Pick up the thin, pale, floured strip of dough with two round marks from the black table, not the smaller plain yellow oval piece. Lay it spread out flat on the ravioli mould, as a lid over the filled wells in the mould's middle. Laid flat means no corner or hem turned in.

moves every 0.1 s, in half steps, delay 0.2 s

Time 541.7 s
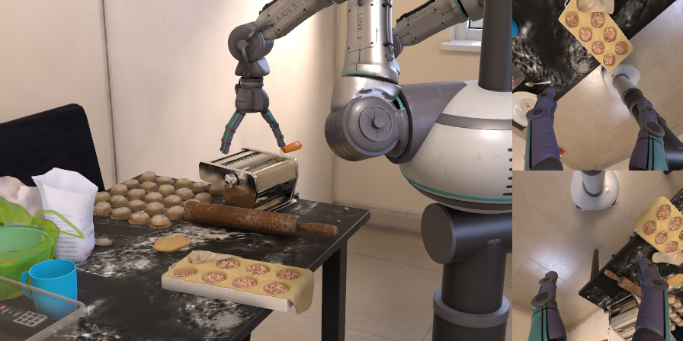C518 R556587583500600500404500471083t500450596i508549597m492549597e603521563 L495580544500600500596500529083t500550596i508451597m492451597e539508525

hold
R500504500 L500504500
R500512500e500514500 L500512500e500514500
R500526500e500528500 L500526500e502528500
R500536500e500538500 L500536500e502538500
R500546500e498542500 L500546500e498542502
R500550500e498544502 L500552498e496544503
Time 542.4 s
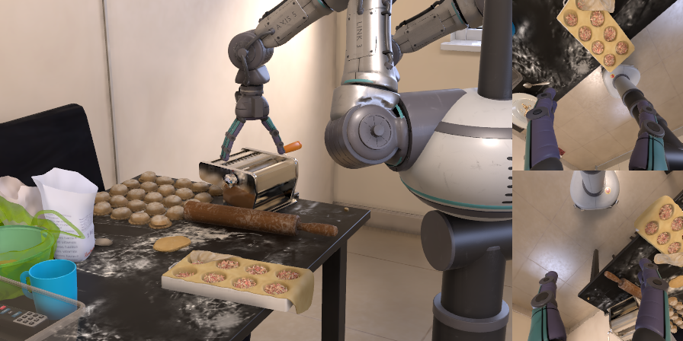C518 R556594583500600500404500471083t500450596i508549597m492549597e603526563 L495586544500600500596500529083t500550596i508451597m492451597e539513525

R502548498e500544502 L500548498e496542501
R502544498e500542500 L502542500e500542500
R500542500e500542500 L502540500e500542500
R500538500e500540500 L500538500e502540500
R500538500e500540500 L500538500e500540500
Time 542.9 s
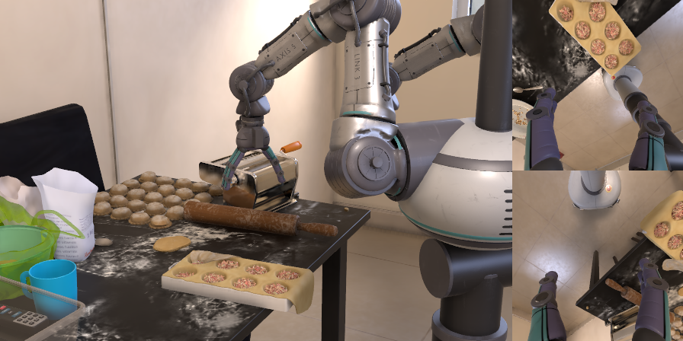C518 R556605583500600500404500471083t500450596i508549597m492549597e602538564 L496598544500600500596500529083t500550596i508451597m492451597e538525525

R500538500e500540500 L500540500e500540500
R500538500e500540500 L500540500e500540498
R500540500e500540500 L500540500e500540500
R500538500e500540500 L500536500e502540500
R500540498e500540500 L500538500e500540500
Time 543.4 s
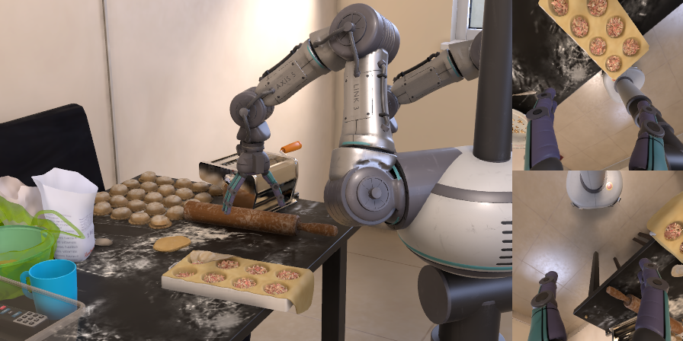C518 R556616583500600500404500471083t500450596i508549597m492549597e602548564 L495609544500600500596500529083t500550596i508451597m492451597e538535525

R500538498e500540500 L500538500e500540498
R500532500e502538498 L500534498e504540497
R500522500e504532497 L500524500e505536495
R502510500 L500510500
hold
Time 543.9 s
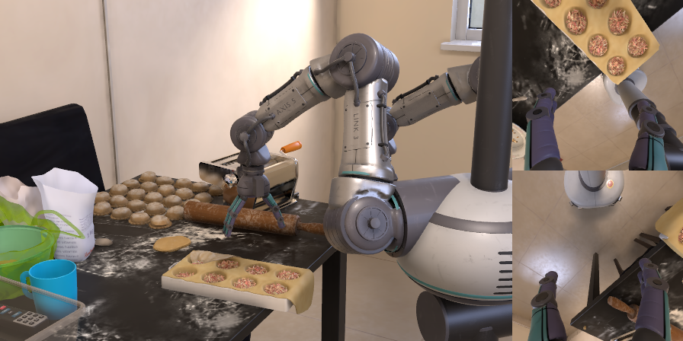C518 R556625583500600500404500471083t500450596i508549597m492549597e603559563 L495618544500600500596500529083t500550596i508451597m492451597e539546525

hold
hold
hold
L497510521500528500500t500499500i500502500m500502500
L494520541500558500500t500495500i500505500m500505500
L493524549500570500500t500492500i500508500m500508500
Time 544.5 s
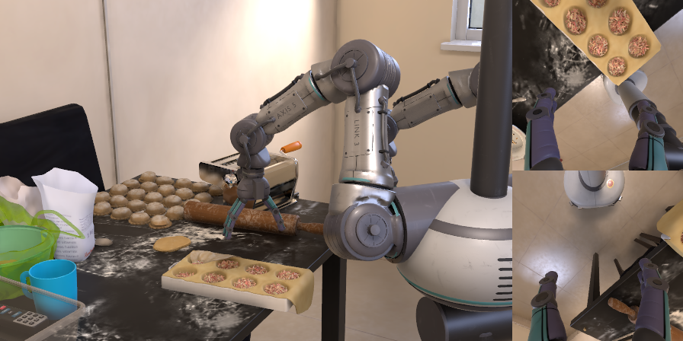C518 R556625583500600500404500471083t500450596i508549597m492549597e603559563 L495618545500600500596500527083t500550596i508451597m492451597e538547525

L493522549500570500500t500490500i500510500m500510500
L492522547500568502500t500489500i500511500m500511500
L492522544500566502500t500491500i500511500m500511500
L492520542500566500500t500493500i500511500m500511500
L494520541500568500500t500495500i500511500m500511500
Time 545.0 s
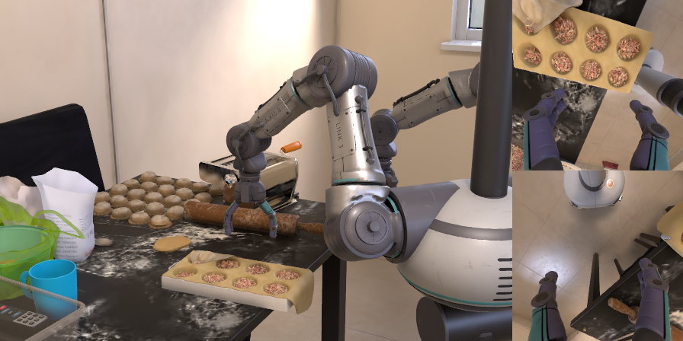C518 R556625583500600500404500471083t500450596i508549597m492549597e603559563 L493624558499600500594501465063t500538596i508463597m492463597e528549529

L494520541502568500500t500495500i500511500m500511500
L493520539502568500500t500494500i500512500m500512500
L493520537500568500500t500492500i500512500m500512500
L495520535500568500500t500492500i500512500m500512500
L495520535502566500500t500492500i500506500m500506500
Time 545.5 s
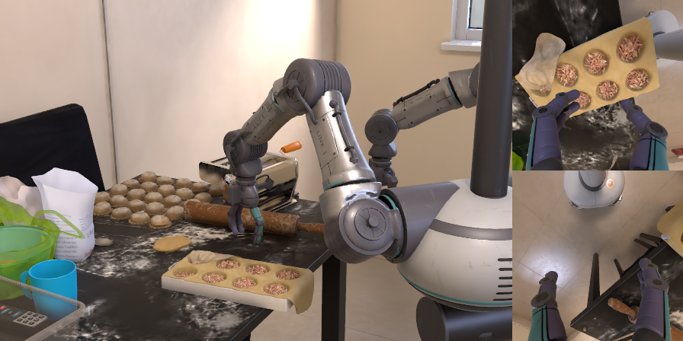C518 R556625583500600500404500471083t500450596i508549597m492549597e603559563 L491630569500600501554501416039t500529596i508479597m492479597e518555533

L494520533502566500500t500491500i500506500m500506500
L494520531500568502500t500489500
L494518531500568502500t500494499i500502499m500502499
L496518529500568500500t500489495i500510496m500510496
L496518527500566500500t500498500i500501500m500501500
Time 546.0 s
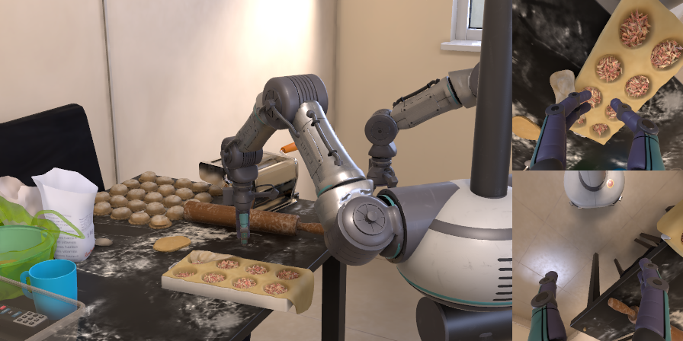C518 R556625583500600500404500471083t500450596i508549597m492549597e603559563 L489635578500600501494501400016t500516597i508489597m492489597e511562537

L496518527500568500500t500497500i500502500m500502500
L496518527502568500500t500488496i500508497m500508497
L495518523502568498500t500499501i500497501m500497501
L497516523500568498500i500496501m500496501
L497516521500568500500
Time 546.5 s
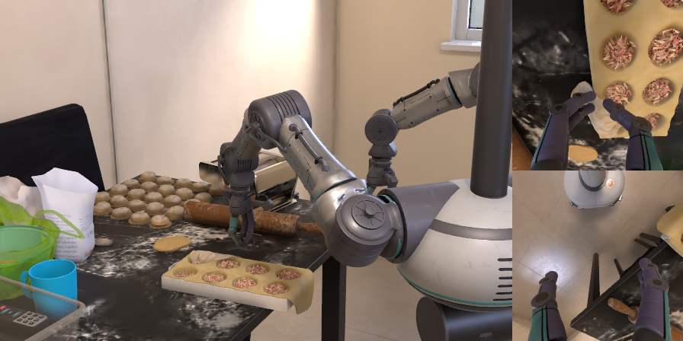C518 R556625583500600500404500471083t500450596i508549597m492549597e603559563 L488640585501600502436502423000t500506594i508496595m492496595e505570540

R500500500 L497520523500564500500
L496532531500540500500
L495540535500514500500
L497528525
hold
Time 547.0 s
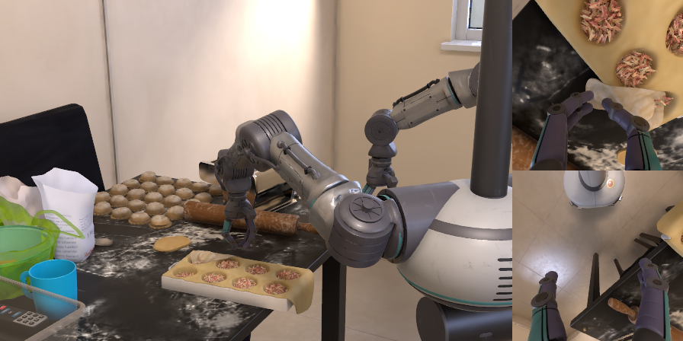C518 R556626583500600500404500471083t500450596i508549597m492549597e603559563 L487647592502600501407502463009t500510596i508490597m492490597e503583545

hold
hold
L498500500
L498504500
L498508498
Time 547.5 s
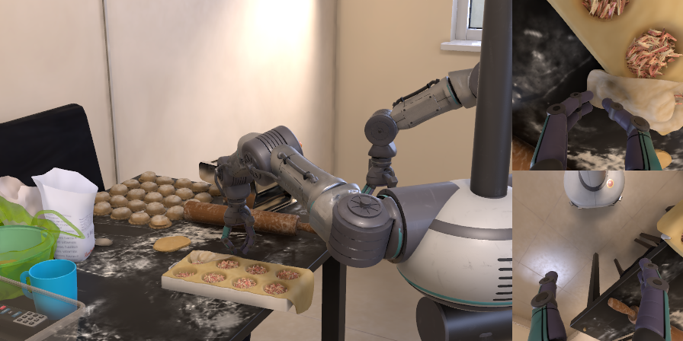C518 R556625583500600500404500471083t500450596i508549597m492549597e603559563 L486649594502600501407502463009t500510596i508490597m492490597e504585546

L496508499
L496510501
L496510501
L496510501
L498510500
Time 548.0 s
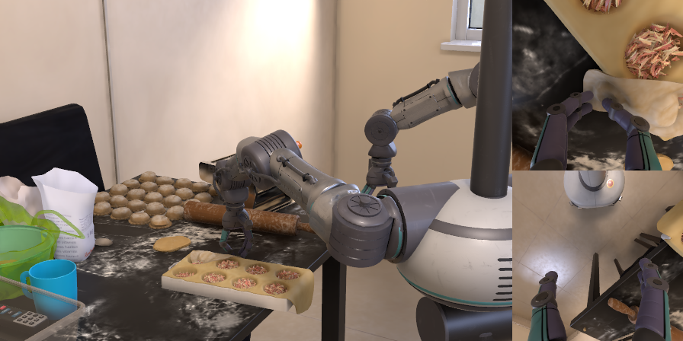C518 R556626583500600500404500471083t500450596i508549597m492549597e603559563 L486652594502600501407502463009t500510596i508490597m492490597e503588546

L500510500
L500510500
L500510500
L500500500t500501500
hold
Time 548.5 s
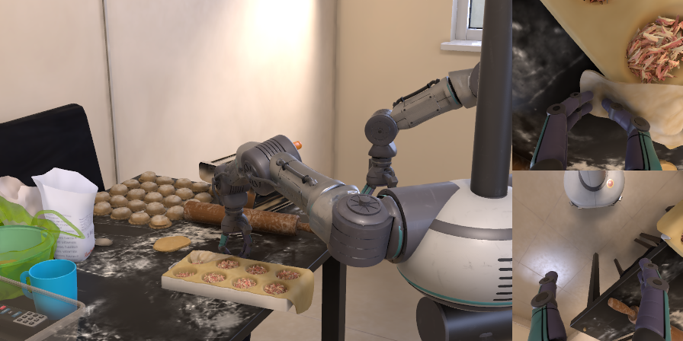C518 R556625583500600500404500471083t500450596i508549597m492549597e603559563 L485654595502600501407502463009t500510596i508490597m492490597e503590547

L500500500
hold
hold
Lt500501501
hold
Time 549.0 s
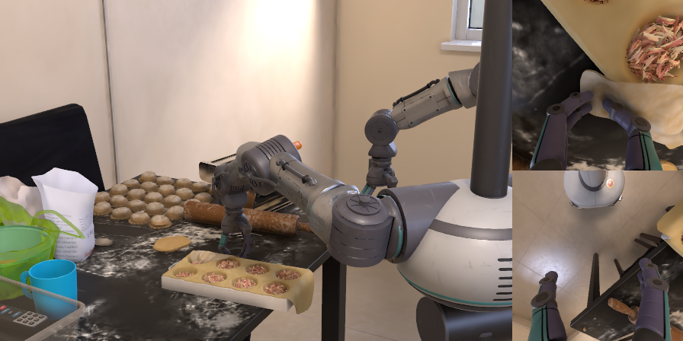C518 R556626583500600500404500471083t500450596i508549597m492549597e603559563 L485654595502600501407502463009t500511596i508490597m492490597e503589547

L500502498
hold
L502504500
L502504500
hold
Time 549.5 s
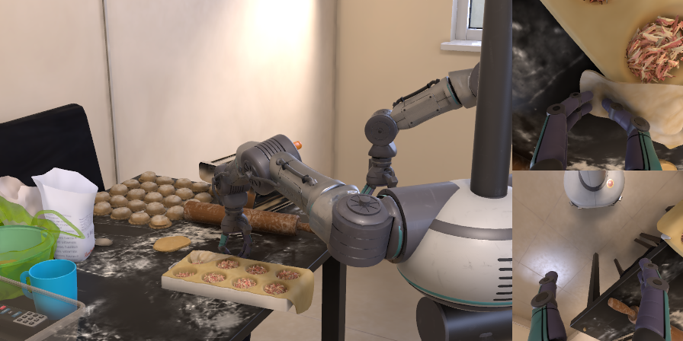C518 R556625583500600500404500471083t500450596i508549597m492549597e603559563 L485654595502600501407502463009t500510596i508490597m492490597e503589547

hold
hold
hold
Lt500502501
Lt500499500i500502500m500502500
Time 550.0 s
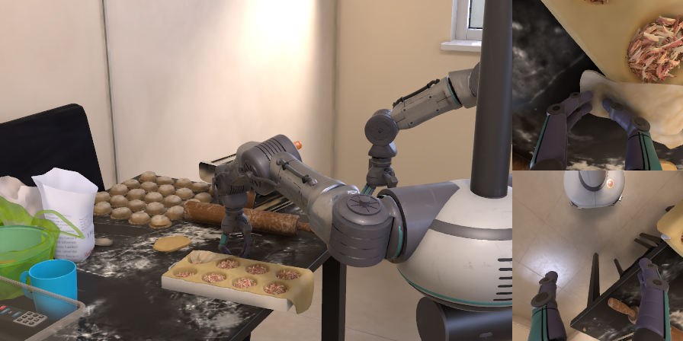C518 R556625583500600500404500471083t500450596i508549597m492549597e603559563 L485654595502600501407502463009t500511596i508490597m492490597e503589547

Lt500495500i500505500m500505500
hold
Lt500495500i500505500m500505500
Lt500495500i500505500m500505500
Lt500495500i500505500m500505500
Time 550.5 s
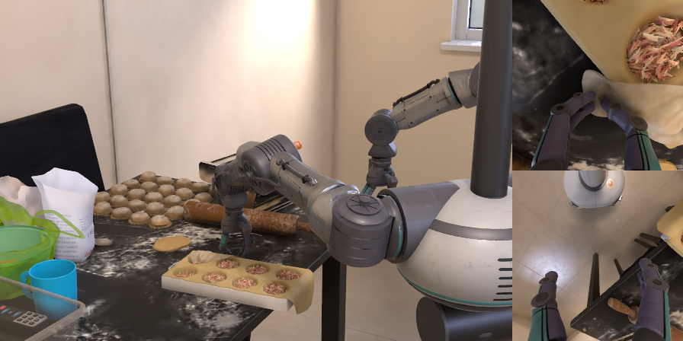C518 R556625583500600500404500471083t500450596i508549597m492549597e603559563 L485654595502600501407502463002t500508596i508494597m492494597e503589547

Lt500495500i500506500m500506500
Lt500494500i500506500m500506500
Lt500497499i500503499m500502499
Lt500491495i500508496m500507496
Lt500485491i500513493m500511494
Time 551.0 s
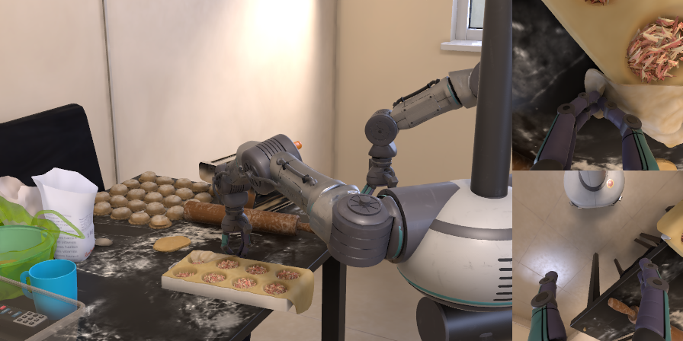C518 R556625583500600500404500471083t500450596i508549597m492549597e603559563 L485653595502600501407502463000t500505598i508497598m492499598e503589547

Lt500483490i500515492m500512493
Lm500510495
Lt500486492i500514493
hold
Li500506497
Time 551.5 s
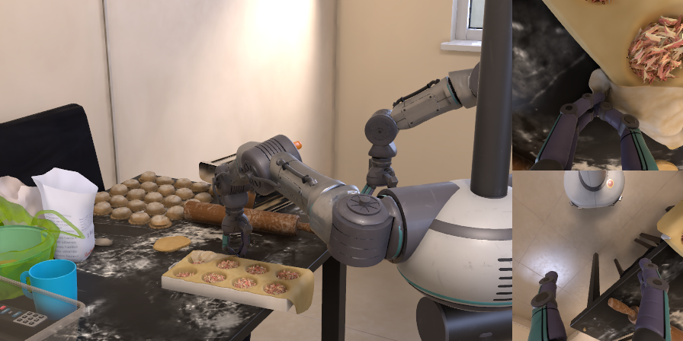C518 R556625583500600500404500471083t500450596i508549597m492549597e603559563 L485654595502600501407502463000t500499594i508505594m492503595e503589547

Lt500490494
hold
hold
Lt500493496i500504498m500507497
Li500505498
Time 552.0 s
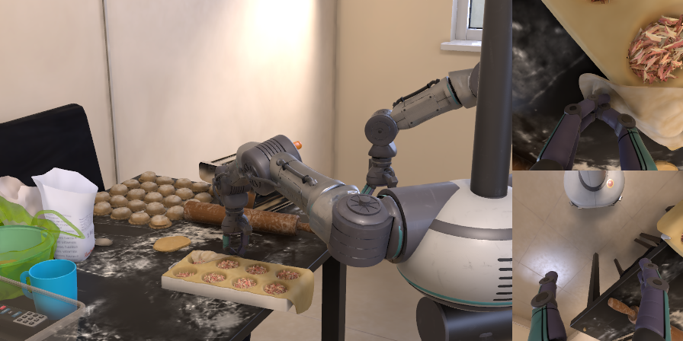C518 R556625583500600500404500471083t500450596i508549597m492549597e603559563 L485654595502600501407502463000t500494592i508507593m492505594e503589547

Lm500507497
Lt500493496
Li500506497
Lm500507496
hold
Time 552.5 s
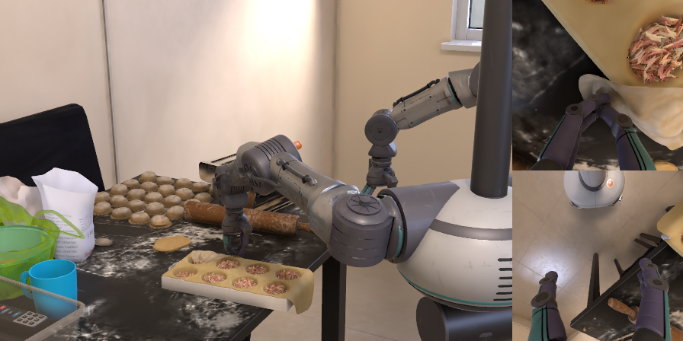C518 R556625583500600500404500471083t500450596i508549597m492549597e603559563 L485654595502600501407502463000t500494593i508507594m492506595e503589547

hold
hold
hold
Lt500493495
hold
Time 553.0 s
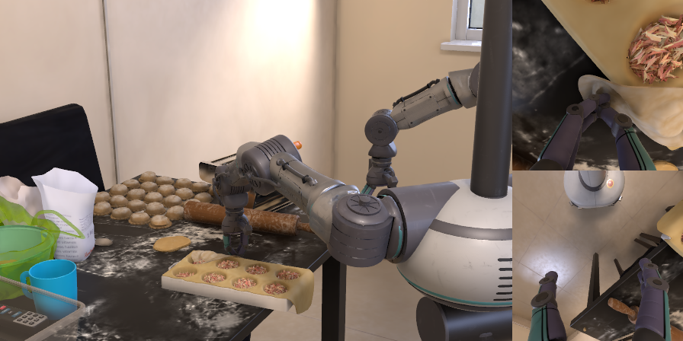C518 R556625583500600500404500471083t500450596i508549597m492549597e603559563 L485654595502600501407502463000t500494593i508507595m492506594e503589547

hold
hold
hold
Lt500493496
hold
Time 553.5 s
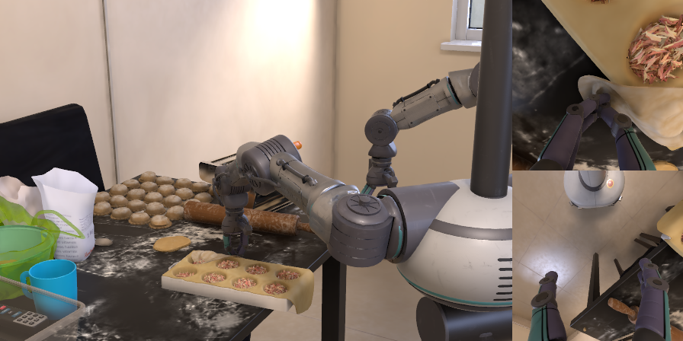C518 R556625583500600500404500471083t500450596i508549597m492549597e603559563 L485654595502600501407502463000t500494593i508507594m492507594e503589547

hold
hold
hold
hold
hold
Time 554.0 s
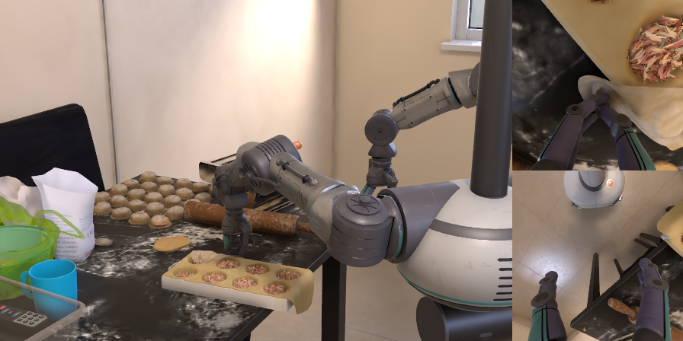C518 R556625583500600500404500471083t500450596i508549597m492549597e603559563 L485654595502600501407502463000t500493593i508507595m492507594e503589547

hold
Lt500493495
hold
hold
hold
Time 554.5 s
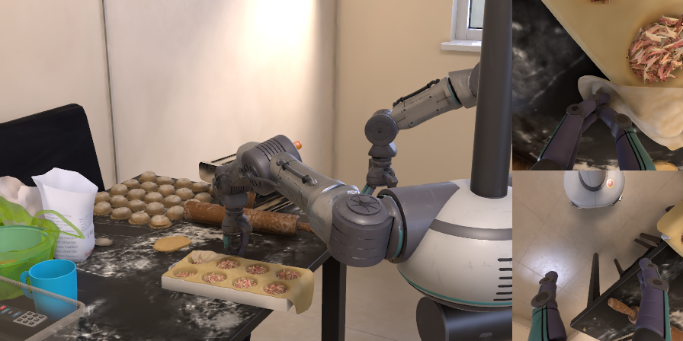C518 R556625583500600500404500471083t500450596i508549597m492549597e603559563 L485654595502600501407502463000t500493593i508507595m492507594e503589547

hold
hold
hold
hold
hold
hold
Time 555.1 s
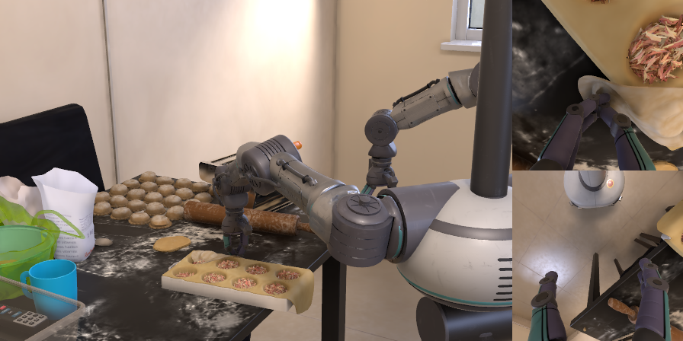C518 R556625583500600500404500471083t500450596i508549597m492549597e603559563 L485654595502600501407502463000t500493593i508507595m492507594e503589547

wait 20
Lm500506497
hold
hold
hold
hold
hold
hold
hold
hold
hold
hold
hold
L500504498
L500508498
L498510498
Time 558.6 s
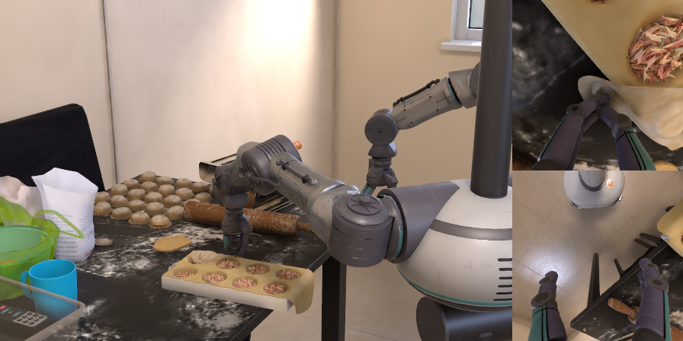C518 R556625583500600500404500471083t500450596i508549597m492549597e603559563 L485654595502600501407502463000t500493593i508507595m492507594e503589547

L500500500
hold
hold
L500500498
hold
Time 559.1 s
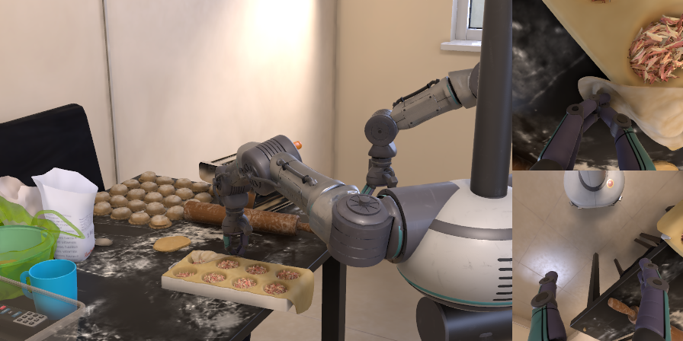C518 R556626583500600500404500471083t500450596i508549597m492549597e603559563 L485654595502600501407502463000t500493593i508508594m492508594e503589547

hold
L500502498
L500504500
L509504505
L518504512
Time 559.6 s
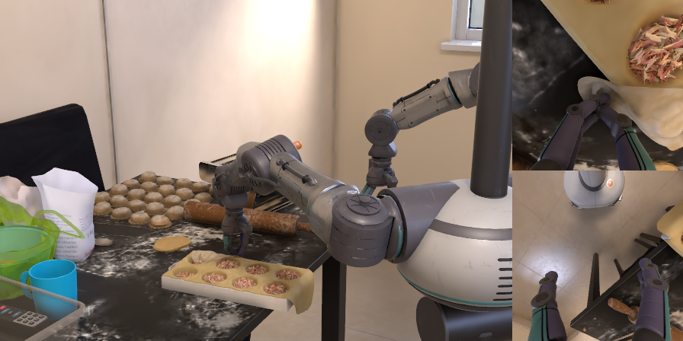C518 R556625583500600500404500471083t500450596i508549597m492549597e603559563 L485654595502600501407502463000t500493593i508508594m492508594e503589547

L525502517
L527502517
L527502517
L524500515
L516492510502494498500
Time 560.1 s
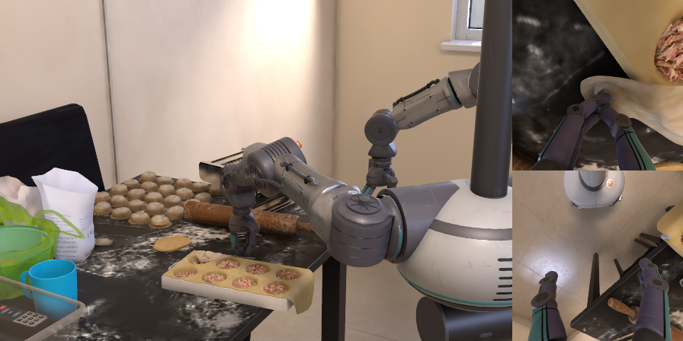C518 R556625583500600500404500471083t500450596i508549597m492549597e603559563 L490655598502600501407502463000t500493593i508509594m492510593e507591549

L506482501502486500500
L501476492500486500500
L498478486500492500500
L499488490500496500500
hold
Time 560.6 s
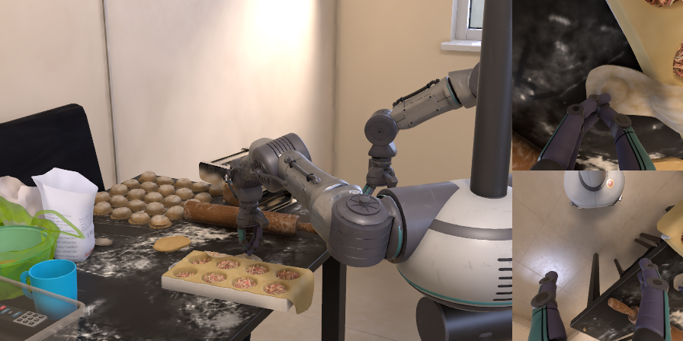C518 R556625583500600500404500471083t500450596i508549597m492549597e603559563 L493651598502600501410503455000t500493593i508508594m492509594e507587548

Lt500509503i500491502m500490503
hold
Li500492502
hold
hold
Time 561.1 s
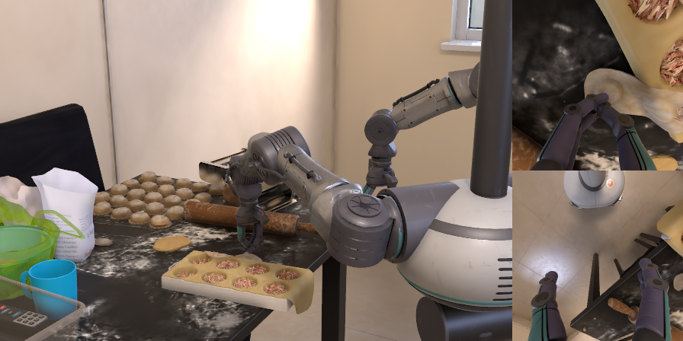C518 R556626583500600500404500471083t500450596i508549597m492549597e603559563 L492650598502600501411503454000t500495593i508504594m492505594e507586548

hold
hold
hold
hold
hold
Li500494503
hold
hold
hold
Lt500507503
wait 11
Li500494503
hold
Lm500493504
hold
hold
Lt500507502
hold
hold
hold
hold
hold
hold
hold
L500500498i500493503m500493503
Lt500509502i500489503m500489503
L499500496t500513502i500486503m500486503
L501502496500498500500t500514502i500484503m500484503
Lt500514503i500485504m500485504
L502502498
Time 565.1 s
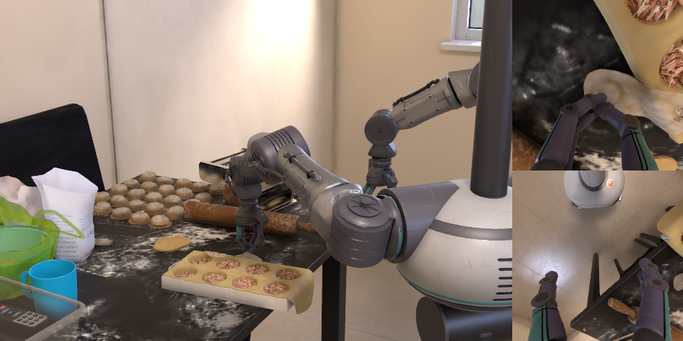C518 R556626583500600500404500471083t500450596i508549597m492549597e603559563 L492650597502600501411503454000t500498591i508503593m492504593e507585548

hold
L499500496t500505502
Lt500502501m500498500
Lt500500501
hold
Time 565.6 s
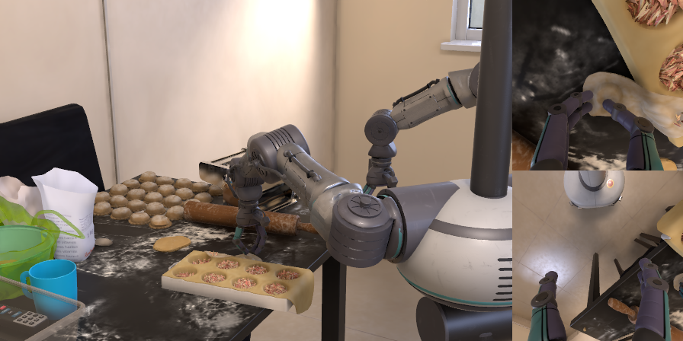C518 R556626583500600500404500471083t500450596i508549597m492549597e603559563 L493651596502600501411503454011t500512595i508489598m492490598e507585548

hold
L502502500500498500500i500500499
L502504502m500500499
L502506502
L500508500
L500510500t500500501
L500510500i500501500
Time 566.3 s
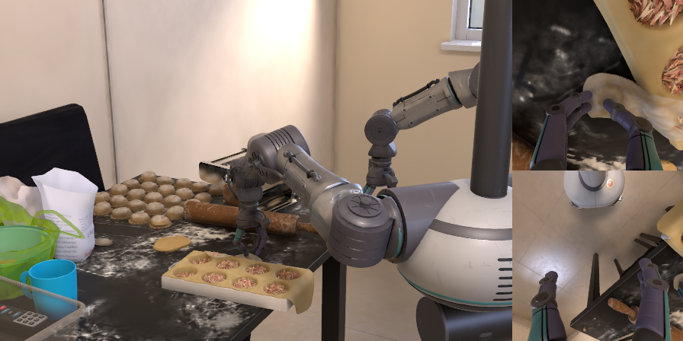C518 R556626583500600500404500471083t500450596i508549597m492549597e603559563 L493652597502600501412503453011t500512595i508489597m492489597e507586548

L500510500m500501500
L500510500
L500500500
hold
hold
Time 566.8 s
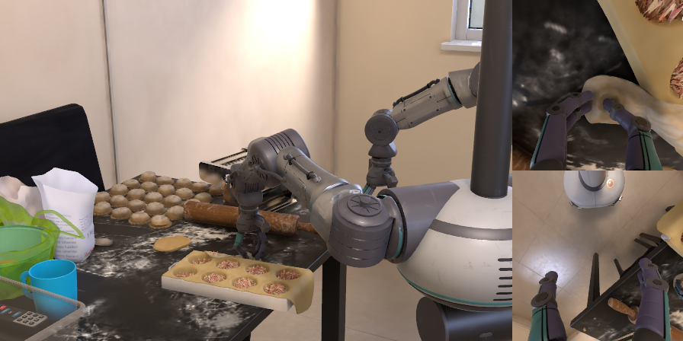C518 R556625583500600500404500471083t500450596i508549597m492549597e603559563 L493654597502600502412503453010t500511596i508490597m492490597e507587548

hold
hold
Lt500499500
hold
hold
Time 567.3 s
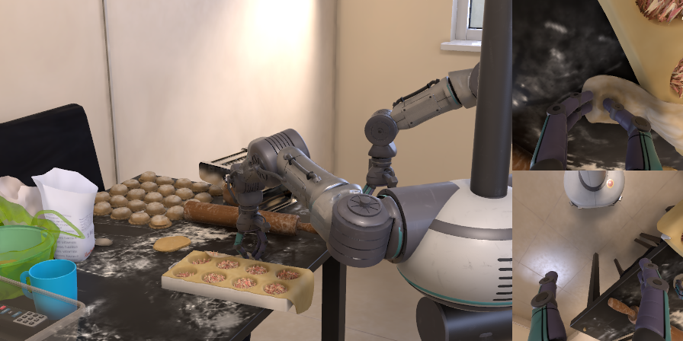C518 R556626583500600500404500471083t500450596i508549597m492549597e603559563 L493654597502600501412503453010t500511596i508490597m492490597e507587548

L502502500
L502504500
hold
hold
hold
hold
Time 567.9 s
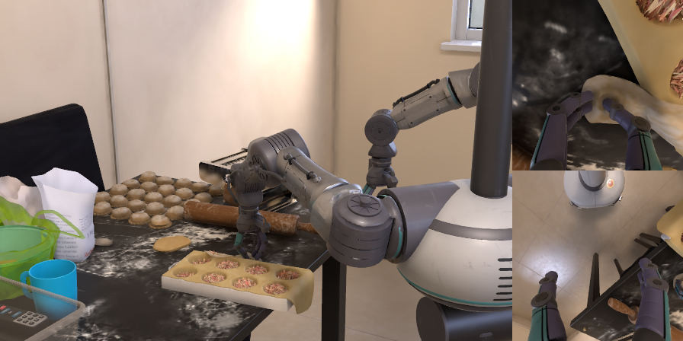C518 R556625583500600500404500471083t500450596i508549597m492549597e603559563 L493654597502600501412502453010t500511596i508490597m492490597e507587548

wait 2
Lt500497500i500503500m500502500
Lt500495500i500505500m500505500
hold
Lt500495500i500505500m500505500
Lt500495500i500505500m500505500
Lt500495500i500505500m500505500
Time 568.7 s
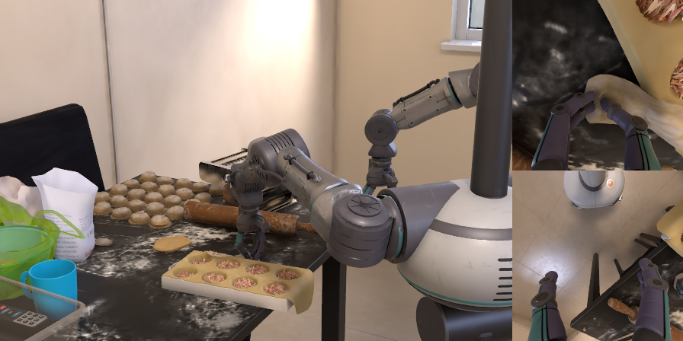C518 R556625583500600500404500471083t500450596i508549597m492549597e603559563 L493654597502600501412502453002t500508596i508494597m492494597e507587548

Lt500495500i500506500m500505500
Lt500499499i500506499m500506499
Lt500495498i500504498m500504498
Lt500489495i500508496m500508496
Lt500484492i500511494m500511494
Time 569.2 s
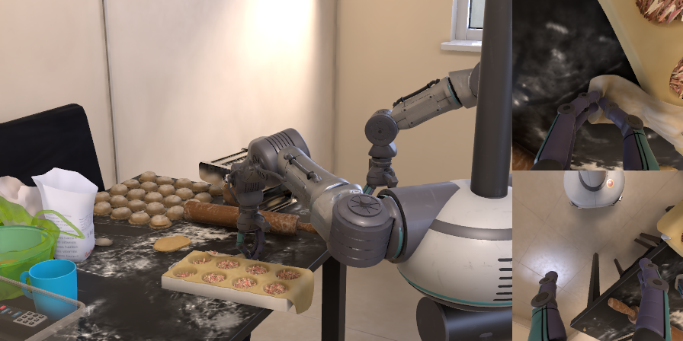C518 R556625583500600500404500471083t500450596i508549597m492549597e603559563 L493654597502600502412503453000t500507597i508497598m492498597e507587548

Lt500483491i500512494m500512494
hold
hold
hold
hold
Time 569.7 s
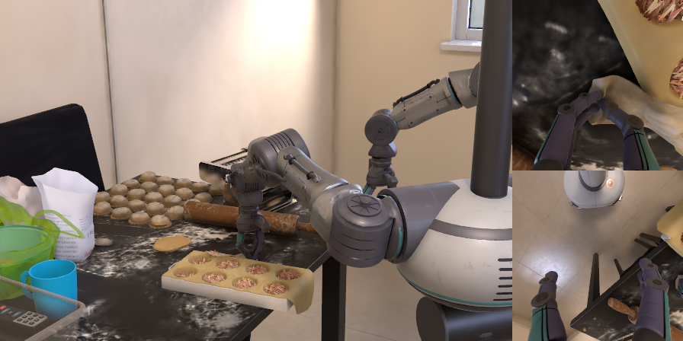C518 R556625583500600500404500471083t500450596i508549597m492549597e603559563 L493654597502600502412502453000t500506597i508498597m492498597e507587548

hold
L493484495
L485460492498498498500
L480444489
L478438487500496500500
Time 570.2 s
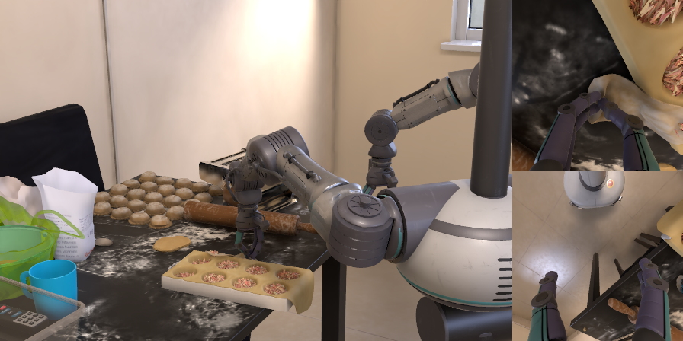C518 R556626583500600500404500471083t500450596i508549597m492549597e603559563 L491650596503600501412503452000t500506597i508498597m492498597e506584547

L474430485502492502500
L472424484502488502500
L471420482502484500500
L470420476502480502500
L476432457502476502500
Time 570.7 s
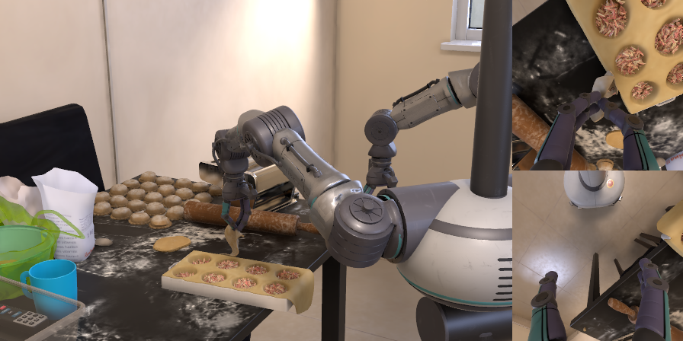C518 R556625583500600500404500471083t500450596i508549597m492549597e603559563 L484631592502600502417503445000t500506597i508498597m492498597e504574541

L483446438502474502500
L493464422500470500500
L500480415498468498500
L504492413498468498500
L506498412498470498500
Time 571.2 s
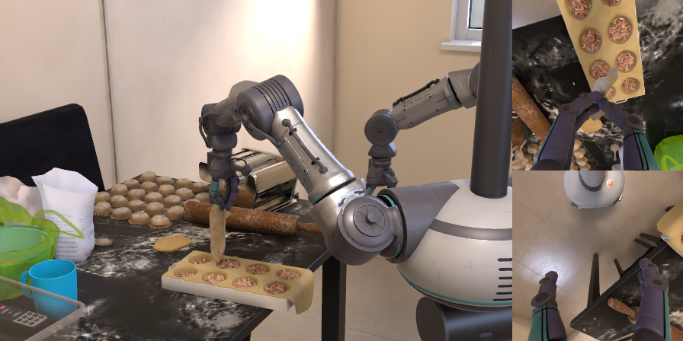C518 R556625583500600500404500471083t500450596i508549597m492549597e603559563 L481618575501600503433503426000t500506597i508498597m492498597e503557526

L509504416498468498500
L510510424498468498500i500512494
L508516428498476498500
L507520430498486498500
L506524439500490500500
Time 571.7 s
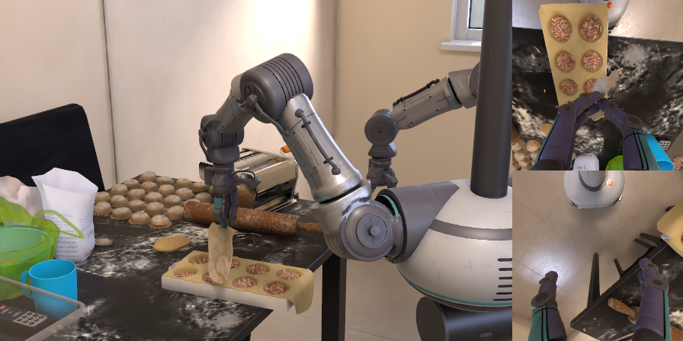C518 R556626583500600500404500471083t500450596i508549597m492549597e603559563 L483620553501600502456503410000t500505596i508498597m492498597e505548511

L505526451500492500500
L502516473
L501506492
hold
hold
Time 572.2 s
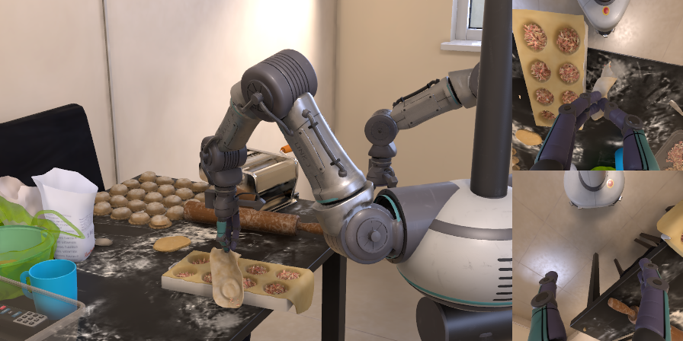C518 R556625583500600500404500471083t500450596i508549597m492549597e603559563 L484625543502600502461503408000t500505596i508498597m492498597e506547505

hold
hold
hold
hold
hold
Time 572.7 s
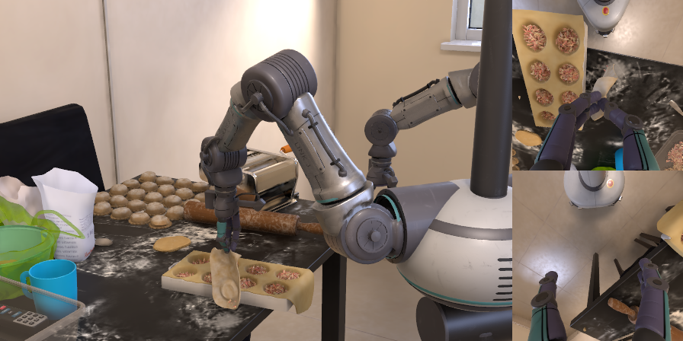C518 R556625583500600500404500471083t500450596i508549597m492549597e603559563 L484625543502600502461503408000t500505596i508498597m492498597e506547505

hold
hold
hold
hold
hold
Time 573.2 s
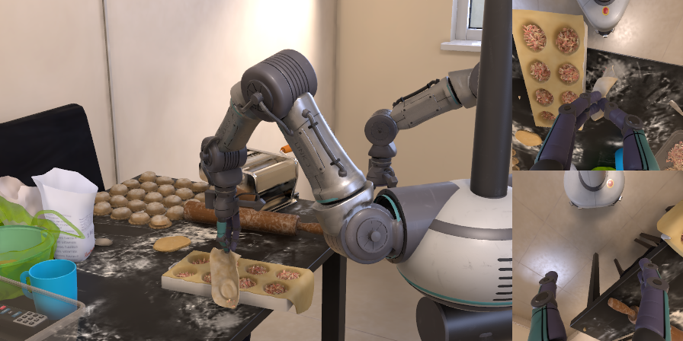C518 R556625583500600500404500471083t500450596i508549597m492549597e603559563 L484625543502600502461503408000t500505596i508498597m492498597e506547505

hold
hold
hold
hold
hold
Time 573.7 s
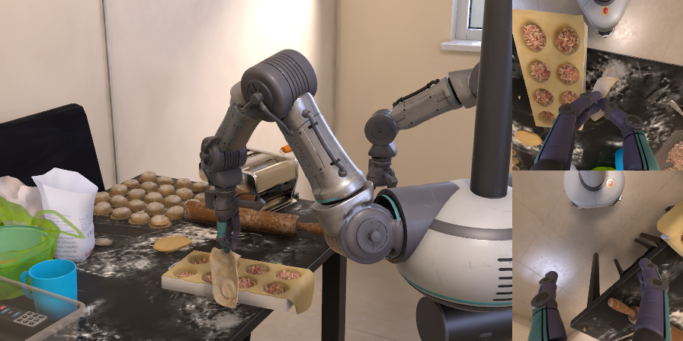C518 R556625583500600500404500471083t500450596i508549597m492549597e603559563 L484625543502600502461503408000t500505596i508498597m492498597e506547505

hold
hold
hold
hold
hold
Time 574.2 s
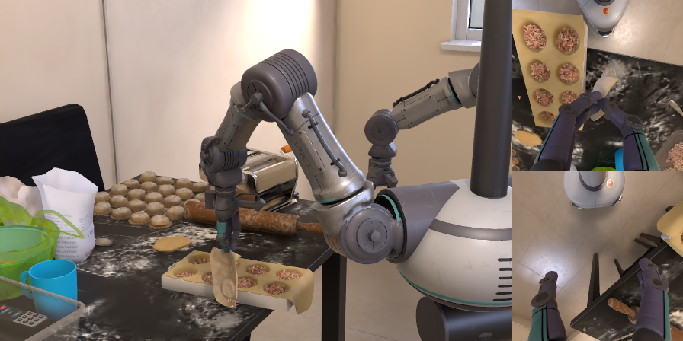C518 R556625583500600500404500471083t500450596i508549597m492549597e603559563 L484625543502600502461503408000t500505596i508498597m492498597e506547505

hold
hold
hold
hold
hold
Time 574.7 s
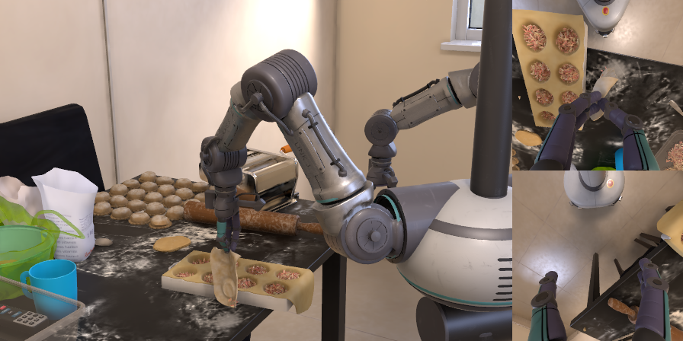C518 R556625583500600500404500471083t500450596i508549597m492549597e603559563 L484625543502600502461503408000t500505596i508498597m492498597e506547505

hold
hold
hold
hold
hold
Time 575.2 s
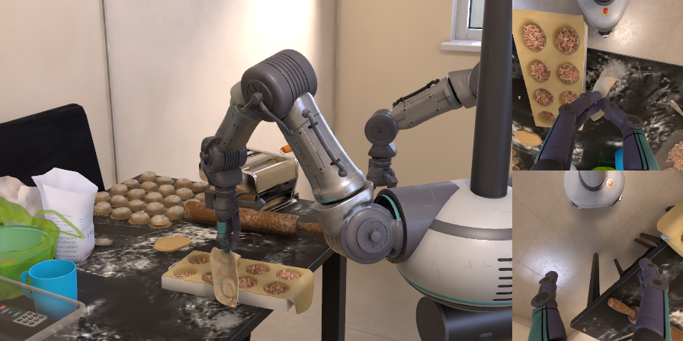C518 R556626583500600500404500471083t500450596i508549597m492549597e603559563 L484625543502600502461503408000t500505596i508498597m492498597e506547505

hold
hold
hold
hold
hold
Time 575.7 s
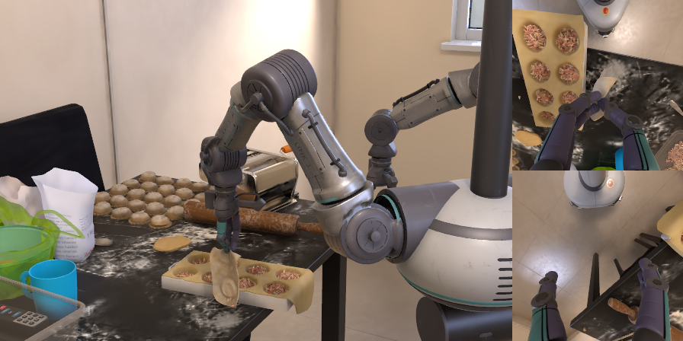C518 R556626583500600500404500471083t500450596i508549597m492549597e603559563 L484625543502600502461503408000t500505596i508498597m492498597e506547505

hold
hold
hold
hold
hold
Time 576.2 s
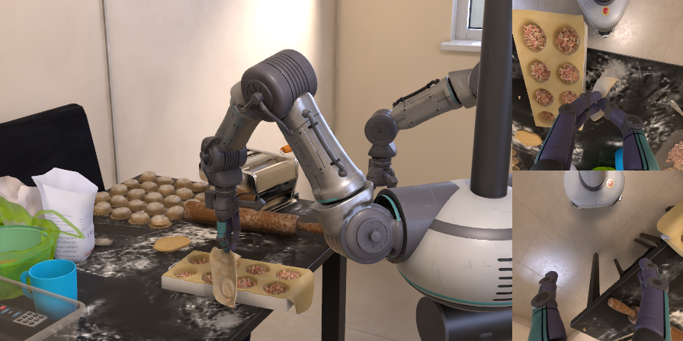C518 R556625583500600500404500471083t500450596i508549597m492549597e603559563 L484625543502600502461503408000t500505596i508498597m492498597e506547505

hold
hold
hold
hold
hold
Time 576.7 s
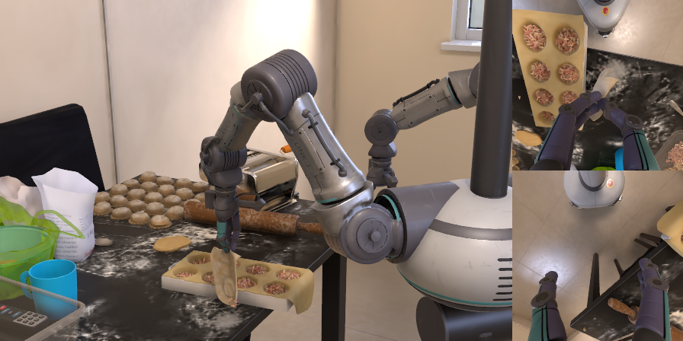C518 R556625583500600500404500471083t500450596i508549597m492549597e603559563 L484625543502600502461503408000t500505596i508498597m492498597e506547505

hold
L508504517502500500500
L519510536504500499500
L525512547506500499500
L525512551508500499500
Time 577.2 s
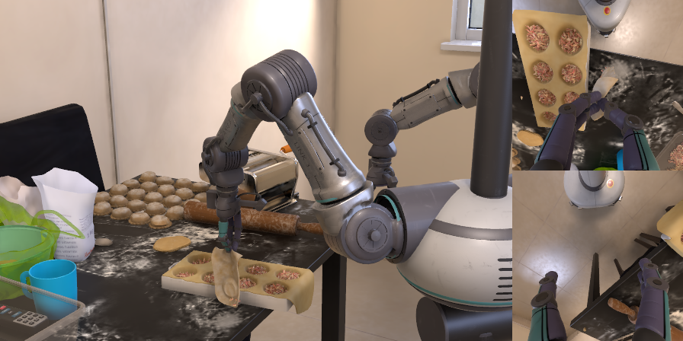C518 R556625583500600500404500471083t500450596i508549597m492549597e603559563 L486626547502600503461504408000t500505596i508498597m492498597e506548508

L526514555512500496500
L526516555515500492500
L526518555517500492500
L523522551517500494500
L521528548515500494500
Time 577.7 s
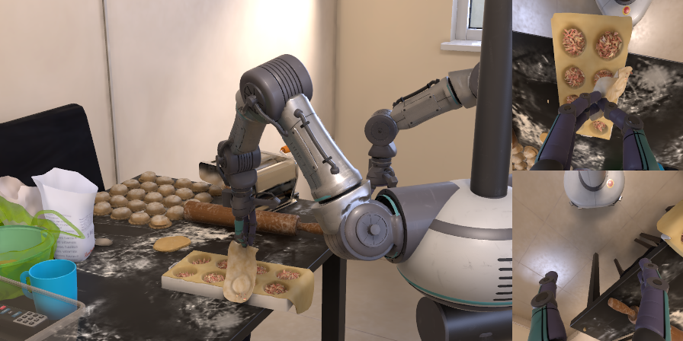C518 R556625583500600500404500471083t500450596i508549597m492549597e603559563 L493630562506599514462516409000t500505596i508498597m492498597e504551516

L518534542513500494500
L515536534513500494500
L512536527513500494500
L508534517
L505532509504500497500
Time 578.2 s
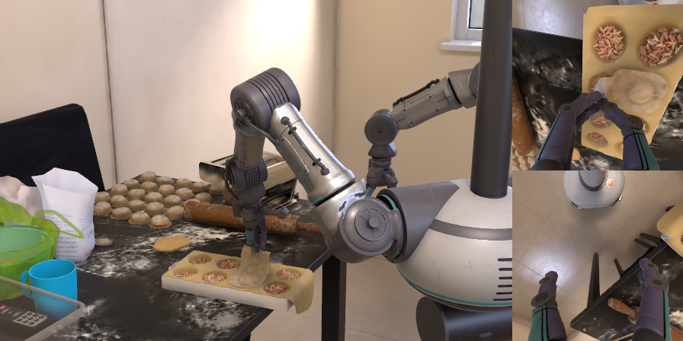C518 R556625583500600500404500471083t500450596i508549597m492549597e603559563 L497640573512595528463530412000t500505596i508498597m492498597e500558523

L503528506
L500522502502500500500
L500512498
hold
hold
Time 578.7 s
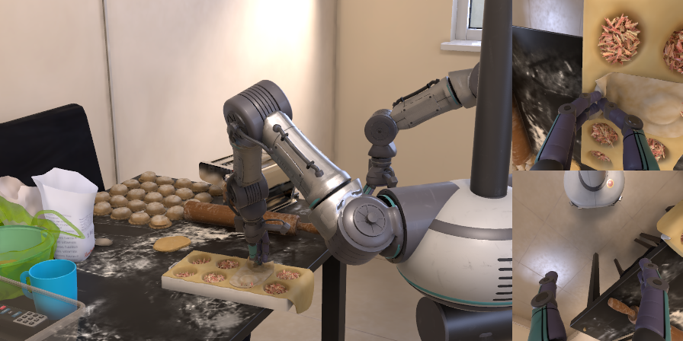C518 R556626583500600500404500471083t500450596i508549597m492549597e603559563 L498646574512595529463532413000t500505596i508498597m492498597e498562526

hold
hold
hold
hold
hold
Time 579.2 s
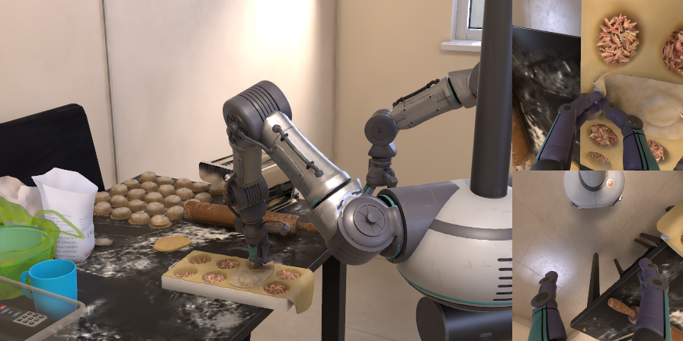C518 R556626583500600500404500471083t500450596i508549597m492549597e603559563 L498646574512595529463532413000t500505596i508498597m492498597e498562526

L500498502t500486492i500510494m500510494
L503498504t500494496i500502497m500502497
Lt500505499i500492499m500492499
L502498502t500510500i500488500m500488500
L500498502t500511500i500487500m500488500
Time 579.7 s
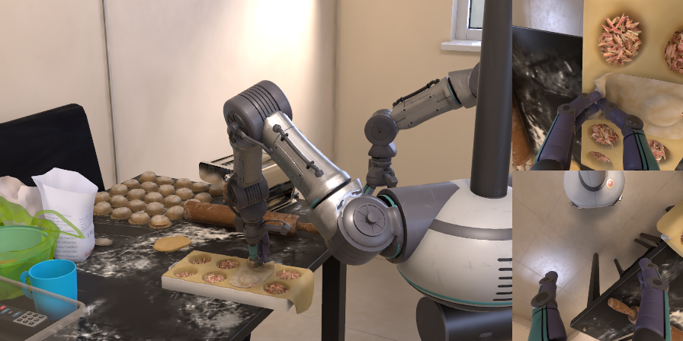C518 R556626583500600500404500471083t500450596i508549597m492549597e603559563 L498646574512595529463532413000t500505595i508497596m492497596e498562527

L501496504i500491501
L502484502t500503500i500496500m500497500
L502468502
L503456504i500501500
L503448506
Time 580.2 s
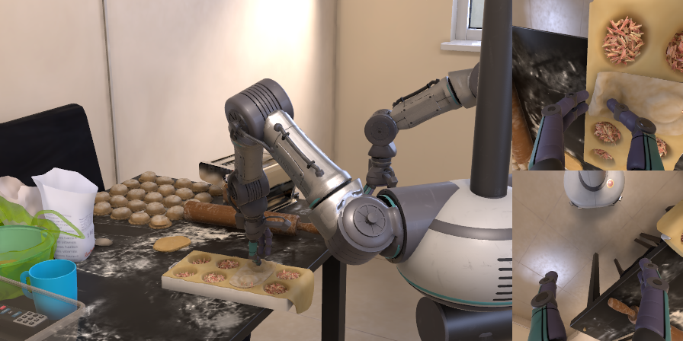C518 R556626583500600500404500471083t500450596i508549597m492549597e603559563 L498642575512595529463532413019t500515596i508485597m492486596e499560525

L503440510494500503500
L506436513487500506500
L508438517479500509500
L509440521473500512500
L509438523471500512500
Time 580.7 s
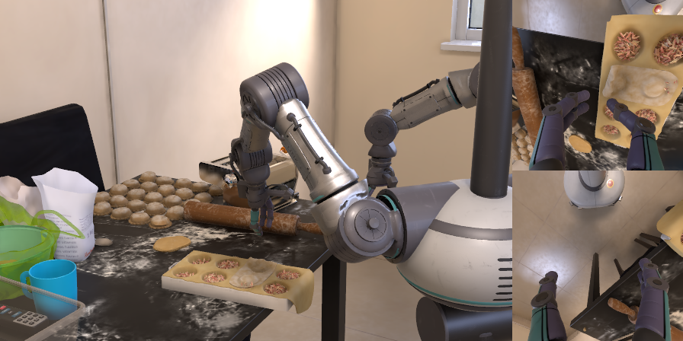C518 R556625583500600500404500471083t500450596i508549597m492549597e603559563 L499627578509597521462522410018t500515596i508486597m492486596e507554524

L511442523473500512500
L508464513483500508500
L503486504
hold
hold
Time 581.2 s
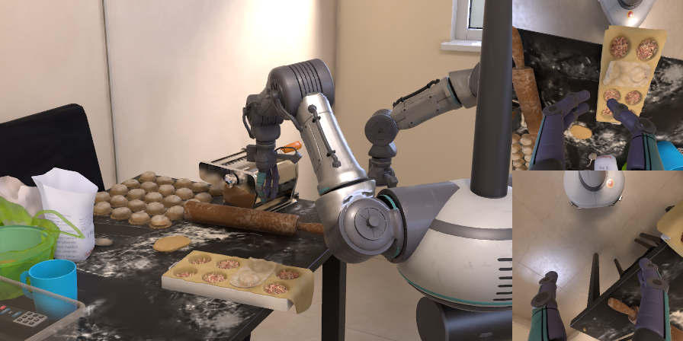C518 R556626583500600500404500471083t500450596i508549597m492549597e603559563 L501615582500600502461502408018t500515596i508486597m492486596e515554530

hold
hold
hold
hold
hold
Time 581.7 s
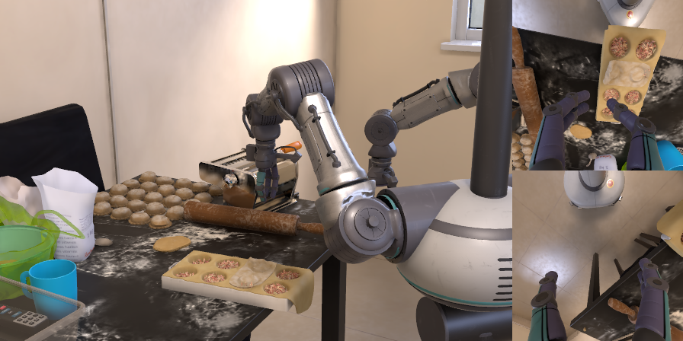C518 R556626583500600500404500471083t500450596i508549597m492549597e603559563 L501616582501600503461503408018t500515596i508486597m492486596e515554530

hold
hold
hold
hold
hold
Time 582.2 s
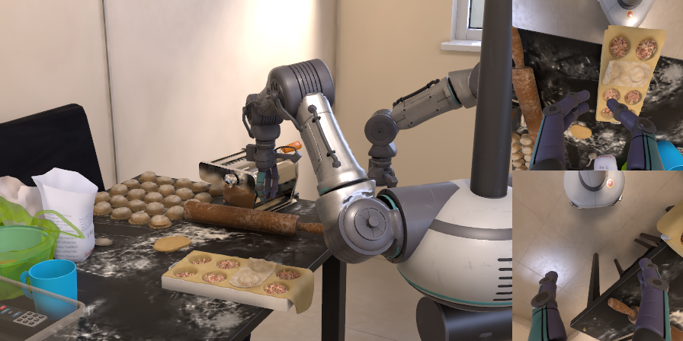C518 R556626583500600500404500471083t500450596i508549597m492549597e603559563 L501616582501600503461503408018t500515596i508486597m492486596e515554530

hold
hold
hold
hold
L499504494498500500500
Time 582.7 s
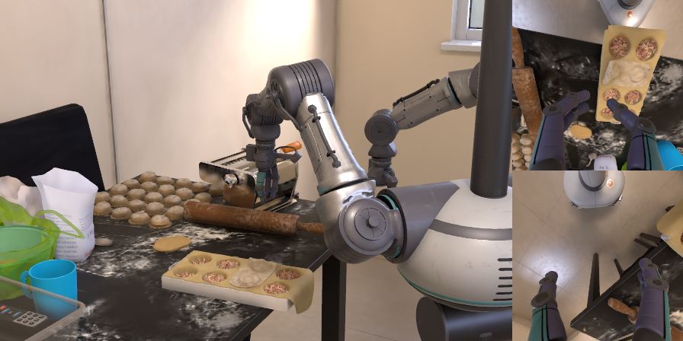C518 R556626583500600500404500471083t500450596i508549597m492549597e603559563 L501616582501600503461503408018t500515596i508486597m492486596e515554530

L488530471490500503500
L479558448483500506500
L476572441477500509500
L478574444477500509500
L482570454485498506500
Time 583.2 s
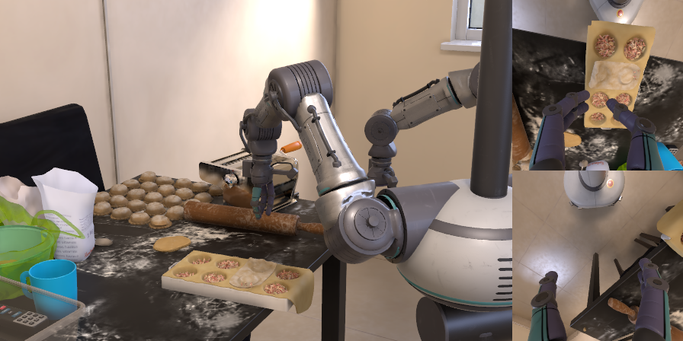C518 R556625583500600500404500471083t500450596i508549597m492549597e603559563 L497626573497600491461491408018t500515596i508486597m492486596e514555531

L485566462
L490560473
L494550485
L497528494
hold
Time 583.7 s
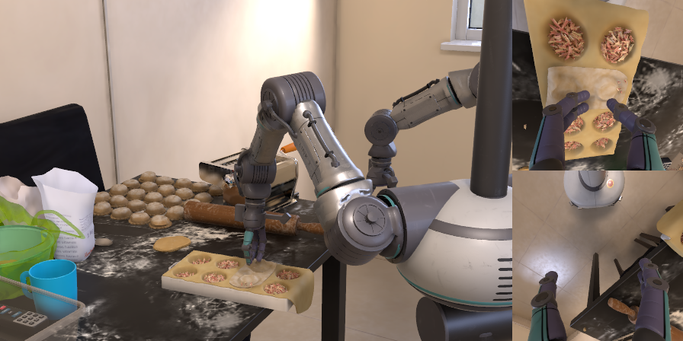C518 R556625583500600500404500471083t500450596i508549597m492549597e603559563 L494643564494599484462483409018t500515596i508486597m492486596e511560536

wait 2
L500500500
hold
L500504500
L500508500
L500510500
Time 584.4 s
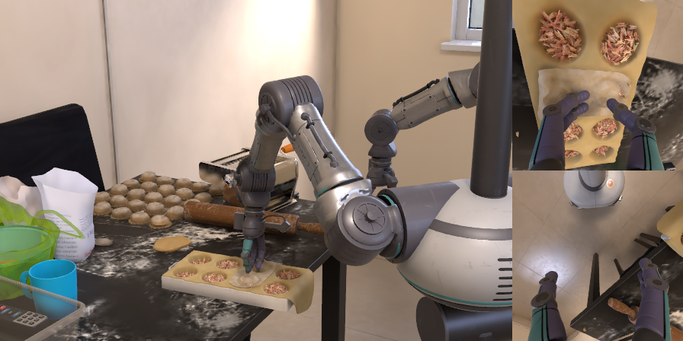C518 R556625583500600500404500471083t500450596i508549597m492549597e603559563 L494645564494599484462483409018t500515596i508486597m492486596e511561536

L502510500
L502510500
L500508500
L500506500
L500506498
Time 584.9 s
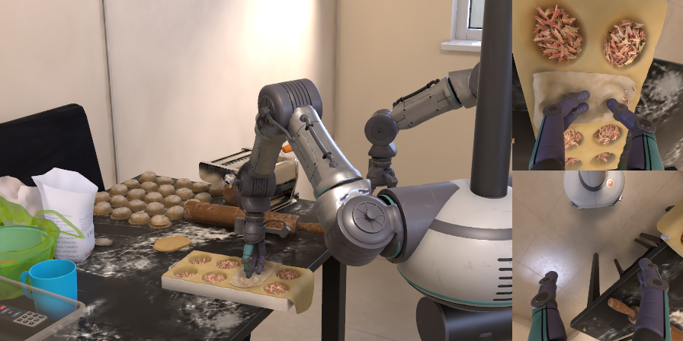C518 R556625583500600500404500471083t500450596i508549597m492549597e603559563 L494647564494599485462484409017t500515596i508487596m492486596e511562537

L500498500i500498501m500499501
hold
Li500498501m500499501
Li500498501
hold
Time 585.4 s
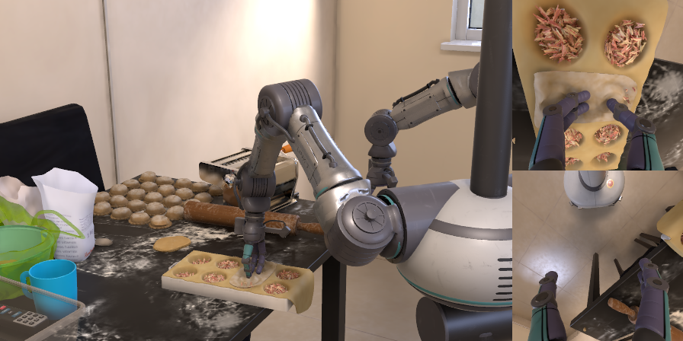C518 R556626583500600500404500471083t500450596i508549597m492549597e603559563 L494647564494599485462484409018t500515596i508487596m492486597e511562537

hold
L497500494i500497501
L497502490
L497502490
hold
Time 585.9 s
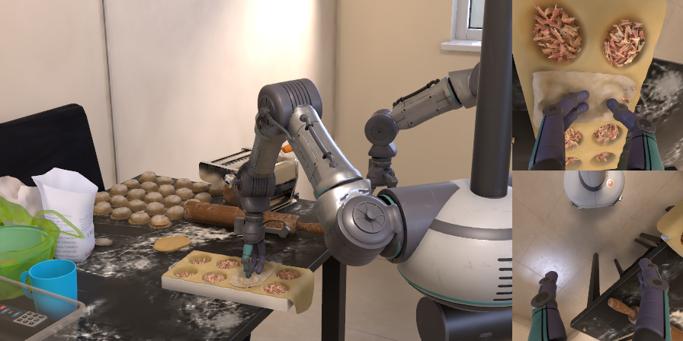C518 R556625583500600500404500471083t500450596i508549597m492549597e603559563 L494647563494599485462484409019t500515596i508485597m492485597e510562537

Lm500500499
Li500501500m500501499
hold
hold
hold
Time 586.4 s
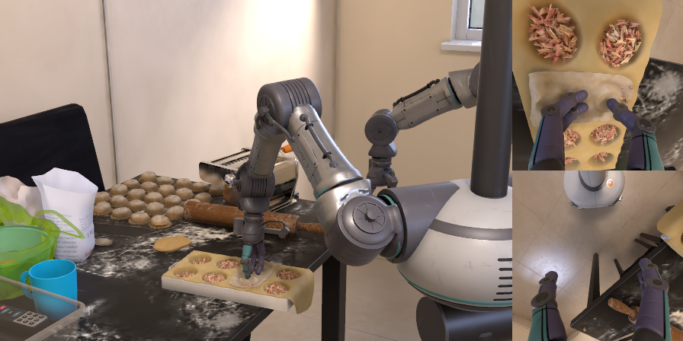C518 R556626583500600500404500471083t500450596i508549597m492549597e603559563 L493647563494599485462484409019t500515596i508485597m492486596e510562537

Li500501500
hold
Li500502500
hold
hold
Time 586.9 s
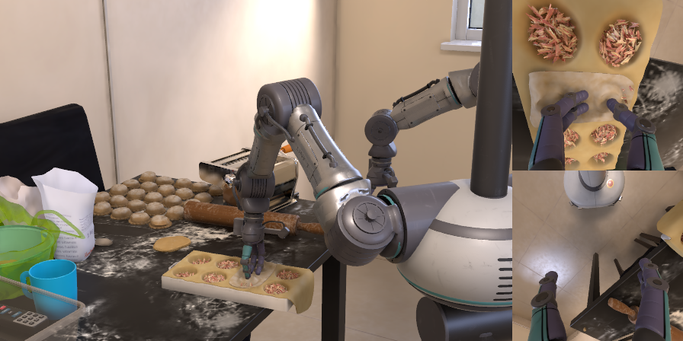C518 R556626583500600500404500471083t500450596i508549597m492549597e603559563 L493647563494599485462484409019t500515596i508485597m492486596e510562537

L497502496
L497502492
L495502491i500502500
L494500489
L497500490
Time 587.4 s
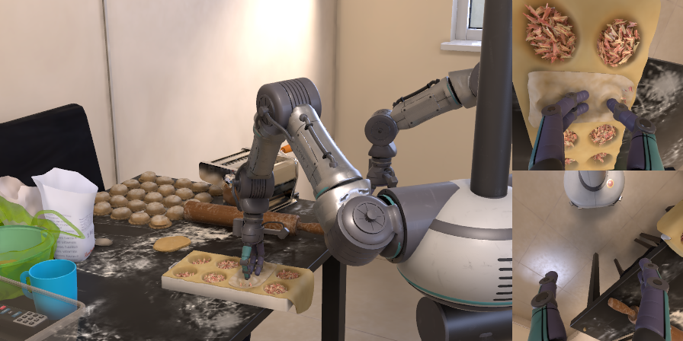C518 R556625583500600500404500471083t500450596i508549597m492549597e603559563 L493647562494599485462484409018t500515596i508485597m492486596e510561536

hold
hold
hold
Li500502500
hold
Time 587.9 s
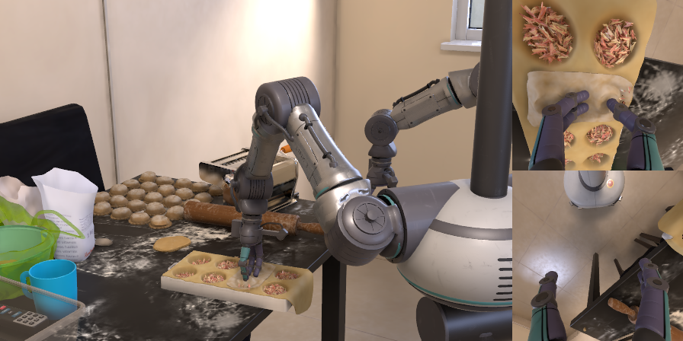C518 R556626583500600500404500471083t500450596i508549597m492549597e603559563 L492647561494599485462484409018t500515596i508486597m492486596e510561536

hold
hold
hold
hold
hold
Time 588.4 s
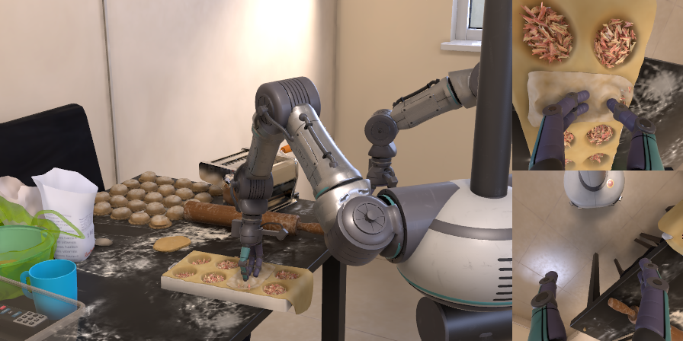C518 R556626583500600500404500471083t500450596i508549597m492549597e603559563 L492647561494599485462484409018t500515596i508486597m492486596e510561536

hold
hold
hold
hold
hold
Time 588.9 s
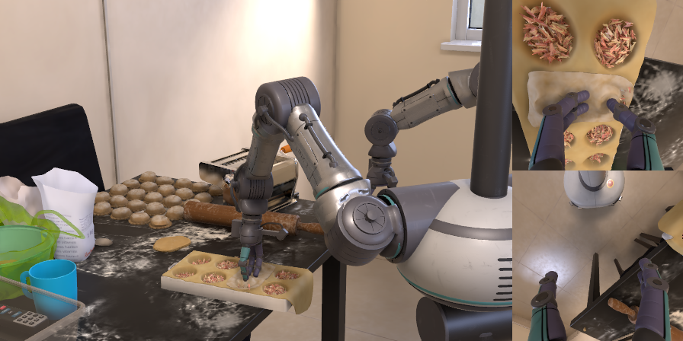C518 R556626583500600500404500471083t500450596i508549597m492549597e603559563 L492647561494599485462484409018t500515596i508486597m492486596e510561536

hold
hold
hold
hold
hold
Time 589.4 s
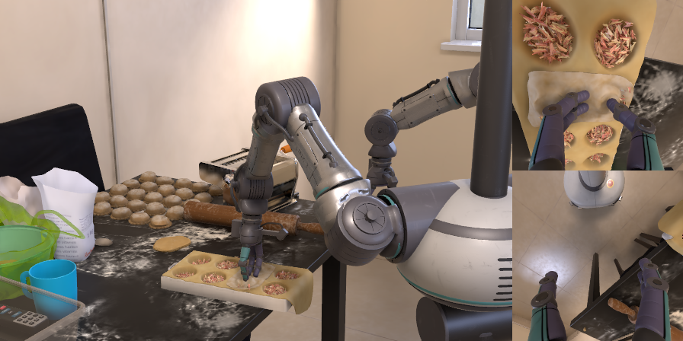C518 R556626583500600500404500471083t500450596i508549597m492549597e603559563 L492647561494599485462484409018t500515596i508486597m492486596e510561536

hold
hold
hold
hold
hold
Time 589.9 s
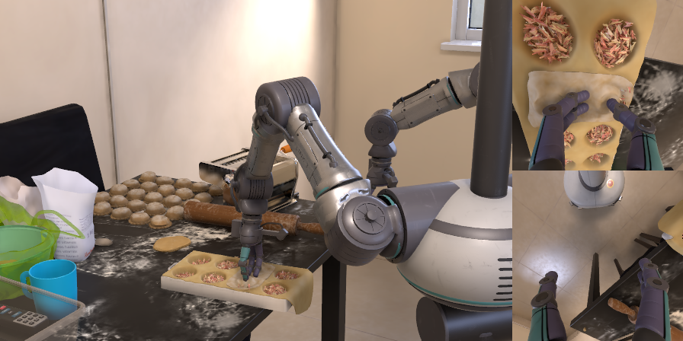C518 R556626583500600500404500471083t500450596i508549597m492549597e603559563 L492647561494599485462484409018t500515596i508486597m492486596e510561536

hold
hold
hold
hold
hold
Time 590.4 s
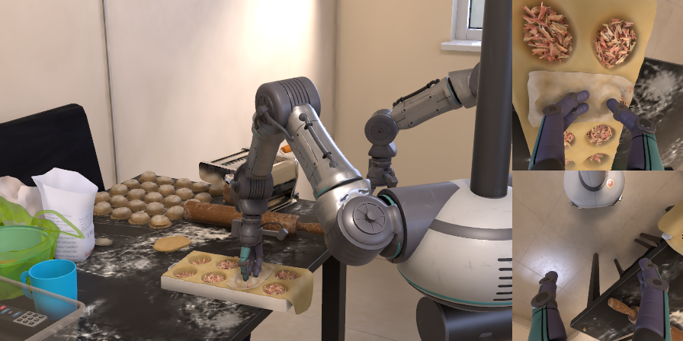C518 R556626583500600500404500471083t500450596i508549597m492549597e603559563 L492647561494599485462484409018t500515596i508486597m492486596e510561536

hold
hold
hold
hold
hold
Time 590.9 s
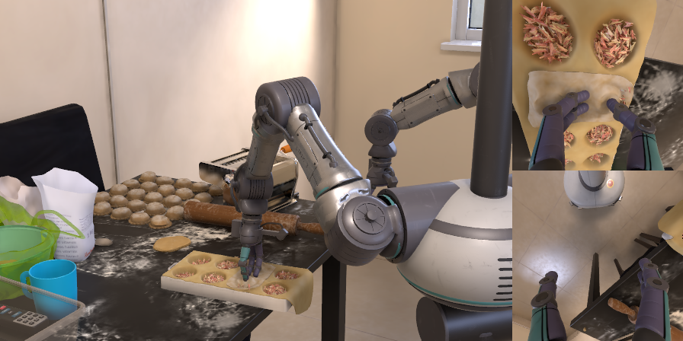C518 R556626583500600500404500471083t500450596i508549597m492549597e603559563 L492647561494599485462484409018t500515596i508486597m492486596e510561536

hold
hold
hold
hold
hold
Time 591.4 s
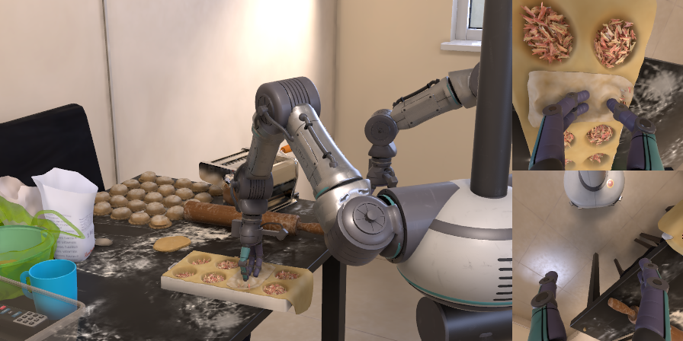C518 R556626583500600500404500471083t500450596i508549597m492549597e603559563 L492647561494599485462484409018t500515596i508486597m492486596e510561536

hold
Li500501500
hold
hold
hold
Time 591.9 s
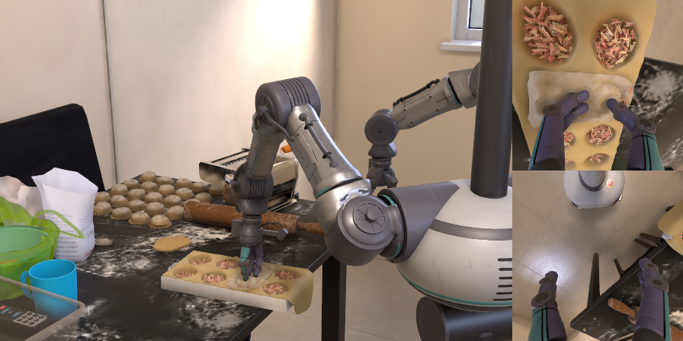C518 R556626583500600500404500471083t500450596i508549597m492549597e603559563 L492647561494599485462484409018t500515596i508486597m492486596e510561536

hold
hold
hold
hold
hold
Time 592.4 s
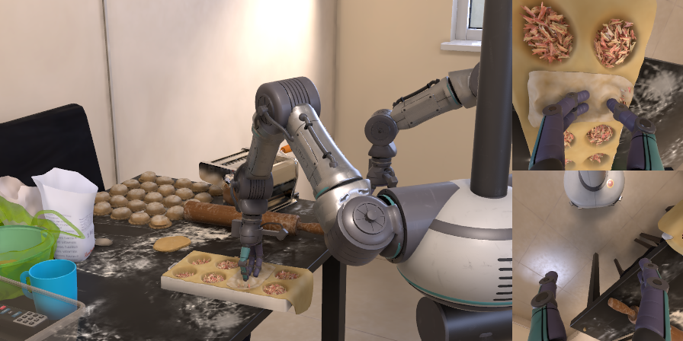C518 R556626583500600500404500471083t500450596i508549597m492549597e603559563 L492647561494599485462484409018t500515596i508486597m492486596e510561536

hold
hold
hold
hold
hold
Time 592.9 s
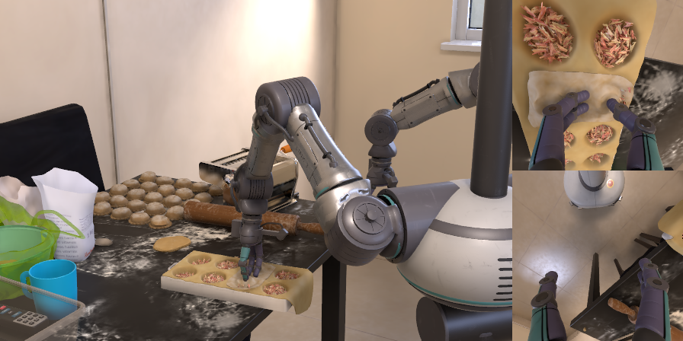C518 R556626583500600500404500471083t500450596i508549597m492549597e603559563 L492647561494599485462484409018t500515596i508486597m492486596e510561536

hold
hold
hold
hold
hold
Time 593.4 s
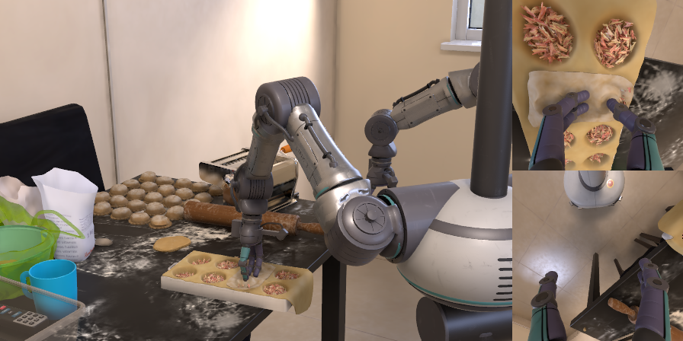C518 R556626583500600500404500471083t500450596i508549597m492549597e603559563 L492647561494599485462484409018t500515596i508486597m492486596e510561536

hold
hold
hold
hold
hold
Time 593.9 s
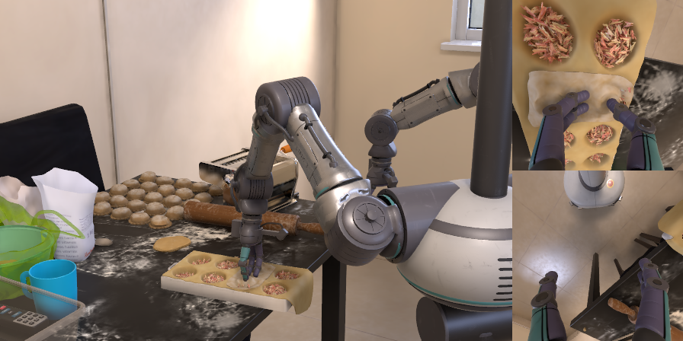C518 R556626583500600500404500471083t500450596i508549597m492549597e603559563 L492647561494599485462484409018t500515596i508486597m492486596e510561536

hold
hold
hold
hold
hold
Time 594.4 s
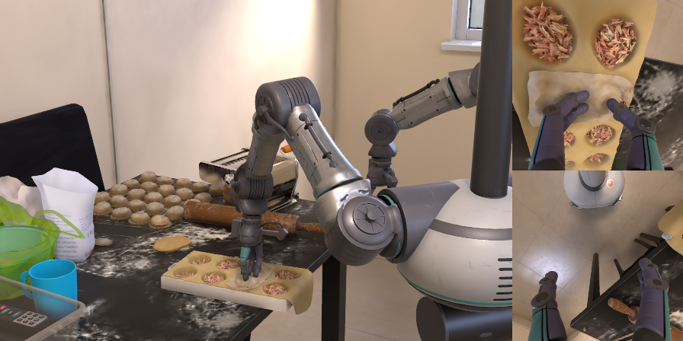C518 R556626583500600500404500471083t500450596i508549597m492549597e603559563 L492647561494599485462484409018t500515596i508486597m492486596e510561536

hold
hold
hold
hold
hold
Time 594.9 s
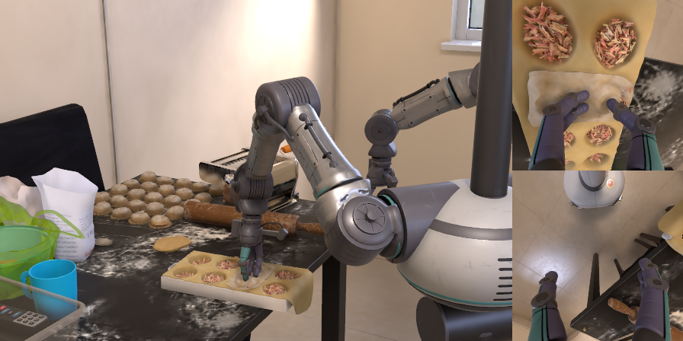C518 R556626583500600500404500471083t500450596i508549597m492549597e603559563 L492647561494599485462484409018t500515596i508486597m492486596e510561536

hold
Li500501500
Li500501500
Li500501500m500500501
Li500501500
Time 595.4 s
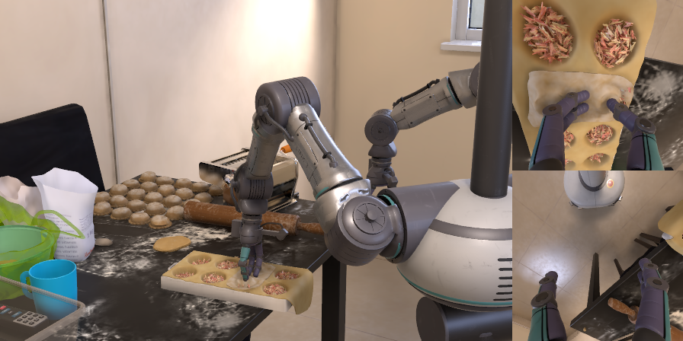C518 R556626583500600500404500471083t500450596i508549597m492549597e603559563 L492647561494599485462484409018t500515596i508486597m492486596e510561536

Li500501500
Li500501500
Li500500499
Li500500499
Li500499500
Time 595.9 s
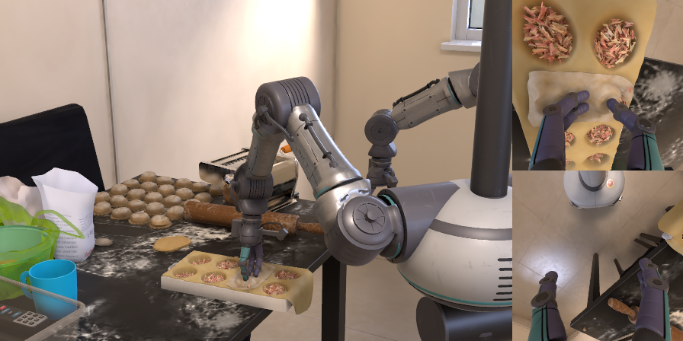C518 R556626583500600500404500471083t500450596i508549597m492549597e603559563 L492647561494599485462484409018t500515596i508486597m492486597e510561536

Li500500501
Lm500499500
hold
hold
hold
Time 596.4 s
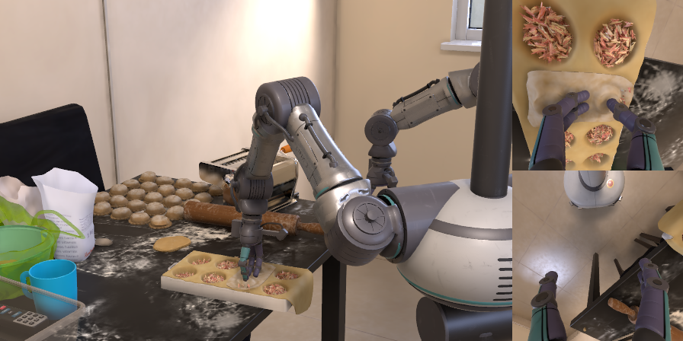C518 R556625583500600500404500471083t500450596i508549597m492549597e603559563 L492647560494599485462483409018t500515596i508486597m492486597e510561536

hold
hold
hold
hold
Li500499500
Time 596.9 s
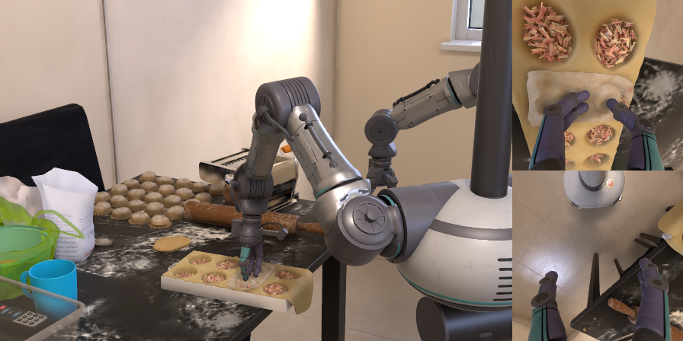C518 R556625583500600500404500471083t500450596i508549597m492549597e603559563 L492647560494599485462484409018t500515596i508486597m492486597e510561536

hold
Lm500499500
hold
L500496500
L500492502
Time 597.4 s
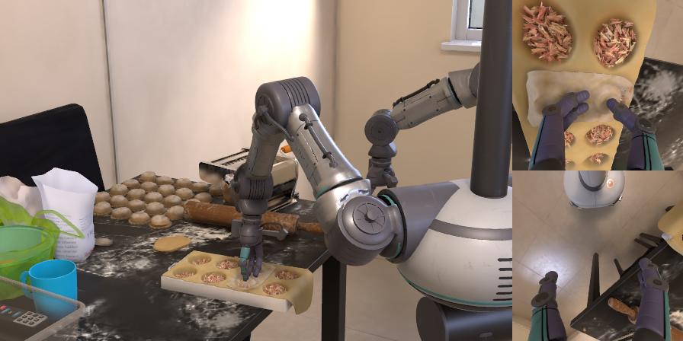C518 R556626583500600500404500471083t500450596i508549597m492549597e603559563 L492647560494599485462483409018t500515596i508486597m492486597e510561536

L503492508
L506496513m500501500
L506500513
L505500507
L503500504
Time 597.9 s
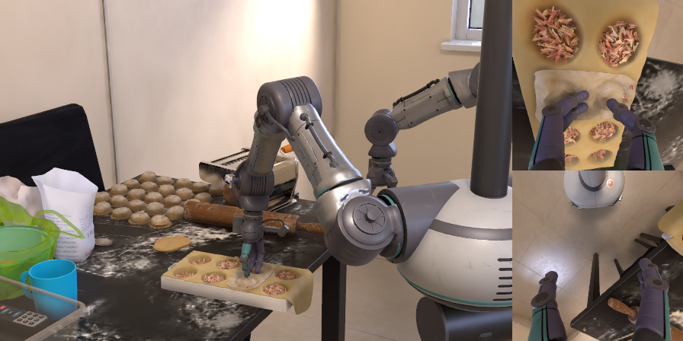C518 R556626583500600500404500471083t500450596i508549597m492549597e603559563 L493646563494599484462483409018t500515596i508486597m492486597e510561536

hold
hold
hold
hold
hold
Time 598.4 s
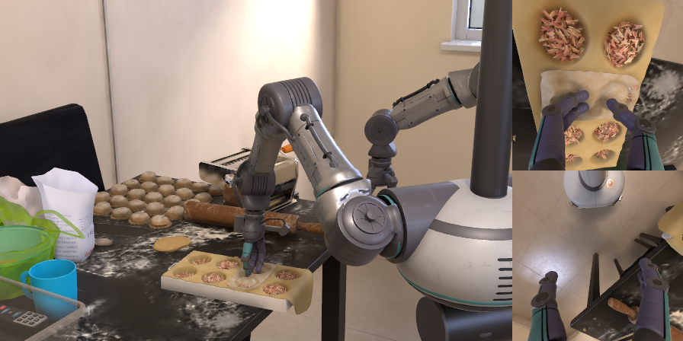C518 R556625583500600500404500471083t500450596i508549597m492549597e603559563 L494646563494599484462483409018t500515596i508486597m492486597e511561537

hold
hold
hold
hold
hold
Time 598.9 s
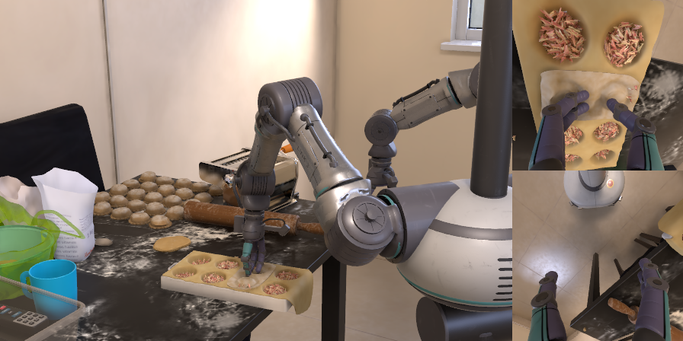C518 R556626583500600500404500471083t500450596i508549597m492549597e603559563 L494646563494599484462483409018t500515596i508486597m492486597e511561537

L500476498t500503500i500496500m500496500
L497454494t500507500i500493500m500492500
L496440488t500510500i500490500m500489500
L494436485t500510500i500490500m500489500
L490432475504500499500
L487428467508500497500
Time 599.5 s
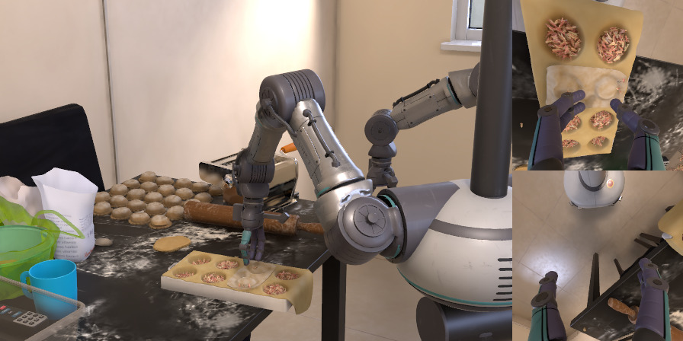C518 R556626583500600500404500471083t500450596i508549597m492549597e603559563 L493636562494599485462484409032t500522596i508479597m492479597e512555530

L482428460511500494500
L480434456515502494500
L482444454515502494500
L484452456511500492500e526476452
L488466469508500497500e551478491
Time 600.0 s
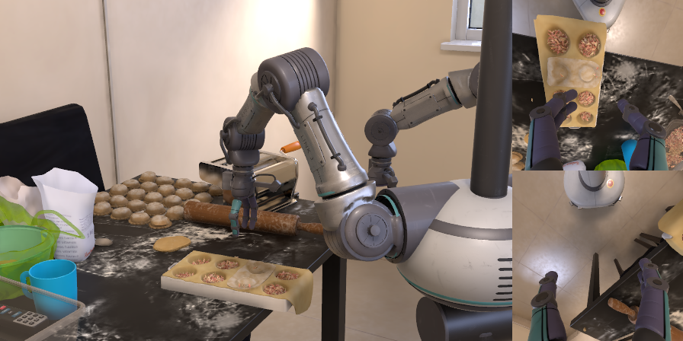C518 R556626583500600500404500471083t500450596i508549597m492549597e603559563 L489618552498600495461494408043t500528596i508473597m492473597e510546510

L494482489506500499500e537488507
L498494498502500500500
hold
L500500500
hold
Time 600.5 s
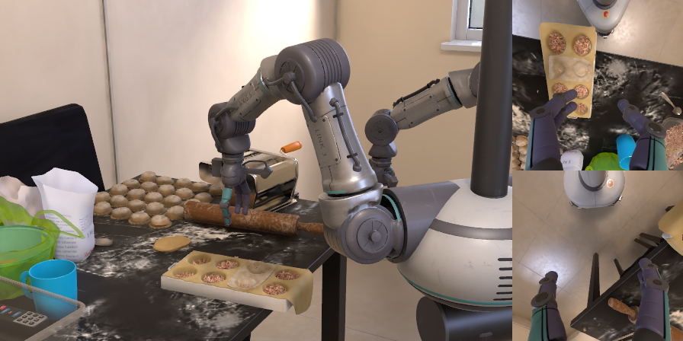C518 R556626583500600500404500471083t500450596i508549597m492549597e603559563 L487612547500600500461500408043t500528596i508473597m492473597e517543509

hold
hold
hold
hold
hold
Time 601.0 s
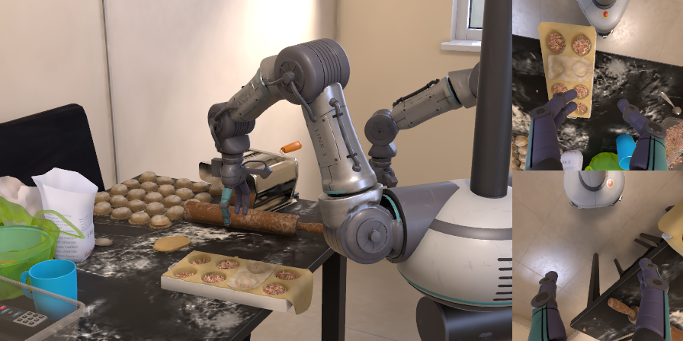C518 R556626583500600500404500471083t500450596i508549597m492549597e603559563 L487612547500600500461500408043t500528596i508473597m492473597e517543509

hold
hold
hold
hold
hold
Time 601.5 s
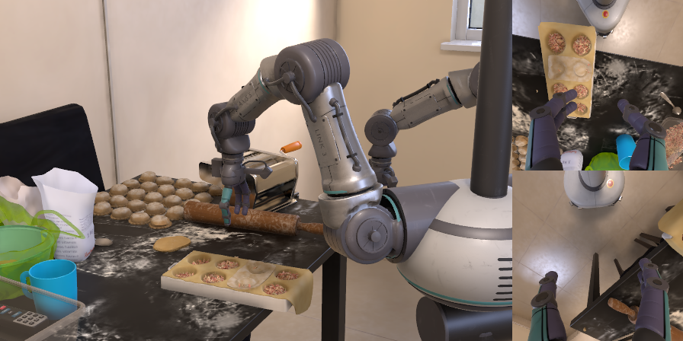C518 R556626583500600500404500471083t500450596i508549597m492549597e603559563 L487612547500600500461500408043t500528596i508473597m492473597e517543509

done
